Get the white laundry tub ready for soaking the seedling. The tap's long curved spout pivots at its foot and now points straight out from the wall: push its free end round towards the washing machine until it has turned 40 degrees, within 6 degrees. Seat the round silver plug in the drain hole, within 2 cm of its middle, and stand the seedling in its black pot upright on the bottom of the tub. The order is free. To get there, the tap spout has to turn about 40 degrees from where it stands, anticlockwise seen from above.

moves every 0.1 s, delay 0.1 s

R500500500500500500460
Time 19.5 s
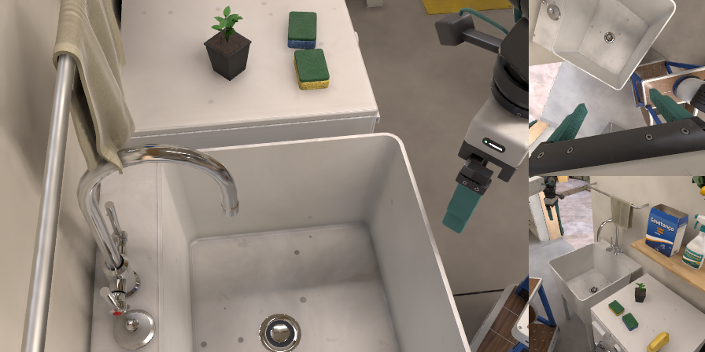C554 R555619334500600500562500578110

R497503501501499501460
R491507502502496502460
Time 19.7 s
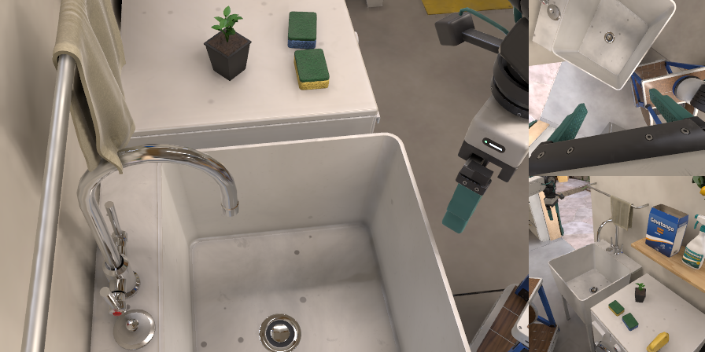C554 R554619334500600500562500578110

R482514505503493505500
R473522507505490508460
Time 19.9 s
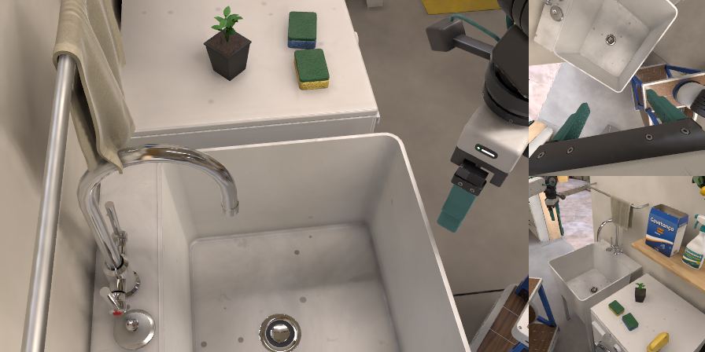C554 R553621335499600501560500580100

R468526508506487510472
R465528508506486511500
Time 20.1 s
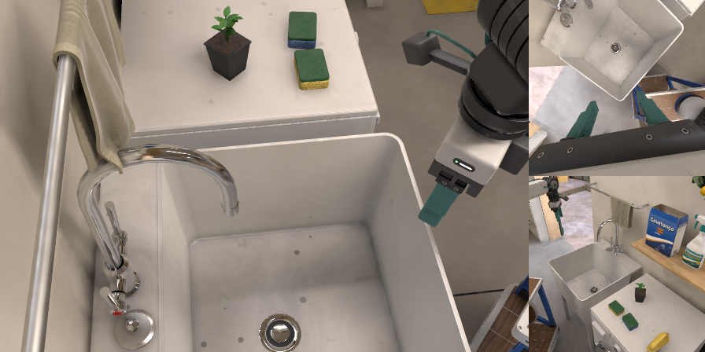C554 R545627337491599506552500586053

R465527508505486511500
R465527508505486511500
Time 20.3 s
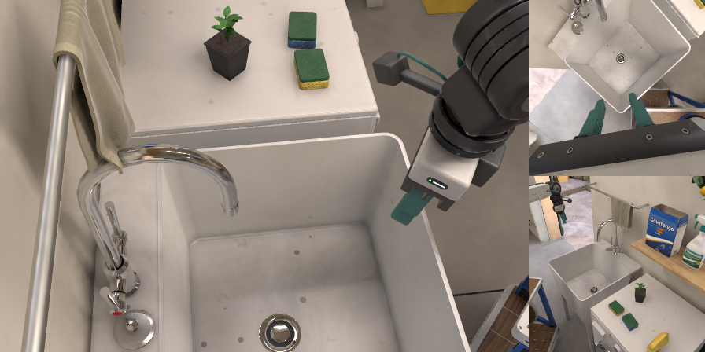C554 R537633339482598508542500591042

R465527508504485512500
R465527507503485512500
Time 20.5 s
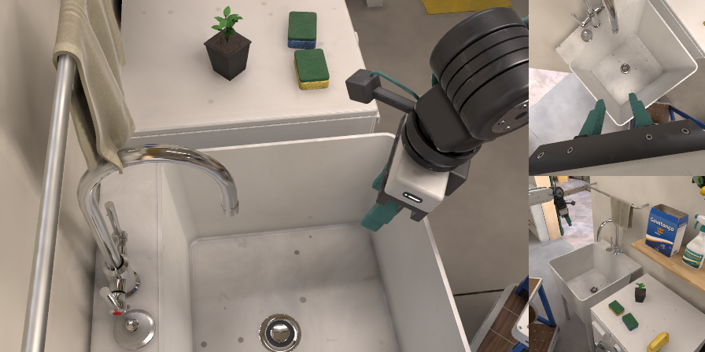C554 R529639340473596509532500595042

R465526507502485512500
R465525506502485513500
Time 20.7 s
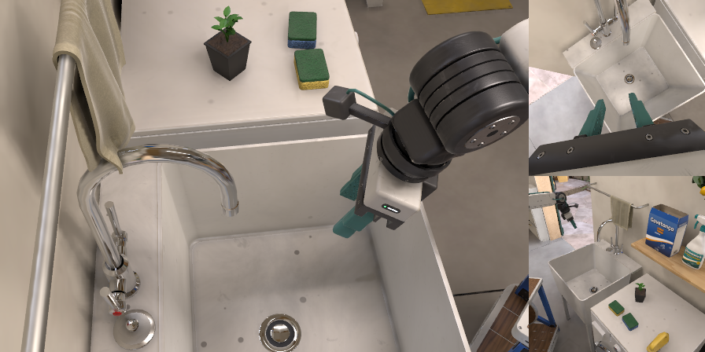C554 R521645342464593508520500598042

R466525505501485513500
R467526505500486512500
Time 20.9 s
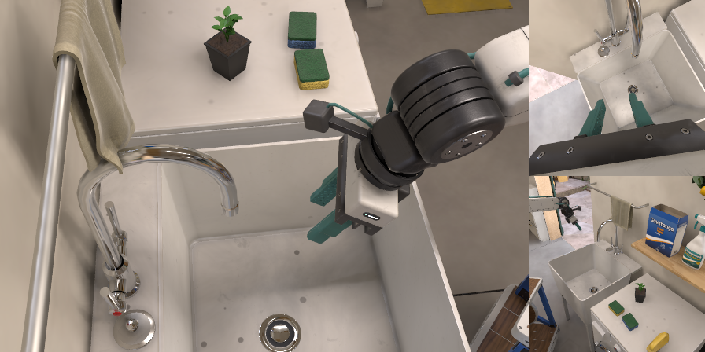C554 R514651343454589504509500600042

R467526505500486512500
R466525505499485512500
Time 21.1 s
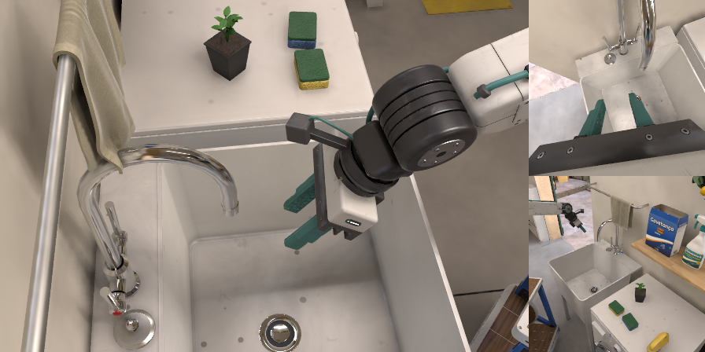C554 R506657344446584499498500600042

R468525505498485511500
R470525505498486511500
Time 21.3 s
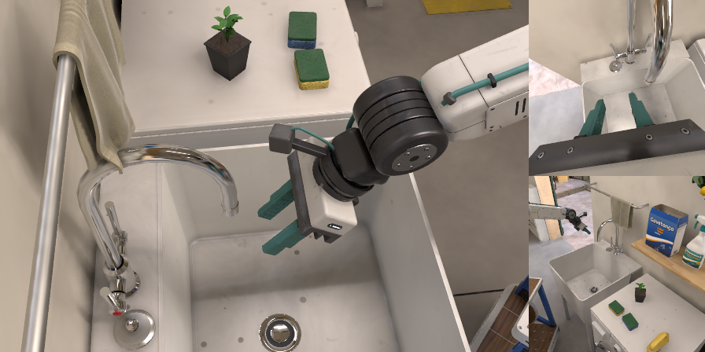C554 R499663346440580491486500599042

R476522506498488509500
R484518507498491506500
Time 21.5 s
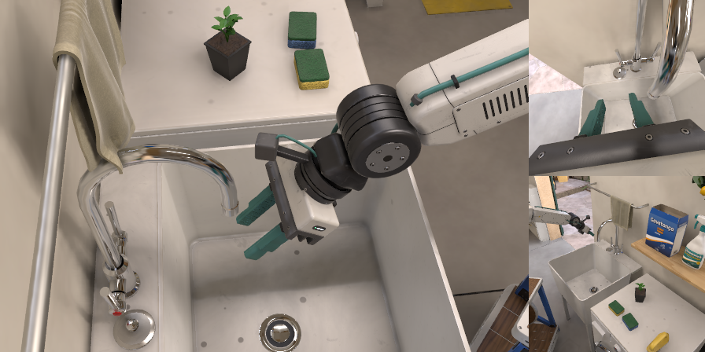C554 R494667346436576485478500598042

R490512510499494503500
R494506514500496501500
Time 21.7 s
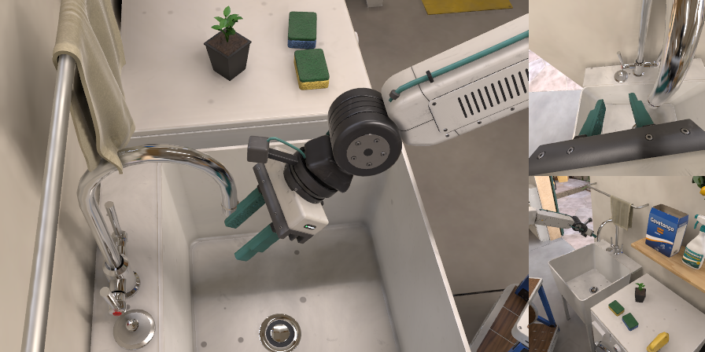C554 R490672348434572479470500595042

R496502517500496500500
R496501521500496500500
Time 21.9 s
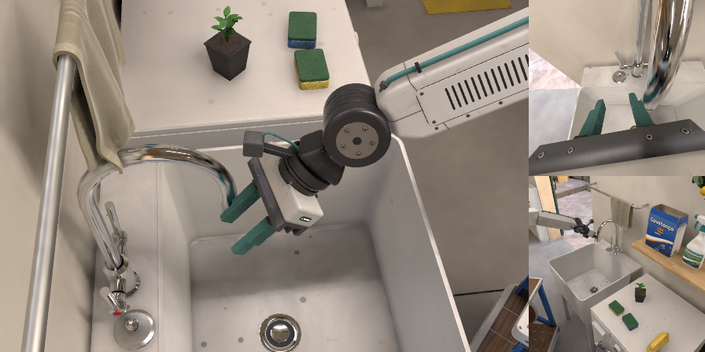C554 R489673352435572477467500594042

R496500523500496500500
R495500524500496500500
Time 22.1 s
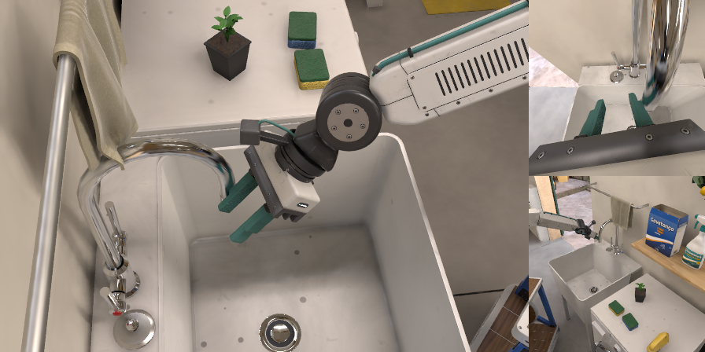C554 R488673357435572475464500593041

R493500524500495500500
R492500524500495500500
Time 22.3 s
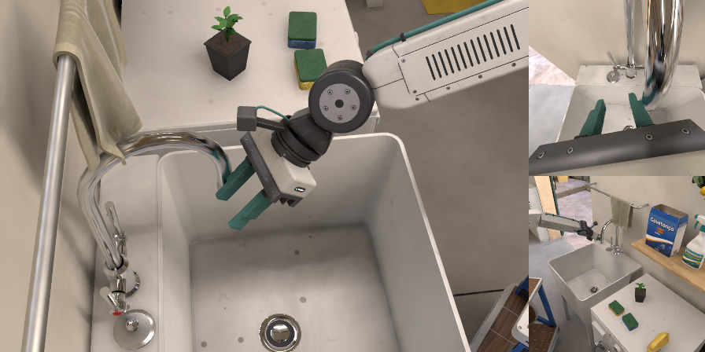C554 R487673362436572473461500592041

R492500523500495500500
R491500523500495500500
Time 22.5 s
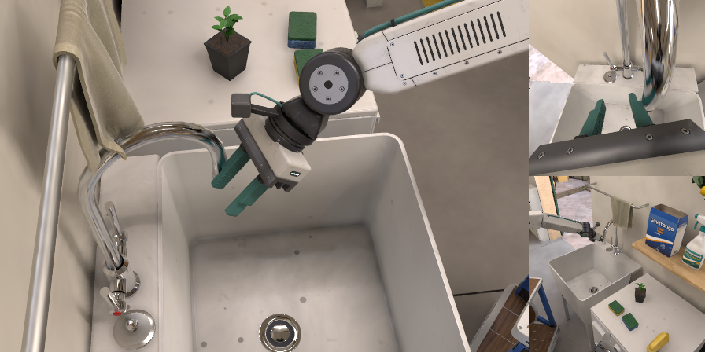C554 R485673367437572470457500590041

R489500522500495500500
R488500521500495500500
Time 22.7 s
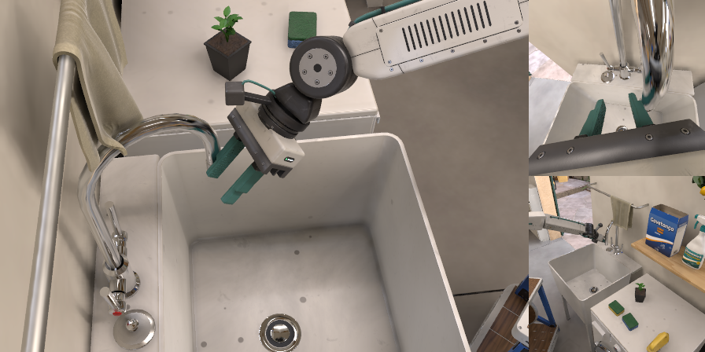C554 R484673371438572468454500589041

R487500520500495500500
R487500518500495500500
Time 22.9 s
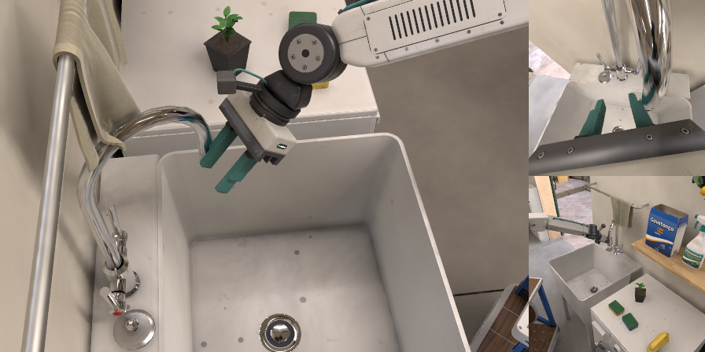C554 R481673376440572465450500587041

R487500516500495499500
R487500514500496499500
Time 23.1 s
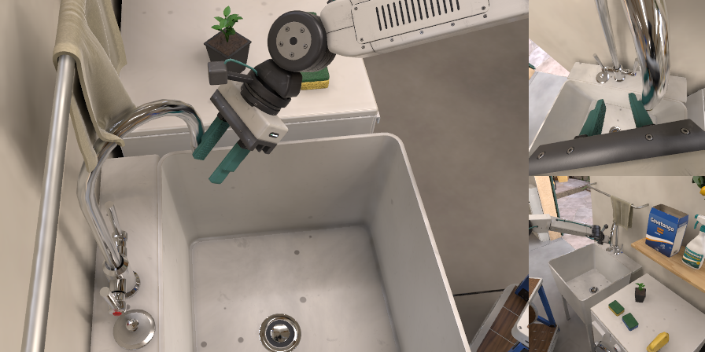C554 R478673379441572464447500585041

R488500513500497500500
R489500511500497500500
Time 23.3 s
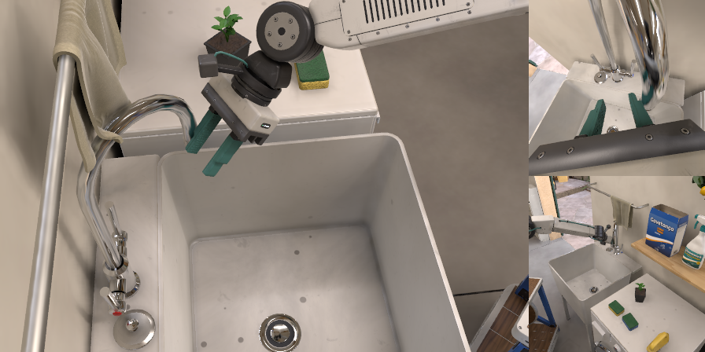C554 R475673383442572461444500583041

R493500508500498500500
R497500504
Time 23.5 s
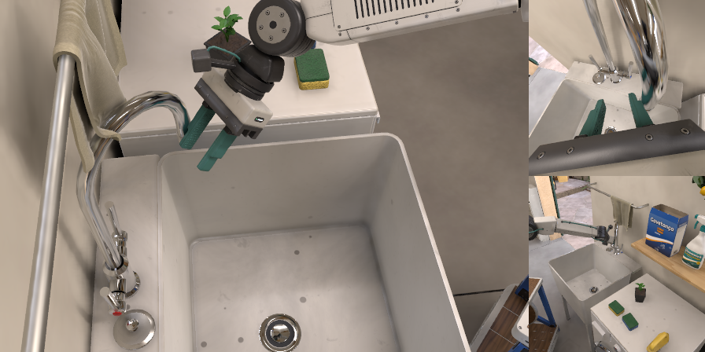C554 R474673385443572460443500582041

hold
hold
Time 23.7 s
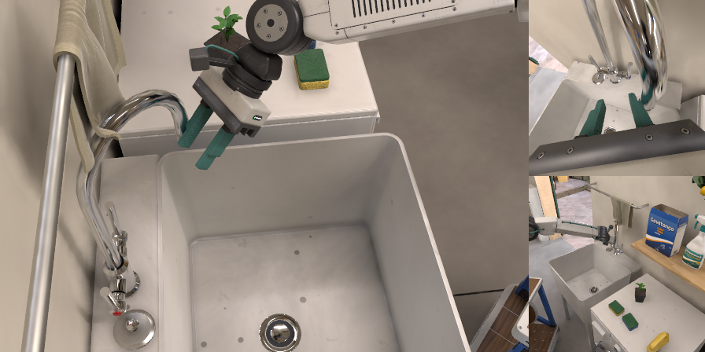C554 R473673385443572460442500581041

R506500497500500499500
R514500492501500498500
R521501485502502497500
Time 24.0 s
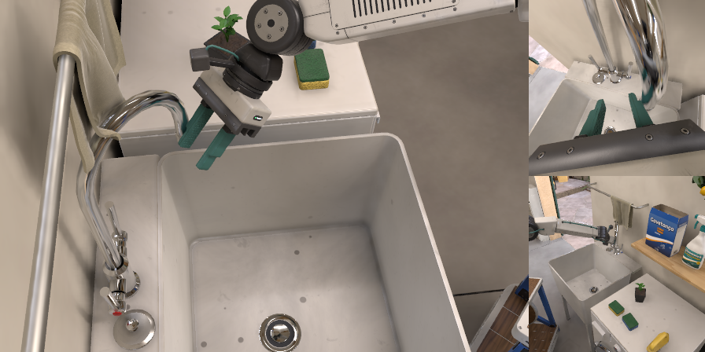C554 R473673385443572460442500581041

R525504480502504497500
R518506479502507497500
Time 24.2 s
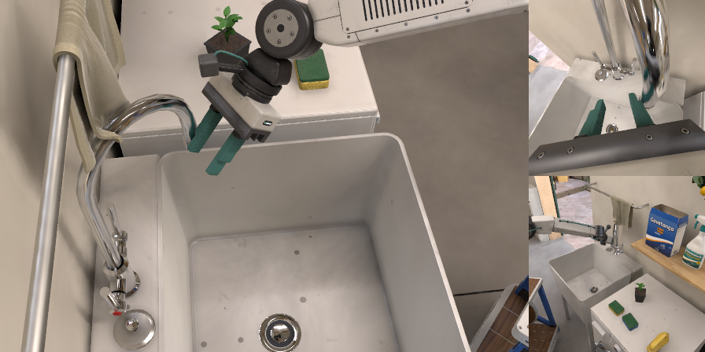C554 R478673382445574461443500582042

R506509481501510497500
R495513481501514498500
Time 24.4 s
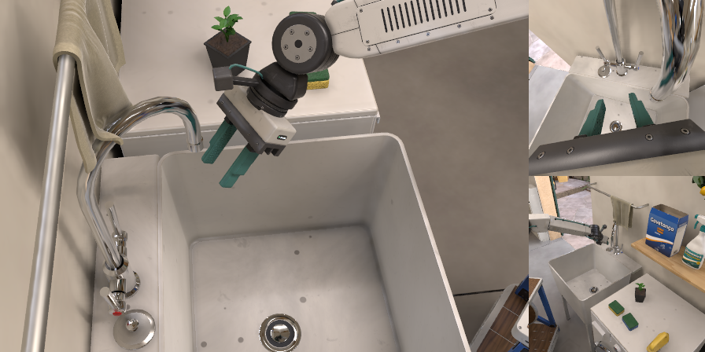C554 R483675377444575465447500585042

R489515482501516499500
R487516481501517498500
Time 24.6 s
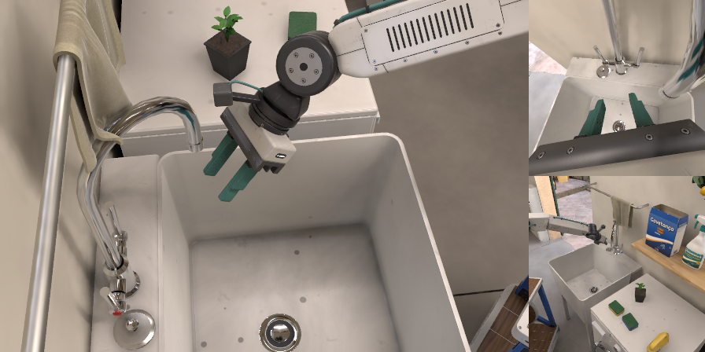C554 R482678373442577472456500590042

R487516481501518498500
R485517479500517499500
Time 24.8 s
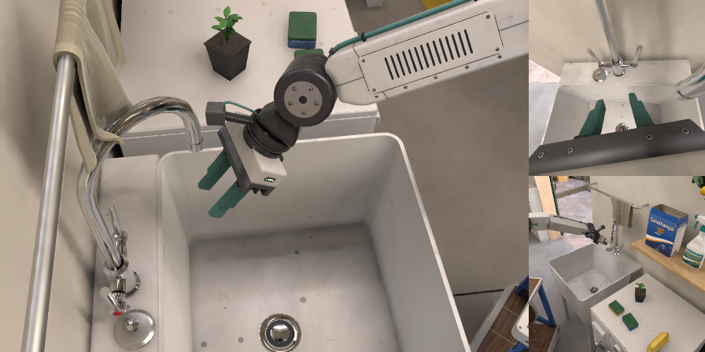C554 R479681369440578480468500595042

R484518478500517499500
R484520476500518498500
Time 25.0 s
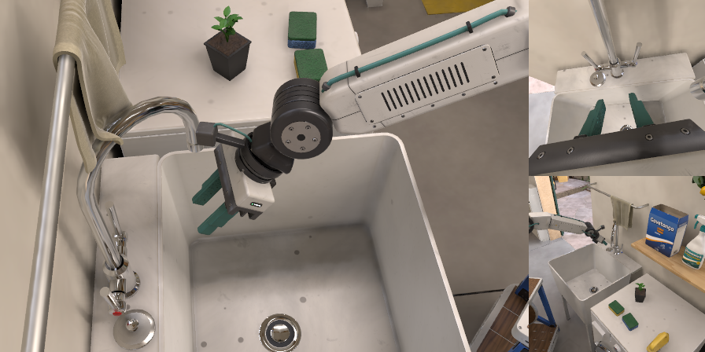C554 R476684365439578486478500598042

R483521475500518498500
R481523473500518499500
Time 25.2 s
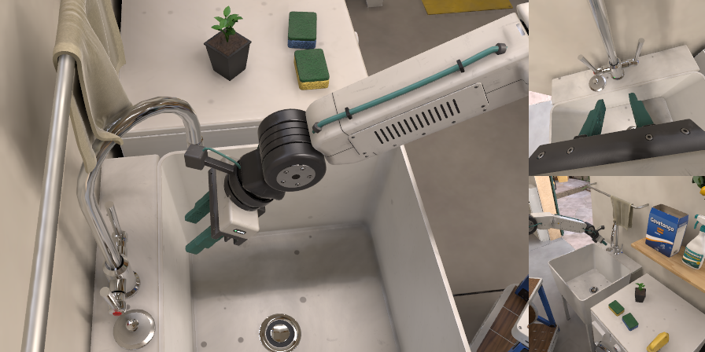C554 R472689359439579496494500600042

R480524471500518499500
R480524470499517498500
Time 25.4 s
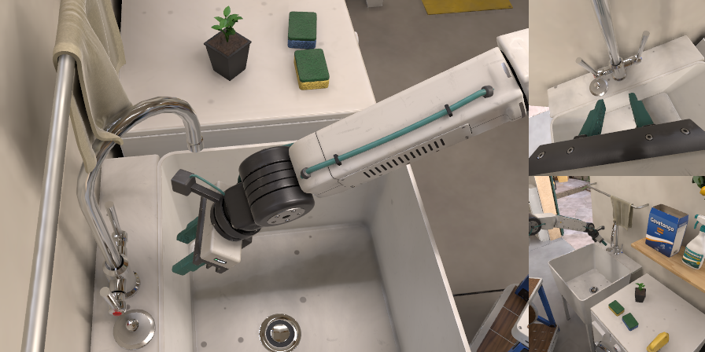C554 R467695353440580505508500600042

R480525471499517498500
R482522474500515499500
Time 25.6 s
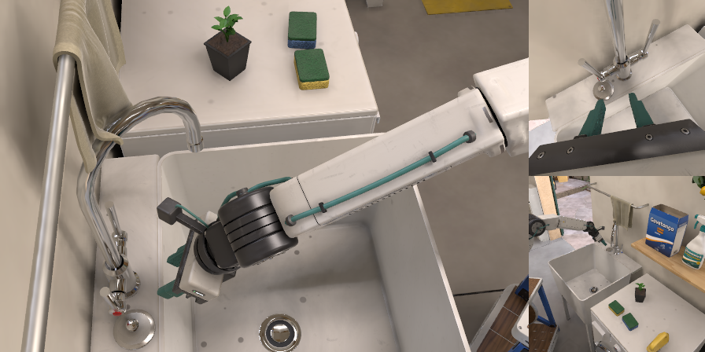C554 R463700346443581512521500598042

R486517479500512500500
R491511485499508500500
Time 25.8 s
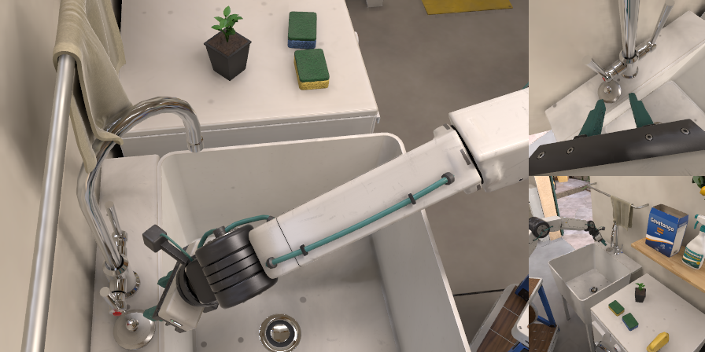C554 R459705340445582519533500595042

R494508490499505500500
R497504496
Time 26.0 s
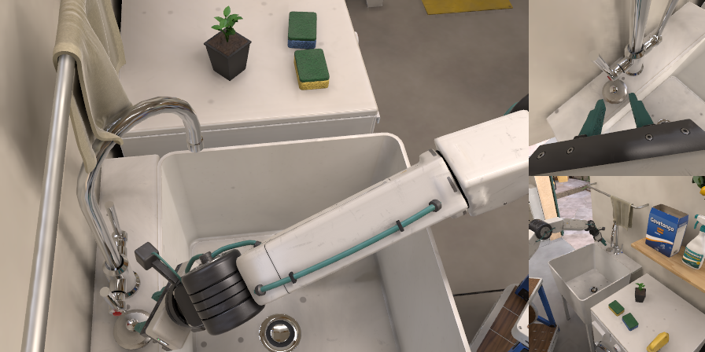C554 R456708336447582522539500592042

hold
R500499501500500500500
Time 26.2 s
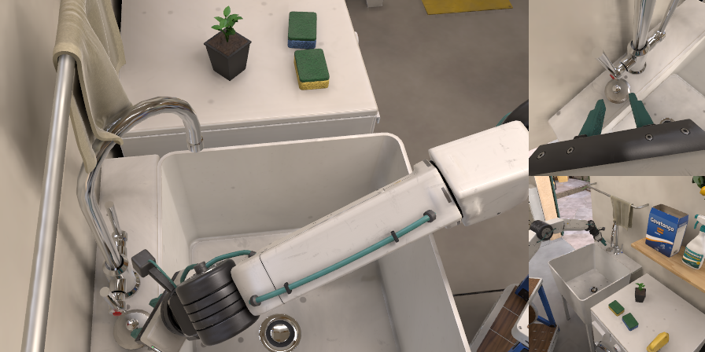C554 R456709335447582523541500591042

hold
hold
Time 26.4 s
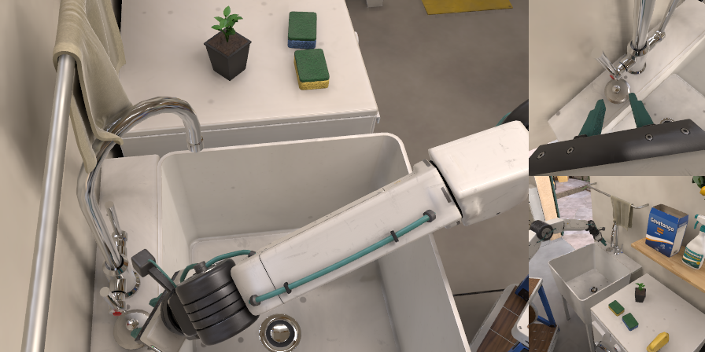C554 R455709335448582523541500591042

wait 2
R497505501
R493511503
R489517504
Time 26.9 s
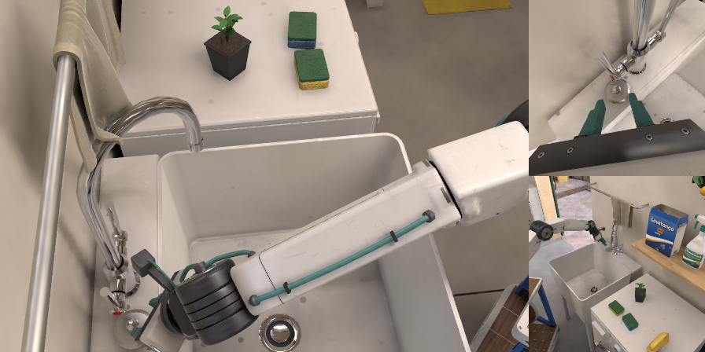C554 R455709335447582523541501591042

R487520505
R487520505
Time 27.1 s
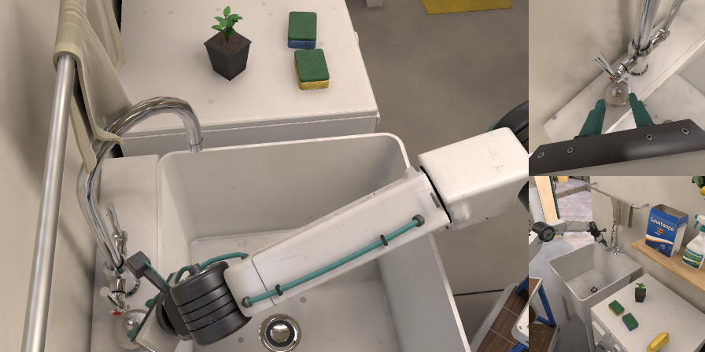C554 R453713337448582523541500591042

R489517504
R492513503
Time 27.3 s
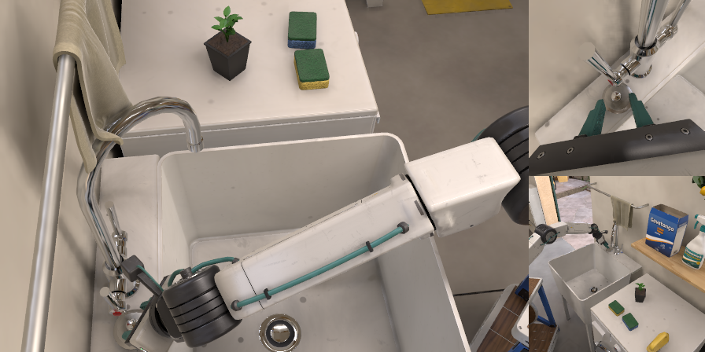C554 R450717338448582523541500591042

R494508503
R497504502
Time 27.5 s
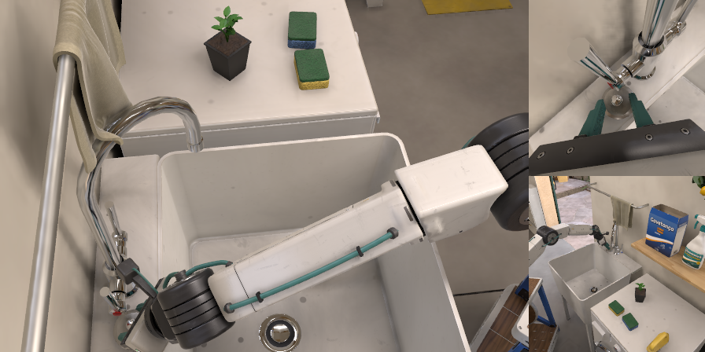C554 R448721338448582523541500591042

hold
hold
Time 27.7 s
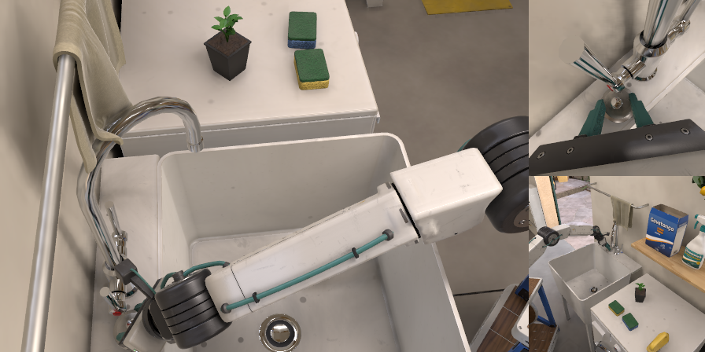C554 R447722339448582523541500591042

R501500500500500500460
R500500500500500500460
R500500500500500500460
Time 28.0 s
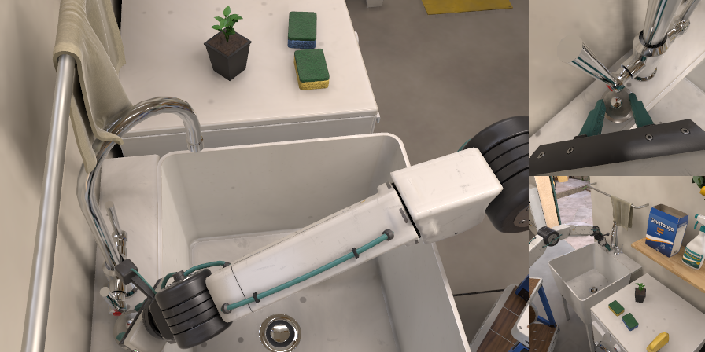C554 R447722339448582523541500591042

R500500500500500500460
hold
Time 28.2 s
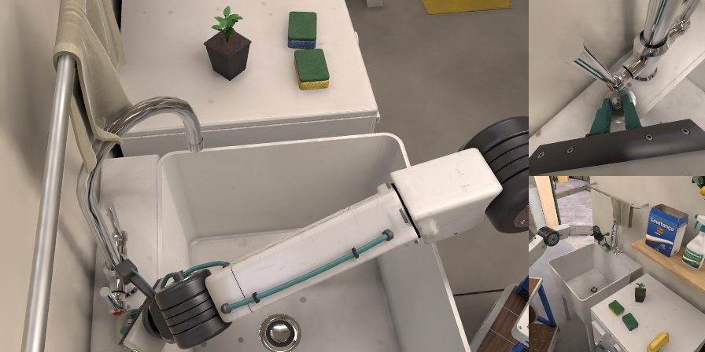C554 R447722339448582523541500591020

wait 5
R507496500
R515492499
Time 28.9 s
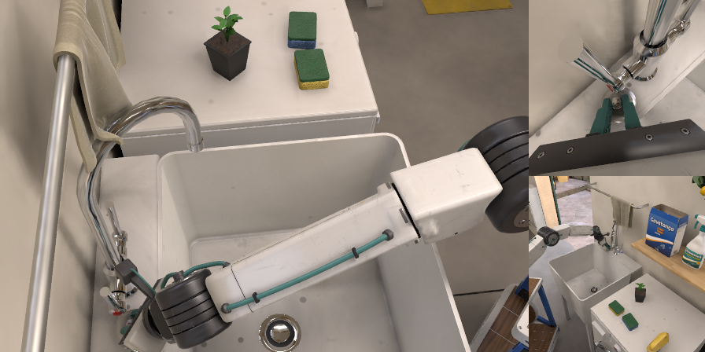C554 R447722339448582523541501591020

R523488498
R529486498500499499500
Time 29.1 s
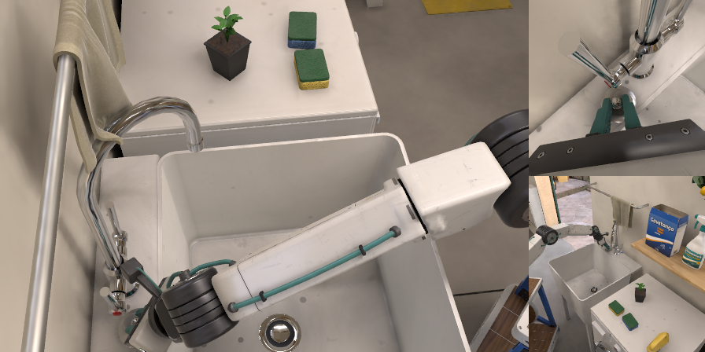C554 R450721339447582523541501591020

R532484498
R531486500500498500500
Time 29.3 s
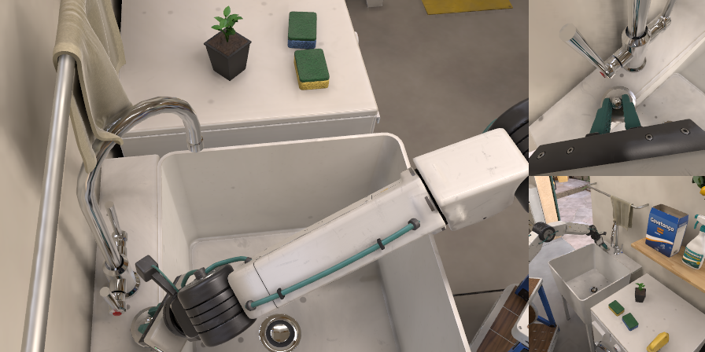C554 R456718338447582523540500592020

R525491507500496500500
R518495516500493500500
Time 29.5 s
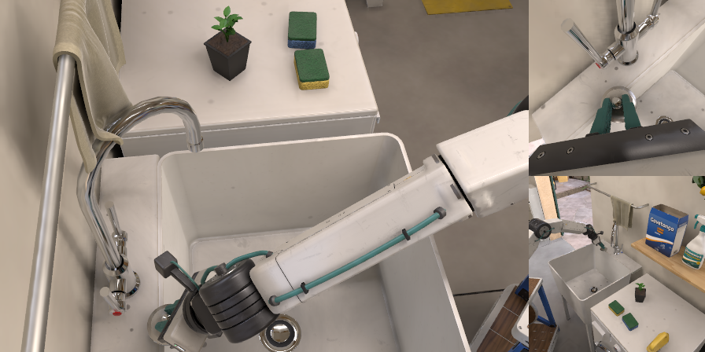C554 R463715338447582522539501592020

R513501528500489499500
R510504537500486499500
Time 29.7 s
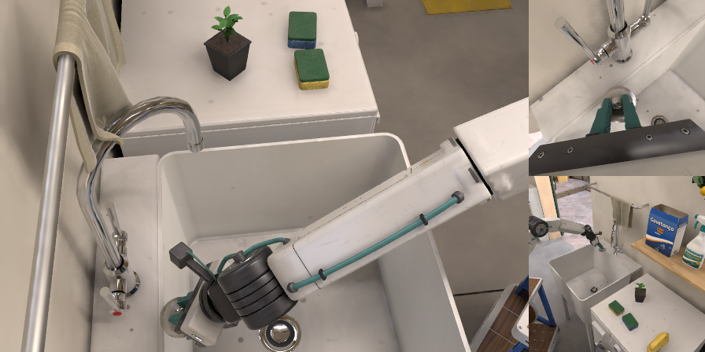C554 R467714340446582520536501593020

R510507543500484500500
R512508543500483500500
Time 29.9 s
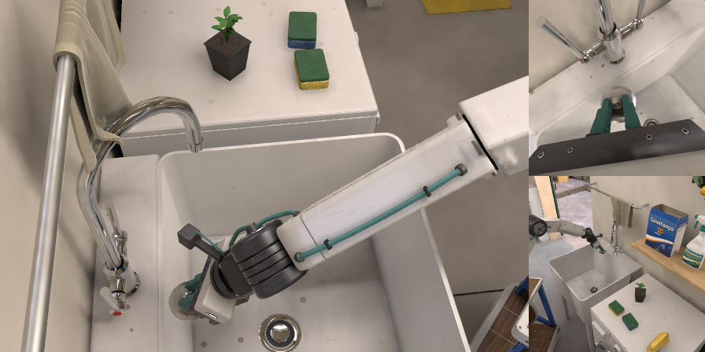C554 R470715350445582513524500597020

R515515539500485500500
R517524532500487500500
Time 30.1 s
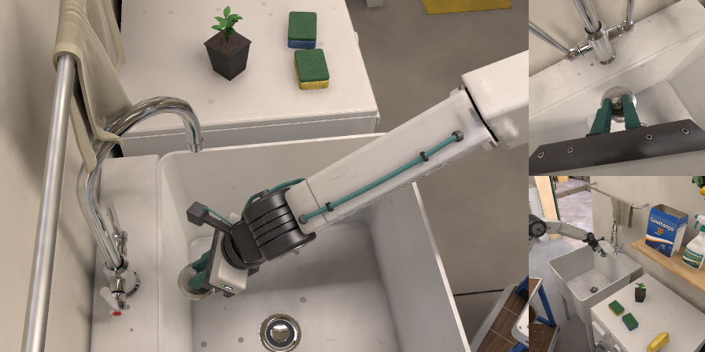C554 R472716357443582508514500599020

R520534522501490500500
R522541513501494500500
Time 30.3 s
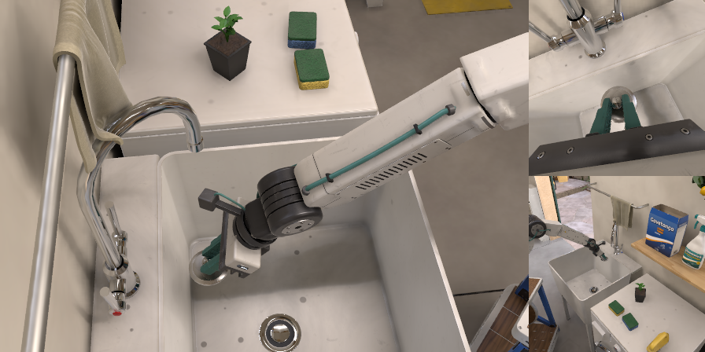C554 R476722366443582500501501600020

R522545505500496500500
R522546501
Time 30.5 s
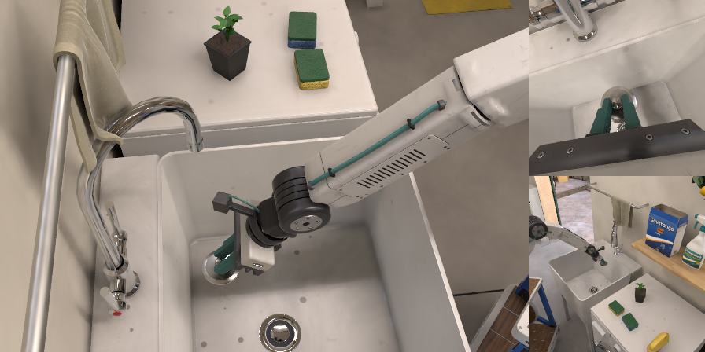C554 R481731369443582498496500600020

R522546498
R521546496500499500500
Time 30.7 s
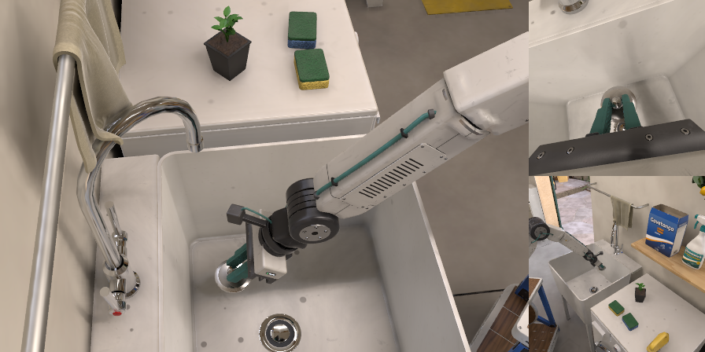C554 R486741370443582497494500600020

R521546497
R521546497500499500500
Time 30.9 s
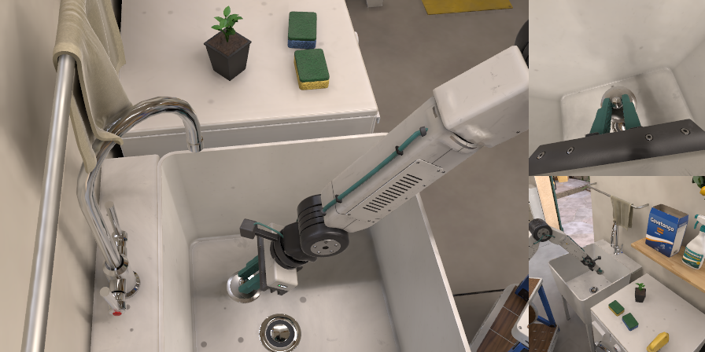C554 R491752369443582496494500600020

R520547496
R519547496500499500500
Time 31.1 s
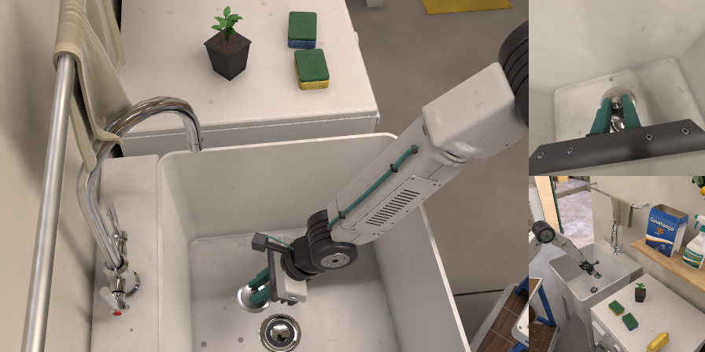C554 R496762369443582496493500600020

R518546497
R517545497500499500500
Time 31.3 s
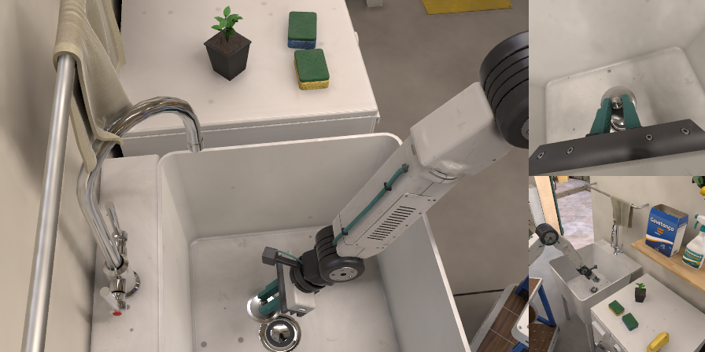C554 R499770368443582496493500600020

R515540497
R512533497
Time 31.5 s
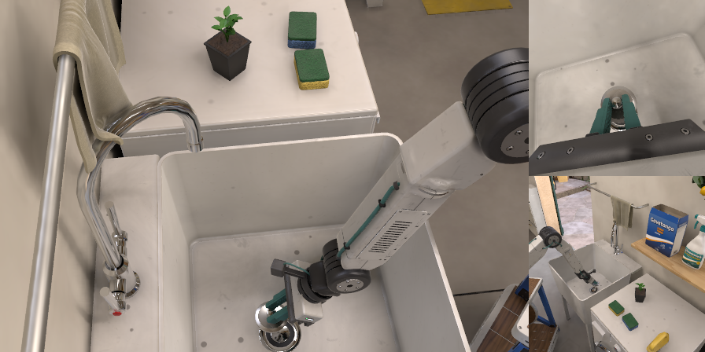C554 R504783367443582495492500600020

R508523498
R505515499
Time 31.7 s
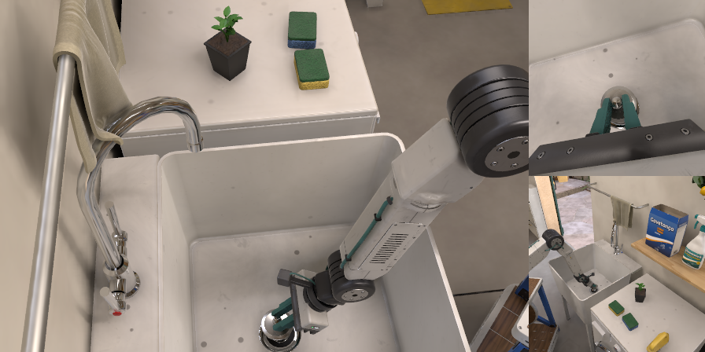C554 R506791366443582495491500600020

R502506500500499500500
R501502500
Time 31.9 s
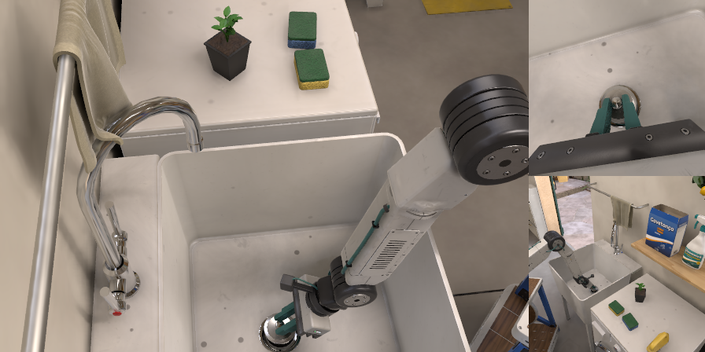C554 R507794366443582495491500600020

hold
hold
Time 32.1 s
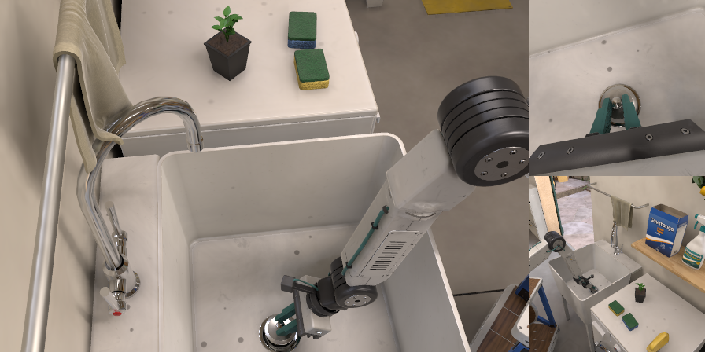C554 R508795366443582495490500600020

R500504500
R500508500
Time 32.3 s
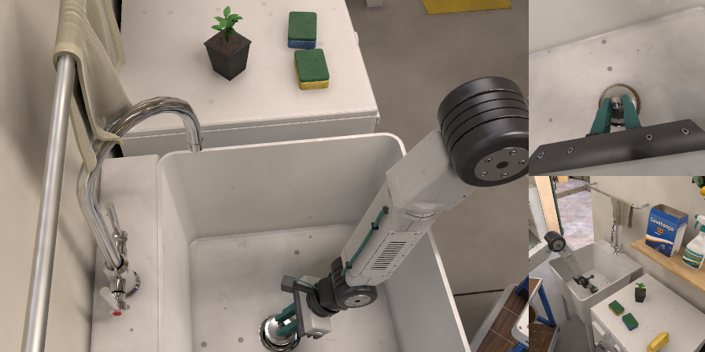C554 R508795366443582495490500600020

R500510500
R500509500
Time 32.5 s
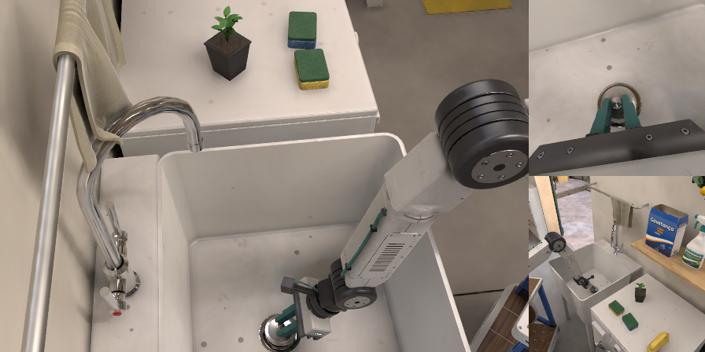C554 R508797366443582495490500600020

R500507500
R500505500
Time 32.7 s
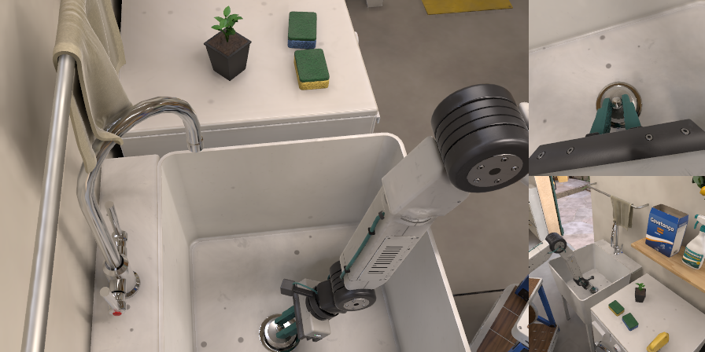C554 R508799366443582495490500600020

R500505500
R500506500
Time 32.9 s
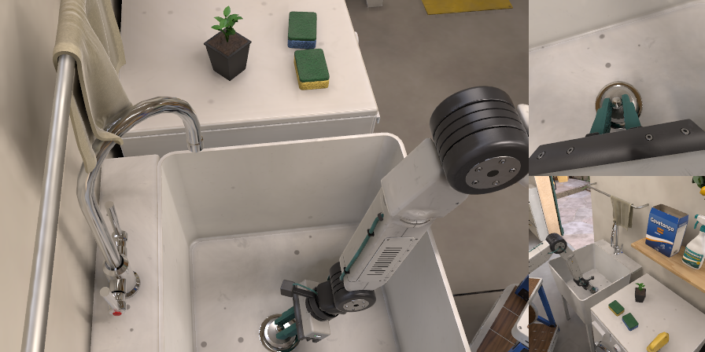C554 R507800366443582495490500600020

R501507500
R501508500
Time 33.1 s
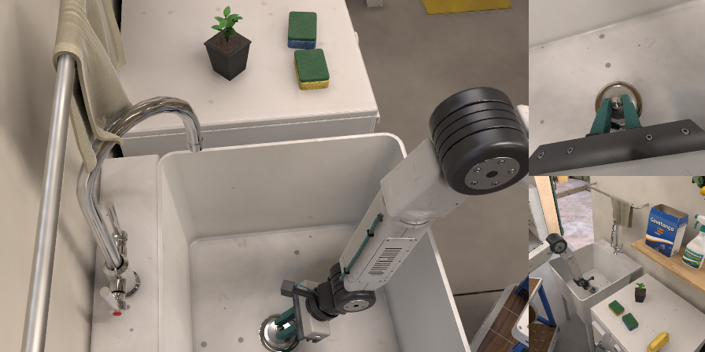C554 R507800366442582494490500600020

R501509500
hold
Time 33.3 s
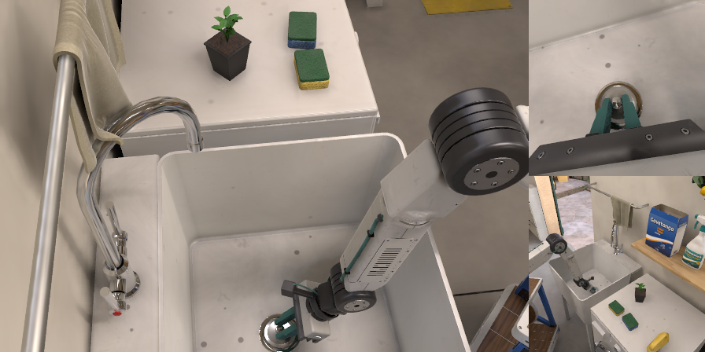C554 R507800366442581494490500600020

hold
hold
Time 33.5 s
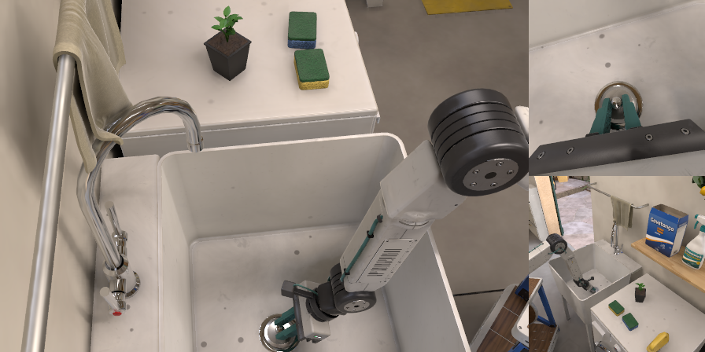C554 R507801366442581494490500600020

R501503500
R501499500
hold
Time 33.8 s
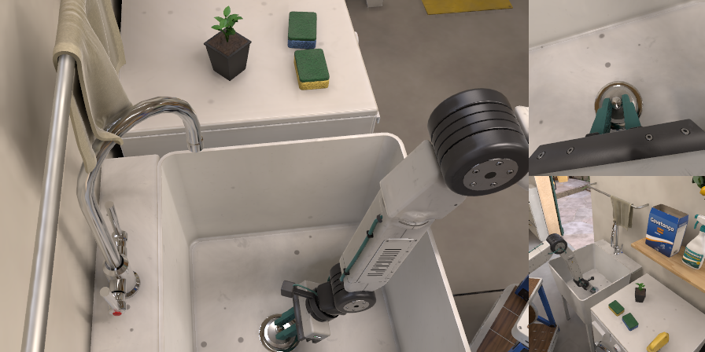C554 R507801366442582494490500600020

hold
R501499500500500500540
R501499500500500500540
R501499500500500500540
R501499500500500500540
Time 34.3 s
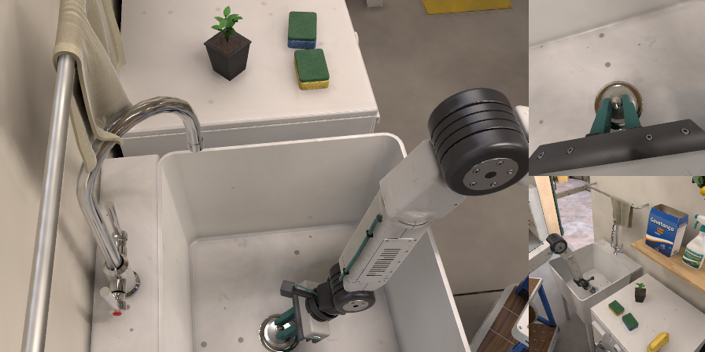C554 R507801366443582495490500600020

R501499500500500500540
R500499500500500500540
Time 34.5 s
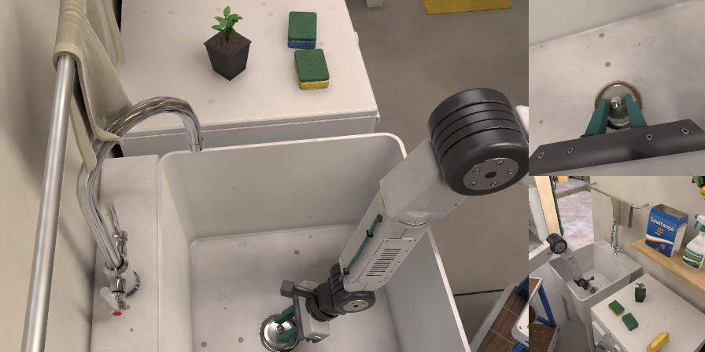C554 R508800366443582495490500600045

R500499500500500500528
hold
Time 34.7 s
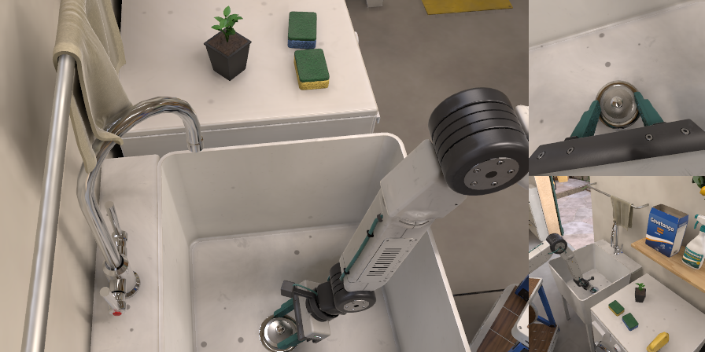C554 R508800366443582495490500600060

hold
hold
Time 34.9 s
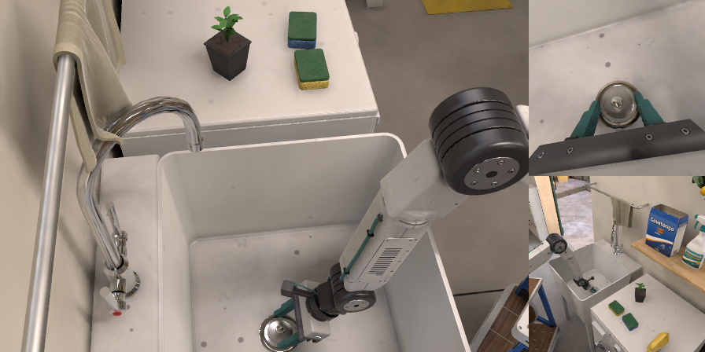C554 R508800366443582495490500600060

hold
hold
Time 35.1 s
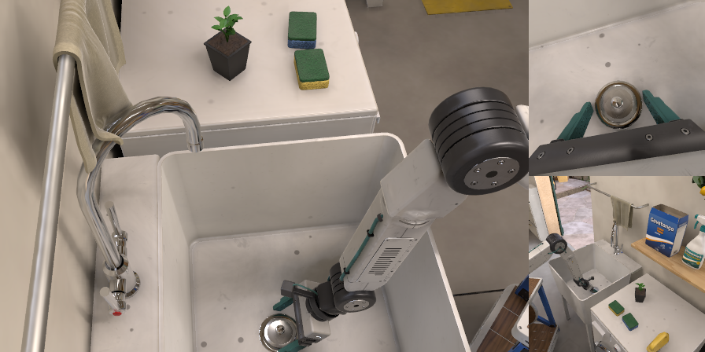C554 R508800366443582495490500600088

R500499501
R500492503500501500500
R499483505
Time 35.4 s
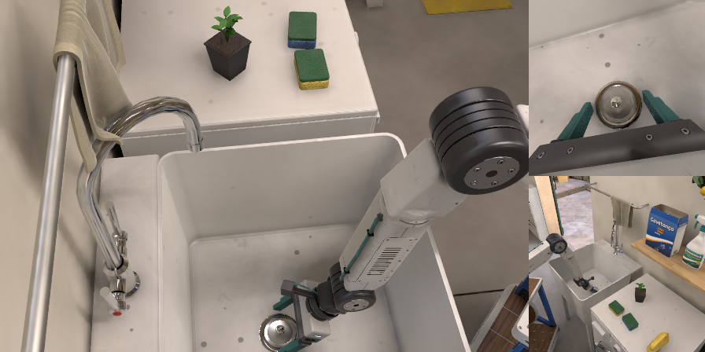C554 R508800366443582495491500600088

R499469509500502500500
R499459513500504500500
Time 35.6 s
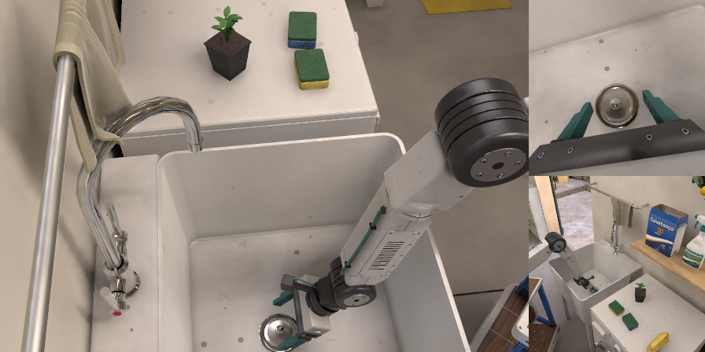C554 R507796367443582495491500600088

R498453516500506501500
R497451519500507502500
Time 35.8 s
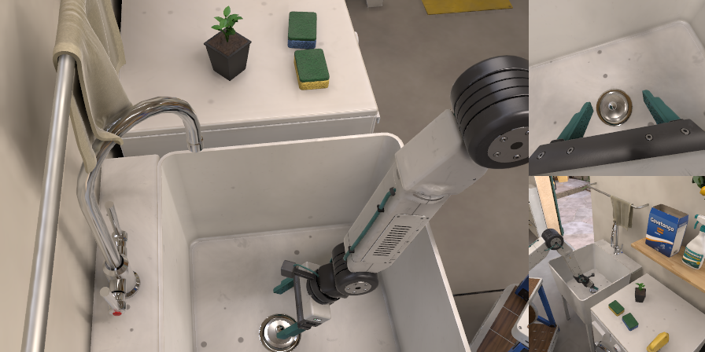C554 R507785371442581497495500600088

R497450521500509502500
R497450522500510502500
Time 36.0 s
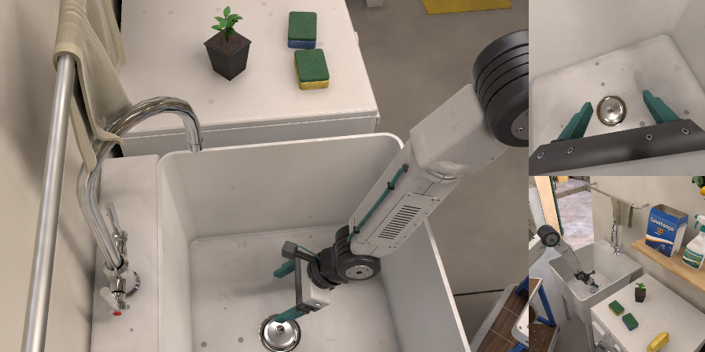C554 R506774376441581501501500600088

R497450521500510503500
R497451522501510503500
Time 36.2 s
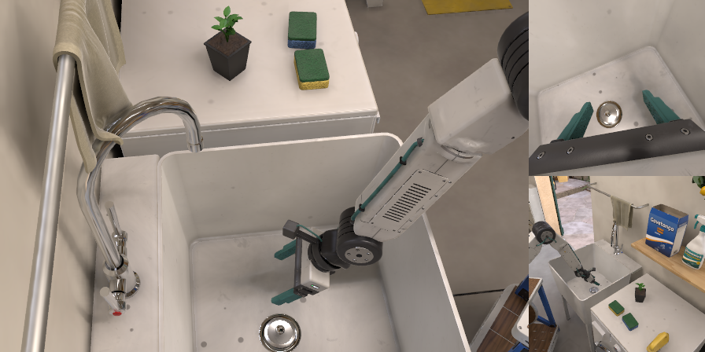C554 R506765379440580504507500600088

R497452524501510503500
R497452525501510503500
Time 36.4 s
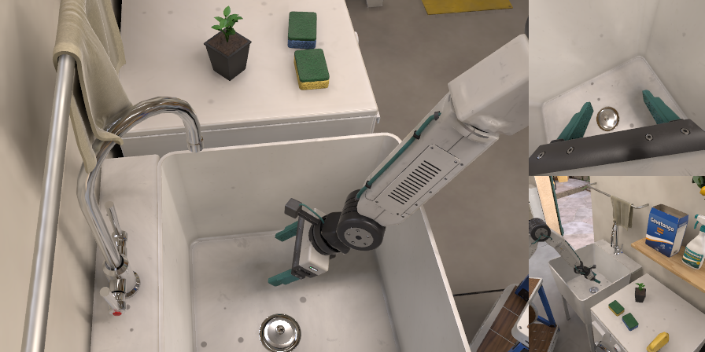C554 R505751385438578511517500599088

R497453527501510503500
R497456531501511504500
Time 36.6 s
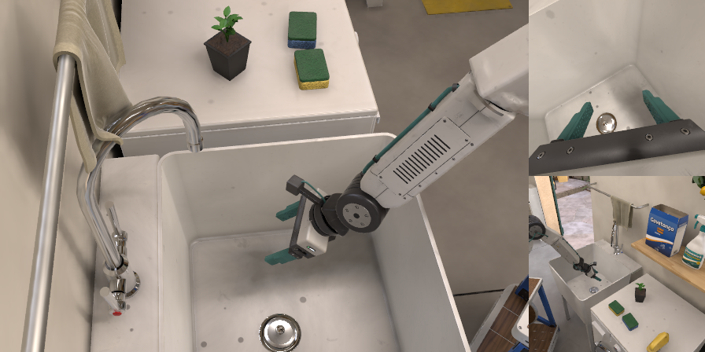C554 R505740391437576516524500597088

R497459535501511504500
R496461538502510504500
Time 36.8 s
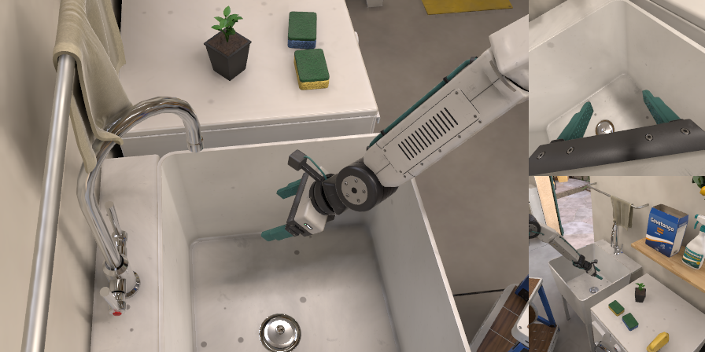C554 R504731398437574522532500595088

R496464541503510505500
R496467544503510506500
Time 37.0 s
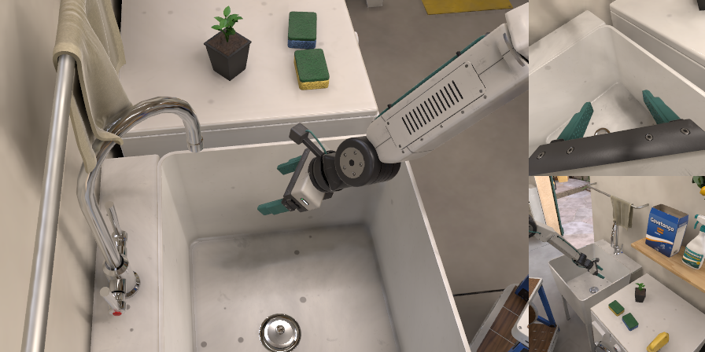C554 R503722407436572527539500592088

R496470547503509506500
R496475549503509505500
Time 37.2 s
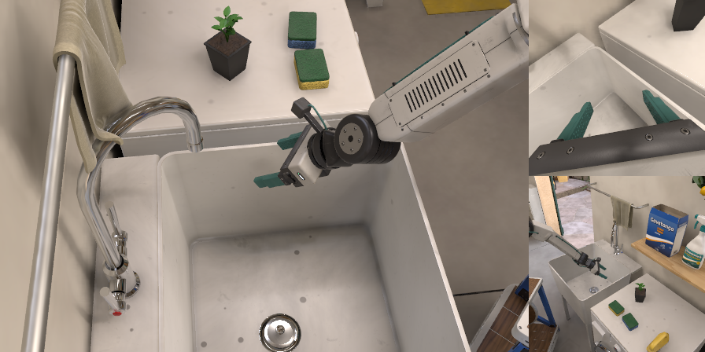C554 R502715417435568534546500589088

R496478550503509506500
R496481552504508506500
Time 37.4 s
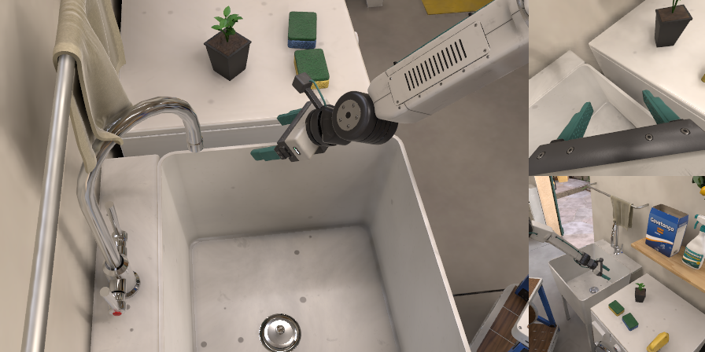C554 R501710429435565539552500585088

R496485553505507506500
R495488553505507506500
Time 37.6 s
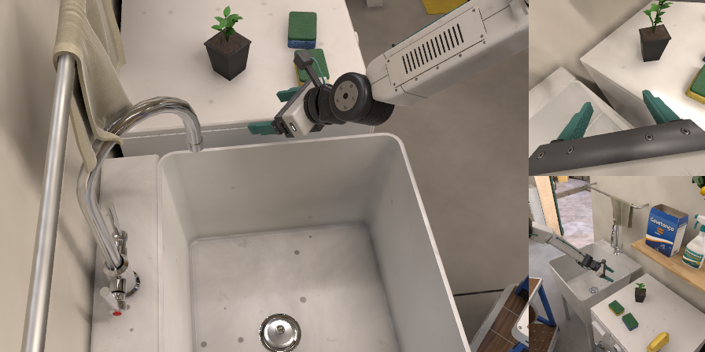C554 R501706440434561545557500582088

R496489553504506506500
R496489551504506506500
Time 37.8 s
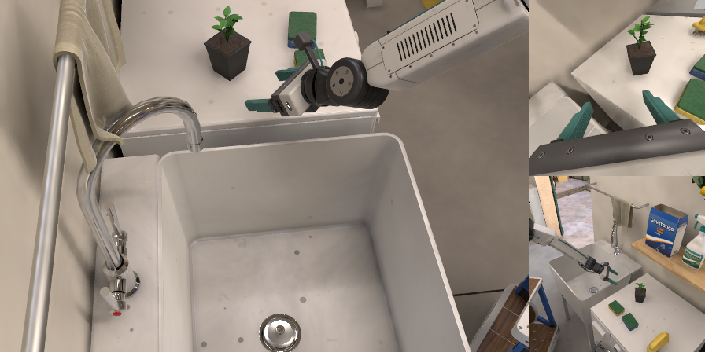C554 R499703452434556551561500579088

R497490545504505505500
R498492537504504504500
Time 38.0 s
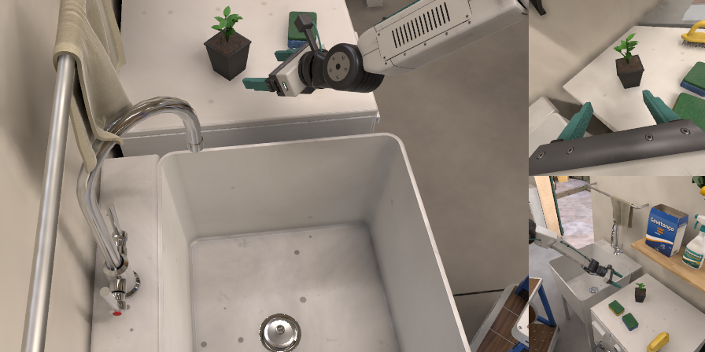C554 R499701463434551555564500577088

R498494527503503503500
R499496517
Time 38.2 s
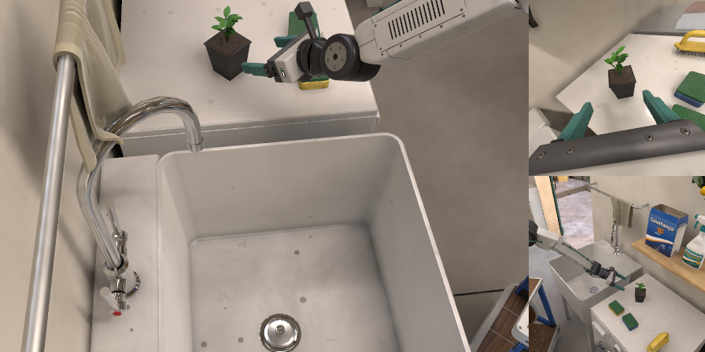C554 R498699471434548558566500575088

R500497508501501501500
hold
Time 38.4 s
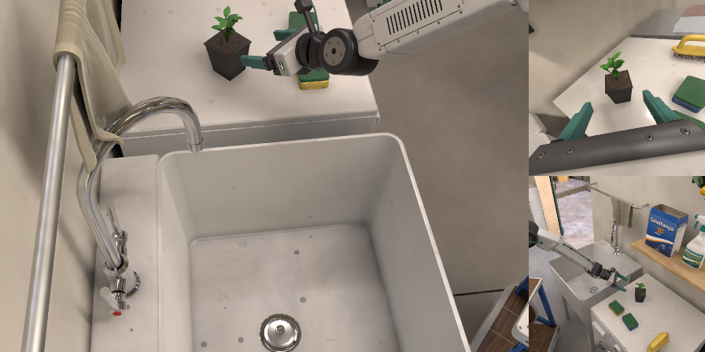C554 R498698474434547559567500575088

hold
hold
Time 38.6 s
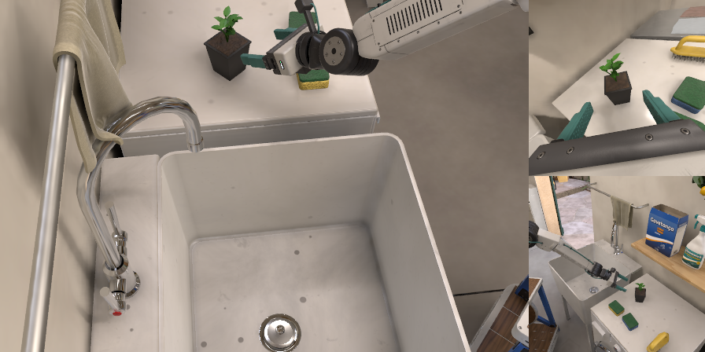C554 R498698474434547559567500574088

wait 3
R495504505
R489509510
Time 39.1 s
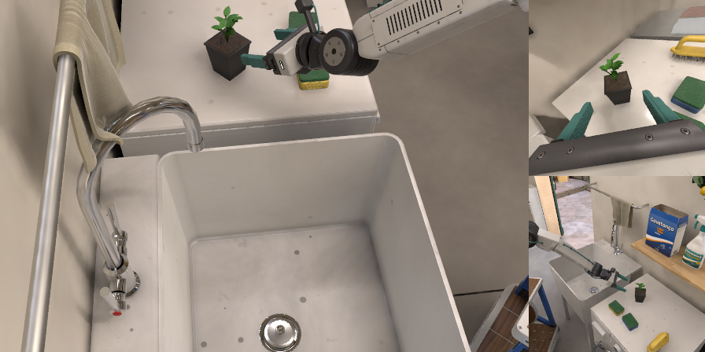C554 R498698474434547559567500574088

R482514516
R477516521
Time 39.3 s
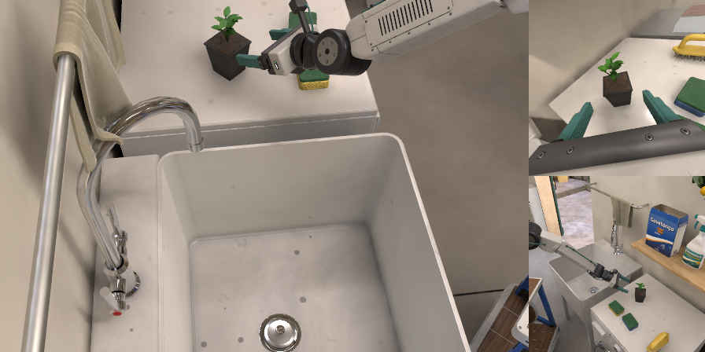C554 R495701477434547559567500574088

R475519523
R476517521
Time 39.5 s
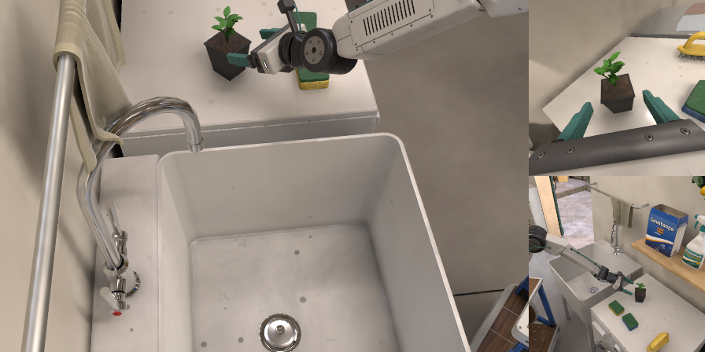C554 R489705483435547559567500574088

R479514519
R483511516
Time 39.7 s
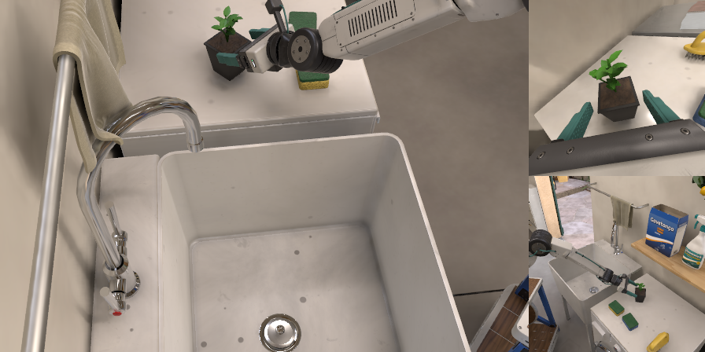C554 R484709487435547559567500574088

R487508512
R491505508
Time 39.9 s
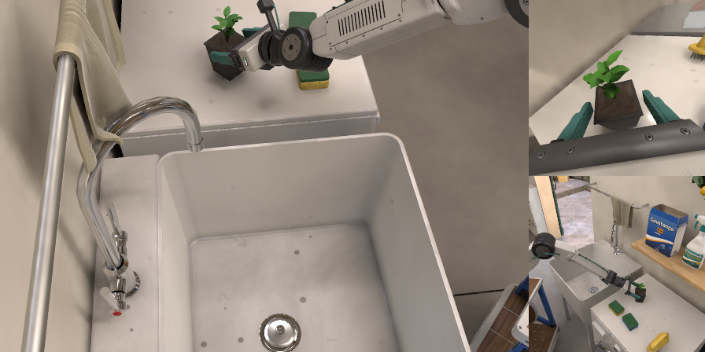C554 R481712491435547559567500574088

R495502504
hold
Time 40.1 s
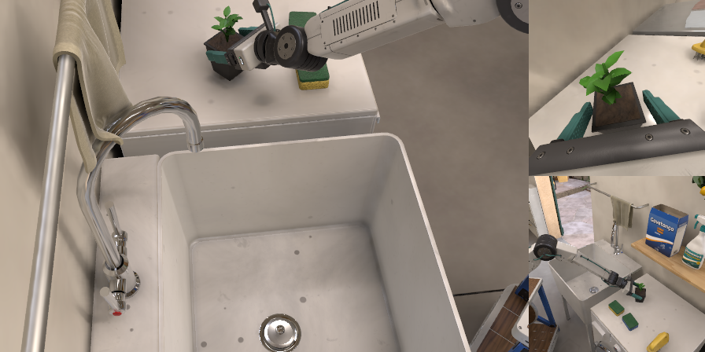C554 R479712492435547559567500574088

hold
hold
R500499500500500500496
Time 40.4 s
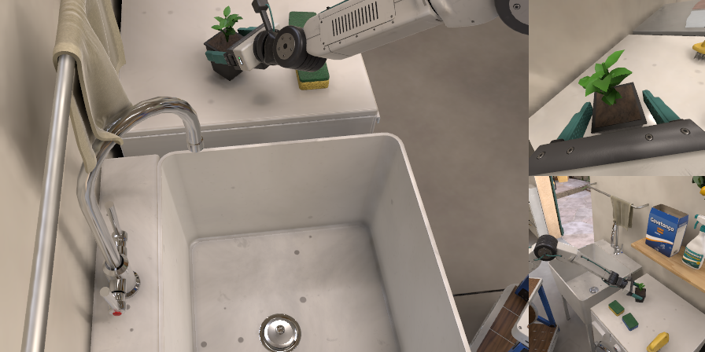C554 R479712492434547559567500574088

hold
hold
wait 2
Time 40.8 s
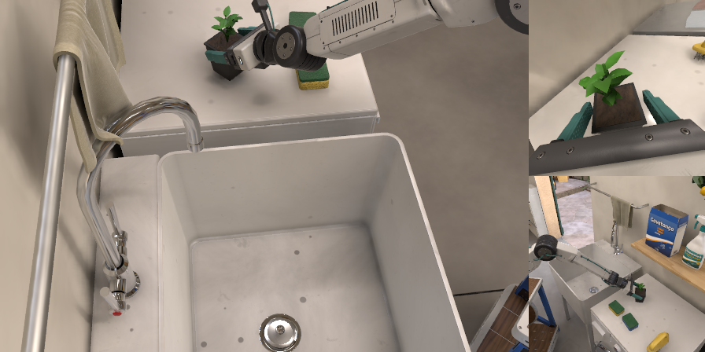C554 R479712492434547559567500574086

R500500500500500500496
hold
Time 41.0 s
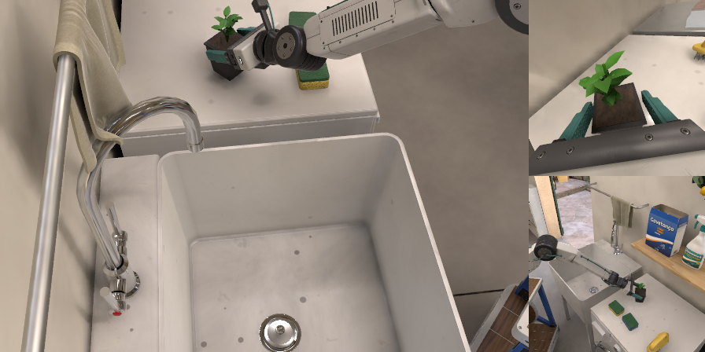C554 R479712492434547559567500574084

R500500500500500500496
hold
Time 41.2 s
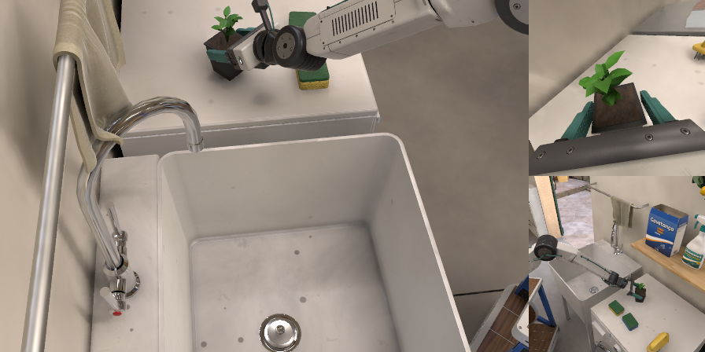C554 R479712492434547559567500574080

R500500500500500500496
hold
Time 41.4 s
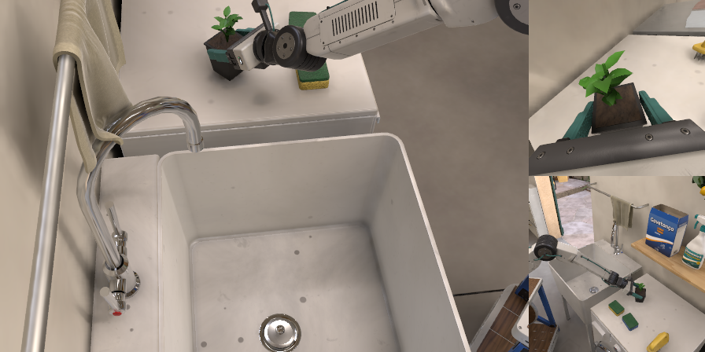C554 R479712492434547559567500574076

R500500500500500500496
hold
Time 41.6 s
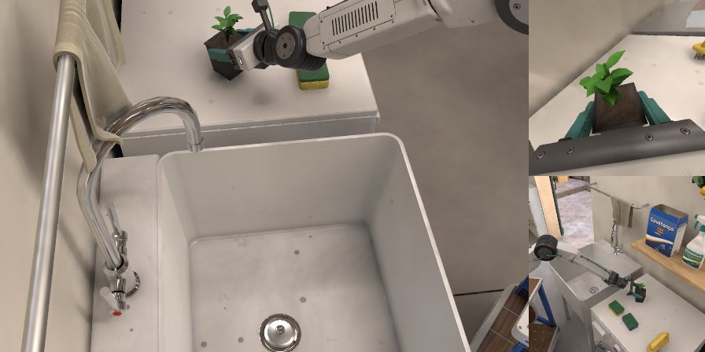C554 R479712492434547559567500574072

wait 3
R499494494500499500500
R498488487
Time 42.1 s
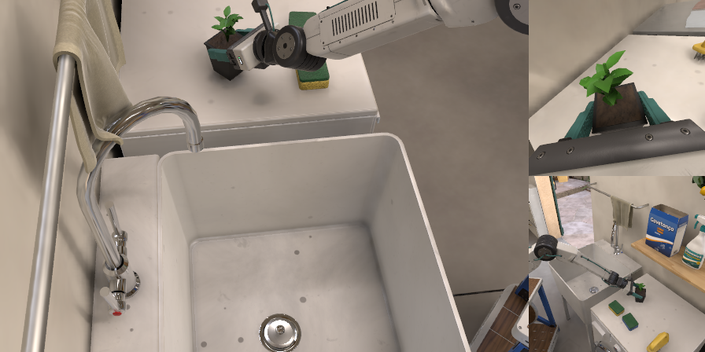C554 R479712492434547559567500574072

R498482476500497500500
R500481465500495500500
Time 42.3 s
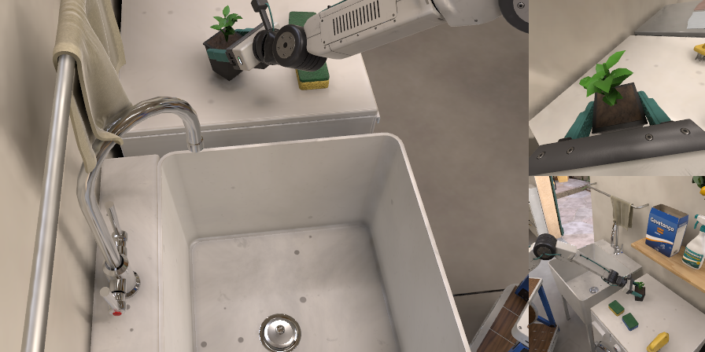C554 R478710489434547559566500575072

R503483456500494500500
R505489450500493500500
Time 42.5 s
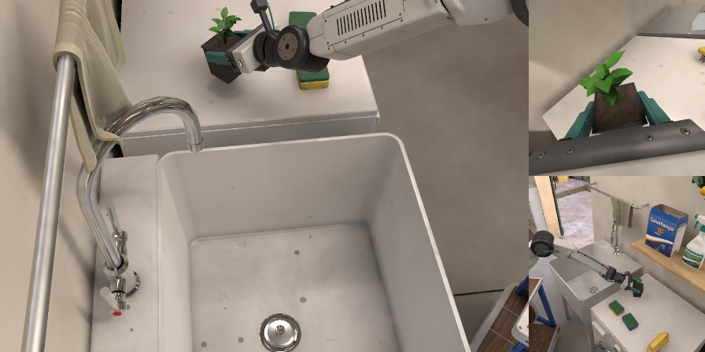C554 R478706482432547556564500577072

R506491449500492500500
R507492448500491500500
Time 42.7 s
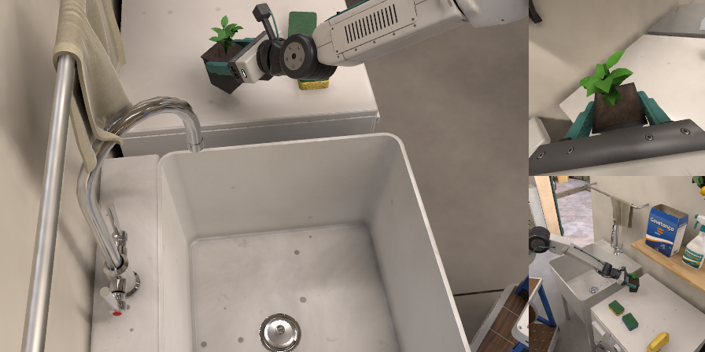C554 R479703471429547552559500580072

R507493448500491500500
R506493448500491500500
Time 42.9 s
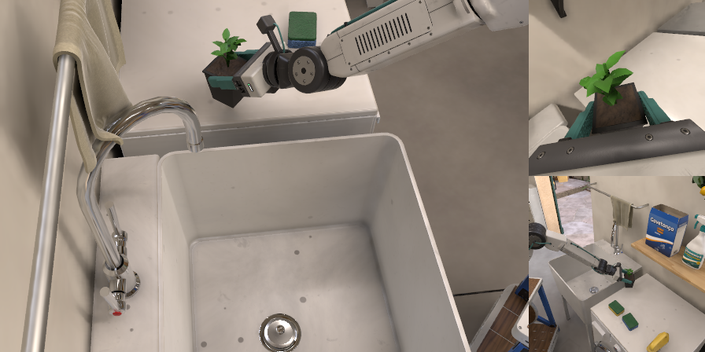C554 R481702459426547548554500584072

R506493448500491500500
R507494448500490500500
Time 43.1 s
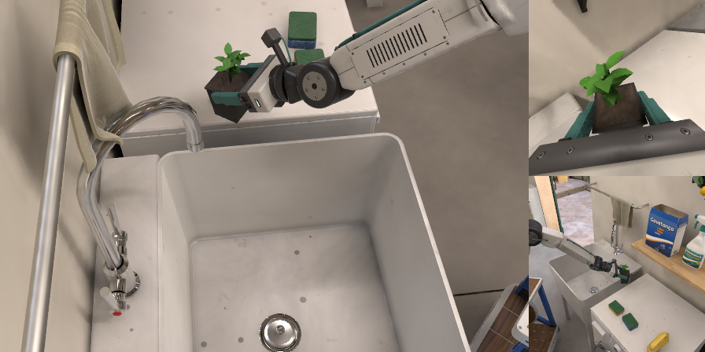C554 R482700447423547542548500588072

R507498447500490500500
R507504448500490500500
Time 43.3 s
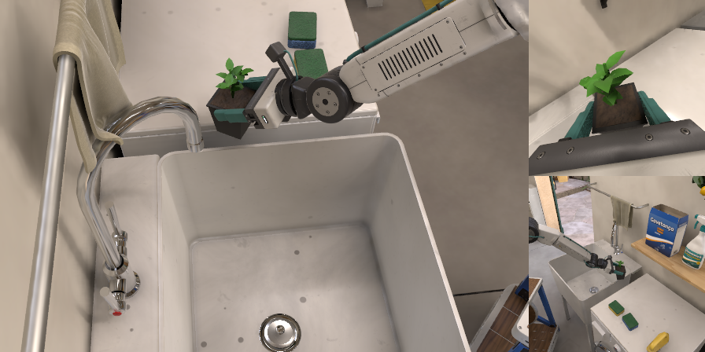C554 R483699436420547537541500591072

R506513451500490500500
R506523455500491500500
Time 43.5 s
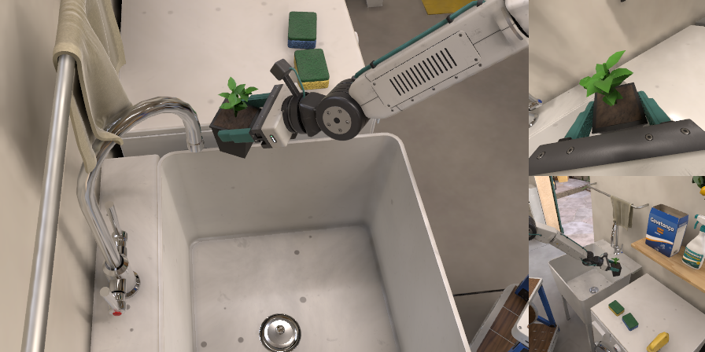C554 R485700424417547530534500594072

R505533462500492500500
R504541470500493500500
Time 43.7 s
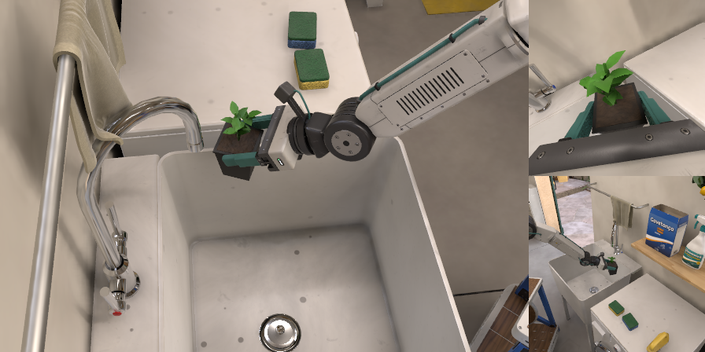C554 R486705414415547525528500596072

R502547479499494500500
R502549486500496500500
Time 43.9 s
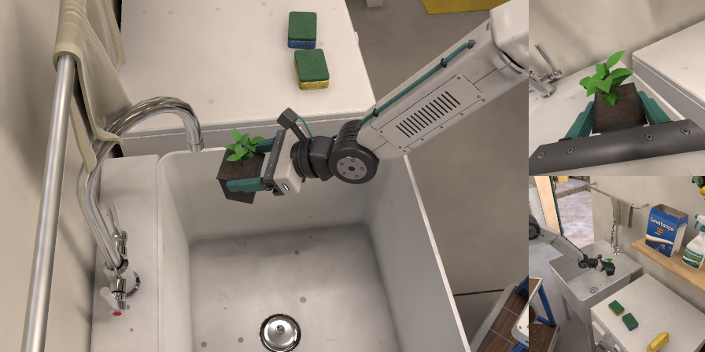C554 R487711408414547521524500597072

R502550492500497500500
R501550494
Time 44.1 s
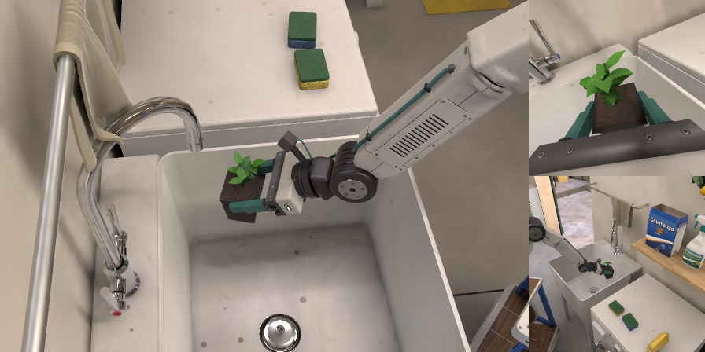C554 R487725403413547517519500598072

R501551495500498500500
R501551494500497500500
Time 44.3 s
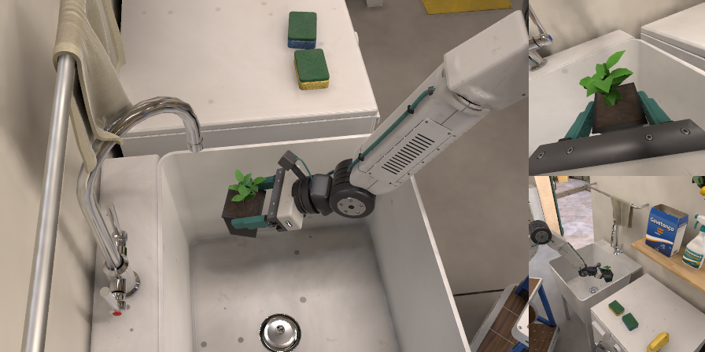C554 R488736402413547516518500598072

R501551494
R501550493500498500500
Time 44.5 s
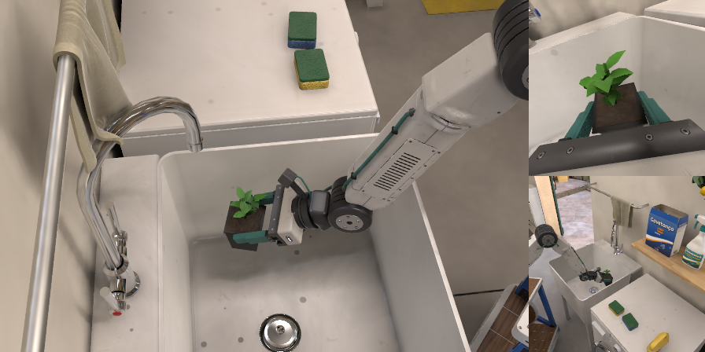C554 R488748400413547514515500599072

R502550492
R502548492500498500500
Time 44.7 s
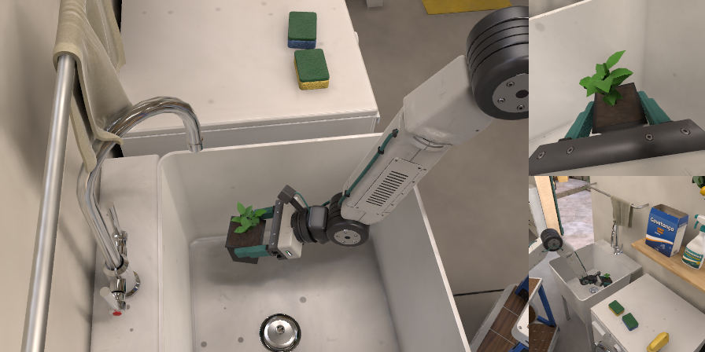C554 R488760399413547512514500599072

R501542492
R501534493500499500500
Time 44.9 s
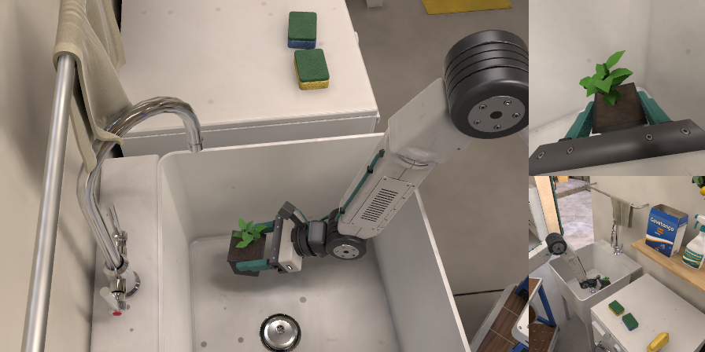C554 R488768398413547512513500599072

R501524495
R501515498
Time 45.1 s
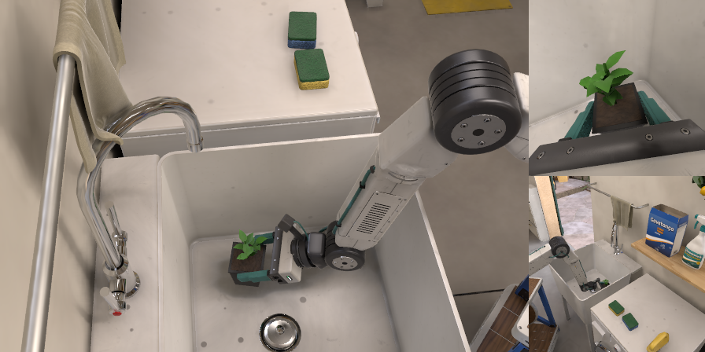C554 R488779395412547511512500599072

R501507499
hold
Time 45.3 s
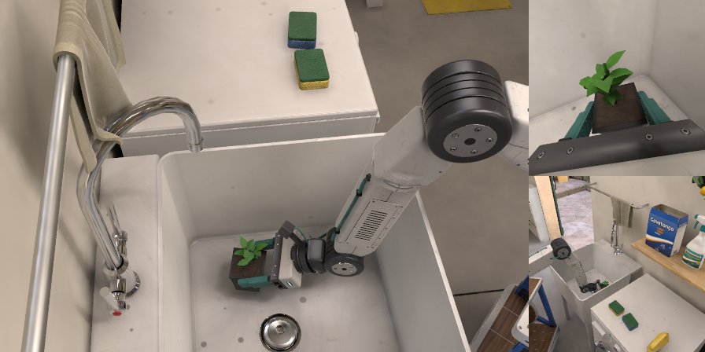C554 R488783395412547510512500599072

hold
R500503500
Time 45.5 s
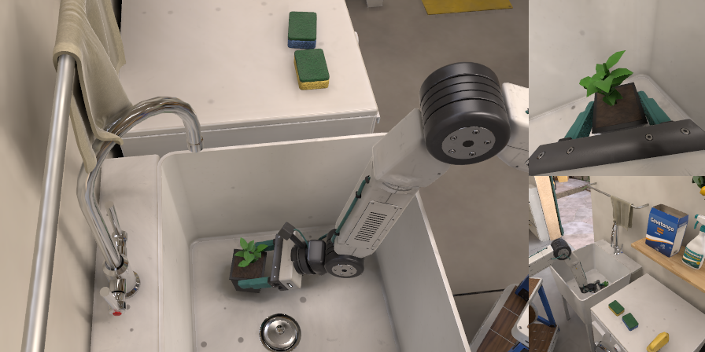C554 R488783395412547510512500599072

R500507500
R500509500
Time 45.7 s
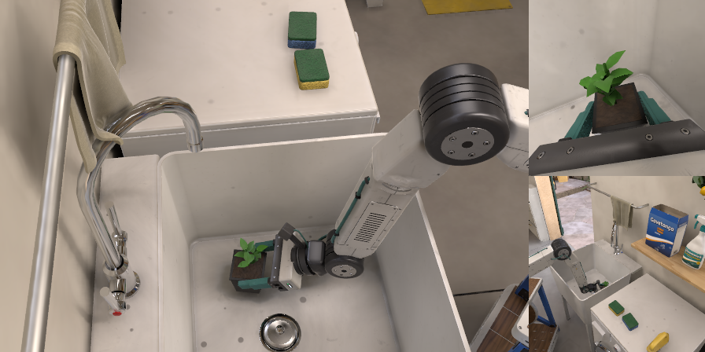C554 R488784395412547510512500599072

R500508500
R500505500
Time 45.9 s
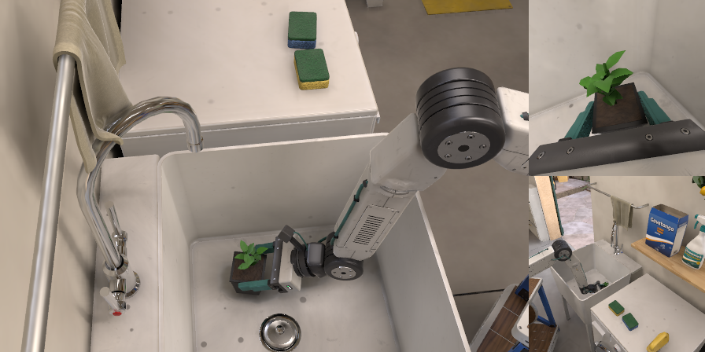C554 R488786395412547510512500599072

R501504500
hold
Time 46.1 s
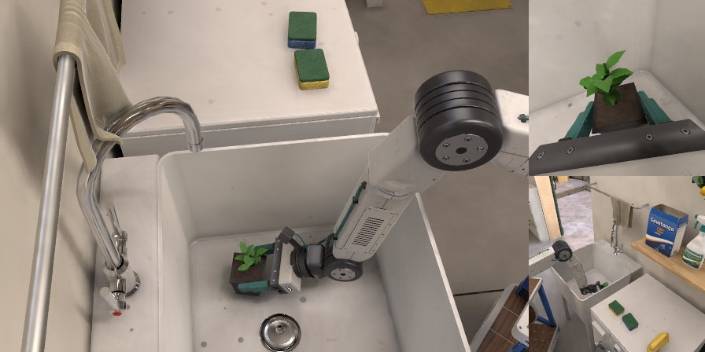C554 R488787395412547510512500599072

hold
R500500500
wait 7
R500499500500500500529
R500500500
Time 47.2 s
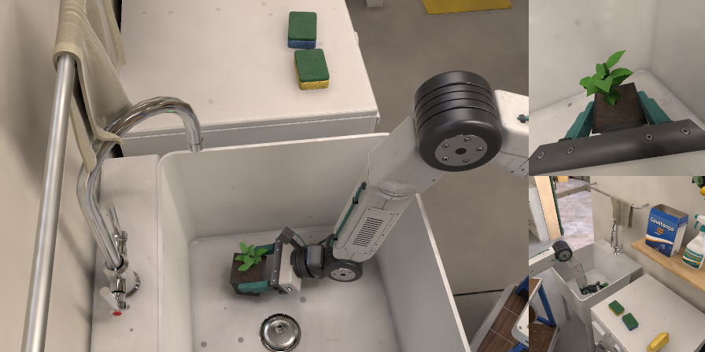C554 R488787395412547510512500599072

hold
hold
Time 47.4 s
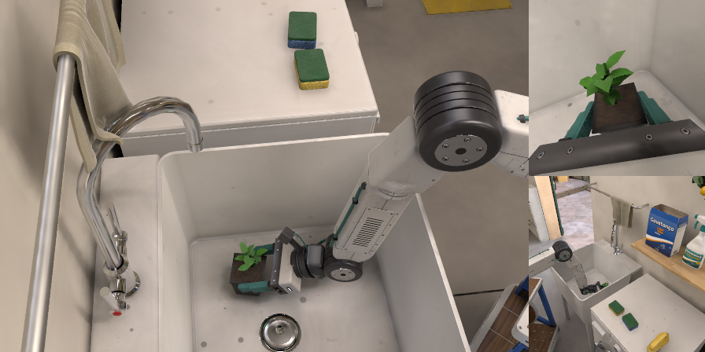C554 R488787395412547510512500599086

hold
R501495500
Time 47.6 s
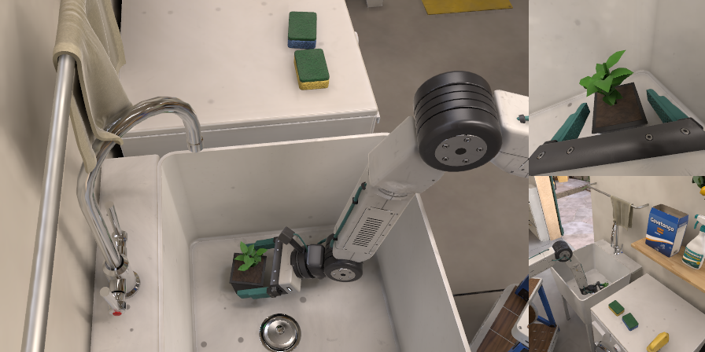C554 R488787395412547510512500599101

R502487500
R504474500
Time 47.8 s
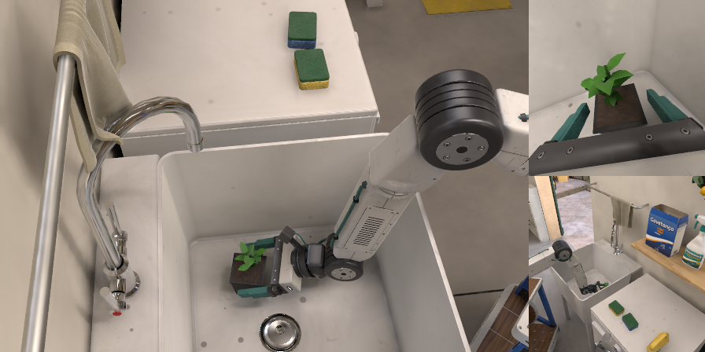C554 R489786395412547510512500599101

R505459499
R505450498
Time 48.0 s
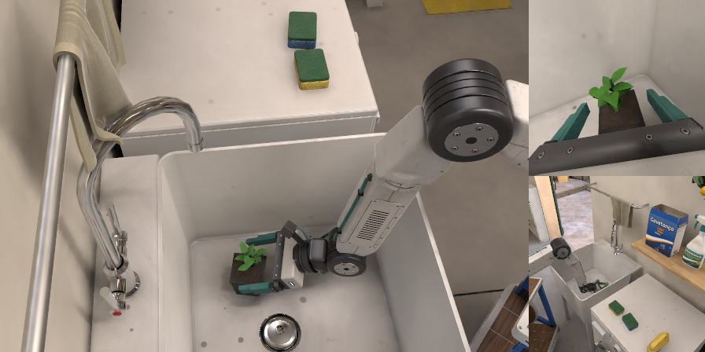C554 R490779395412547510512500599101

R505447497500499499500
R504446496
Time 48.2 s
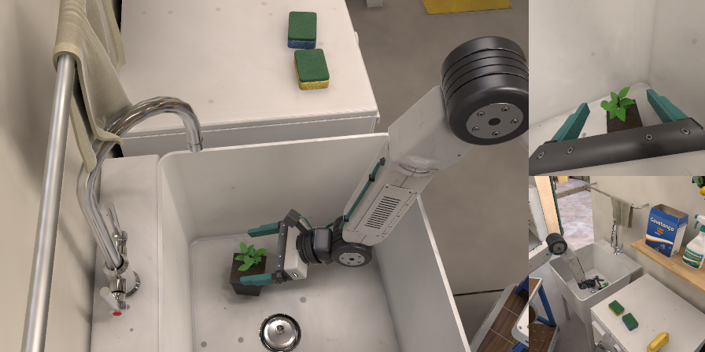C554 R491767394412547510512500599101

R503446495500499499500
R502446493500499499500
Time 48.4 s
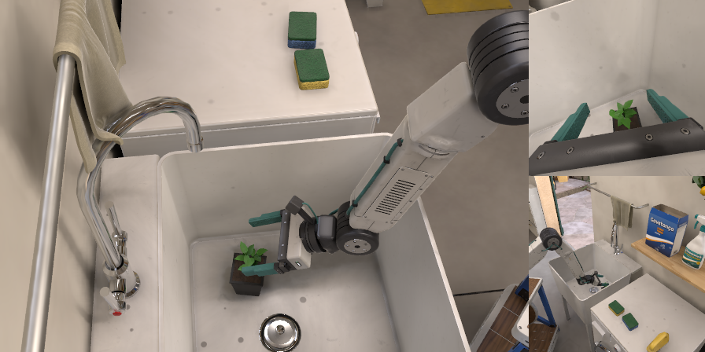C554 R491758394413548510511500599101

R502446493500499499500
R502451494500499499500
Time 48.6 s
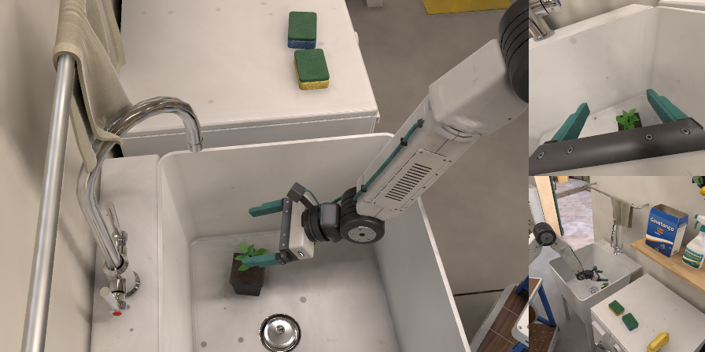C554 R492743392413548509510500599101

R501458495500499499500
R501468496
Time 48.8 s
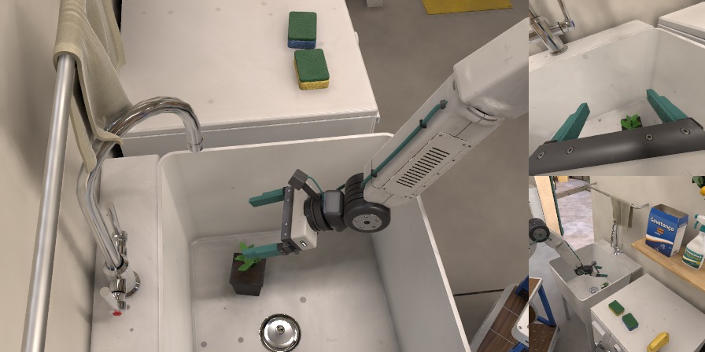C554 R493733390413549508509500600101

R501478497500500499500
R500488498
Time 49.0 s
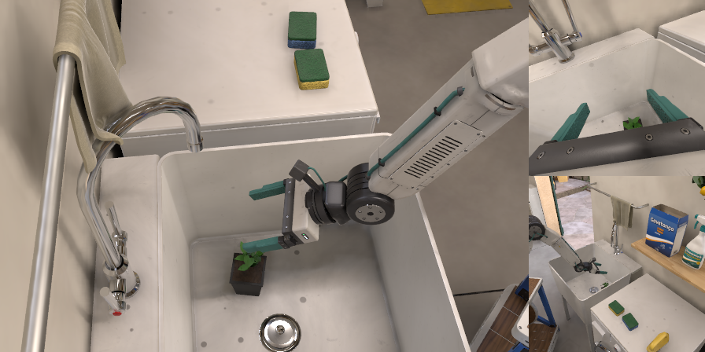C554 R493726390414550508509500600101

hold
hold
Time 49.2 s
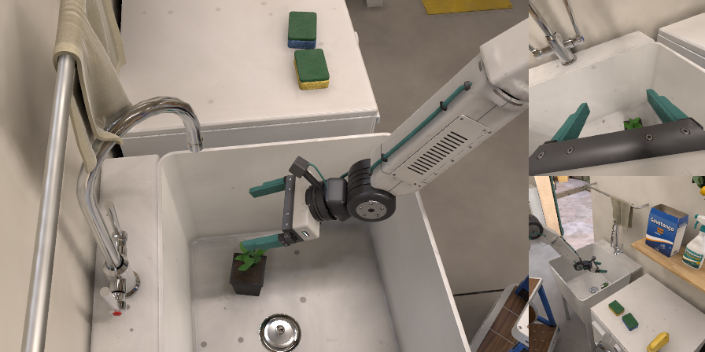C554 R493724389414550508509500600101

hold
hold
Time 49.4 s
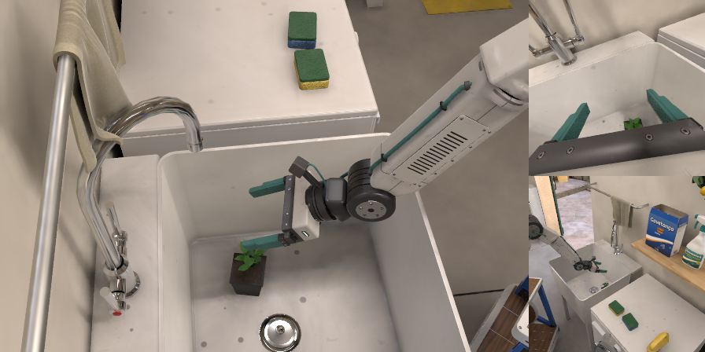C554 R493724389414550508509500600101

hold
hold
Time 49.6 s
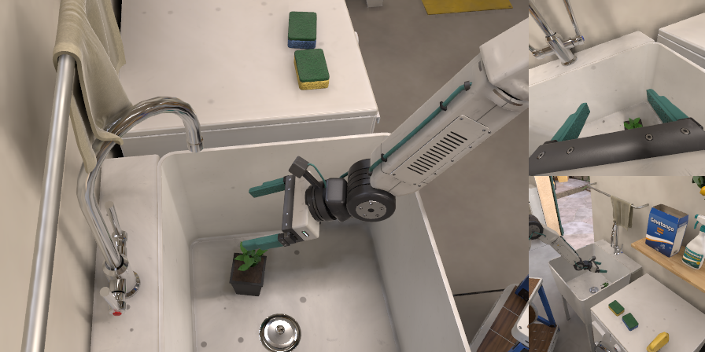C554 R493724389414550508509500600101

hold
hold
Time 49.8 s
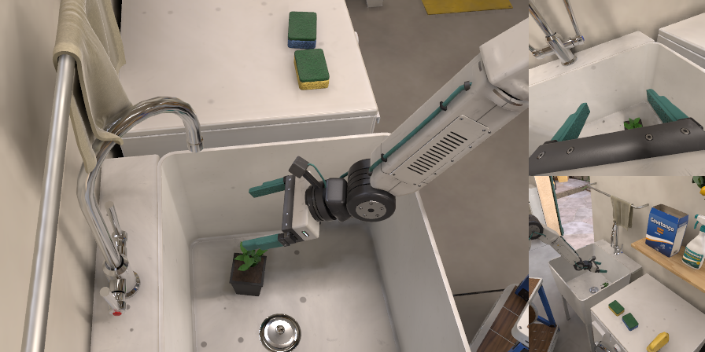C554 R493724389414550508509500600101

hold
hold
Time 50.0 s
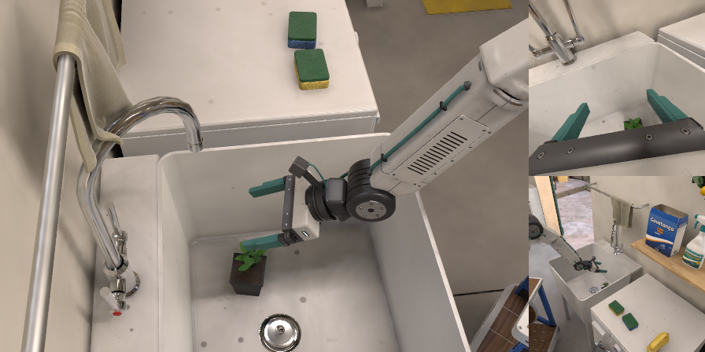C554 R493724389414550508509500600101

done
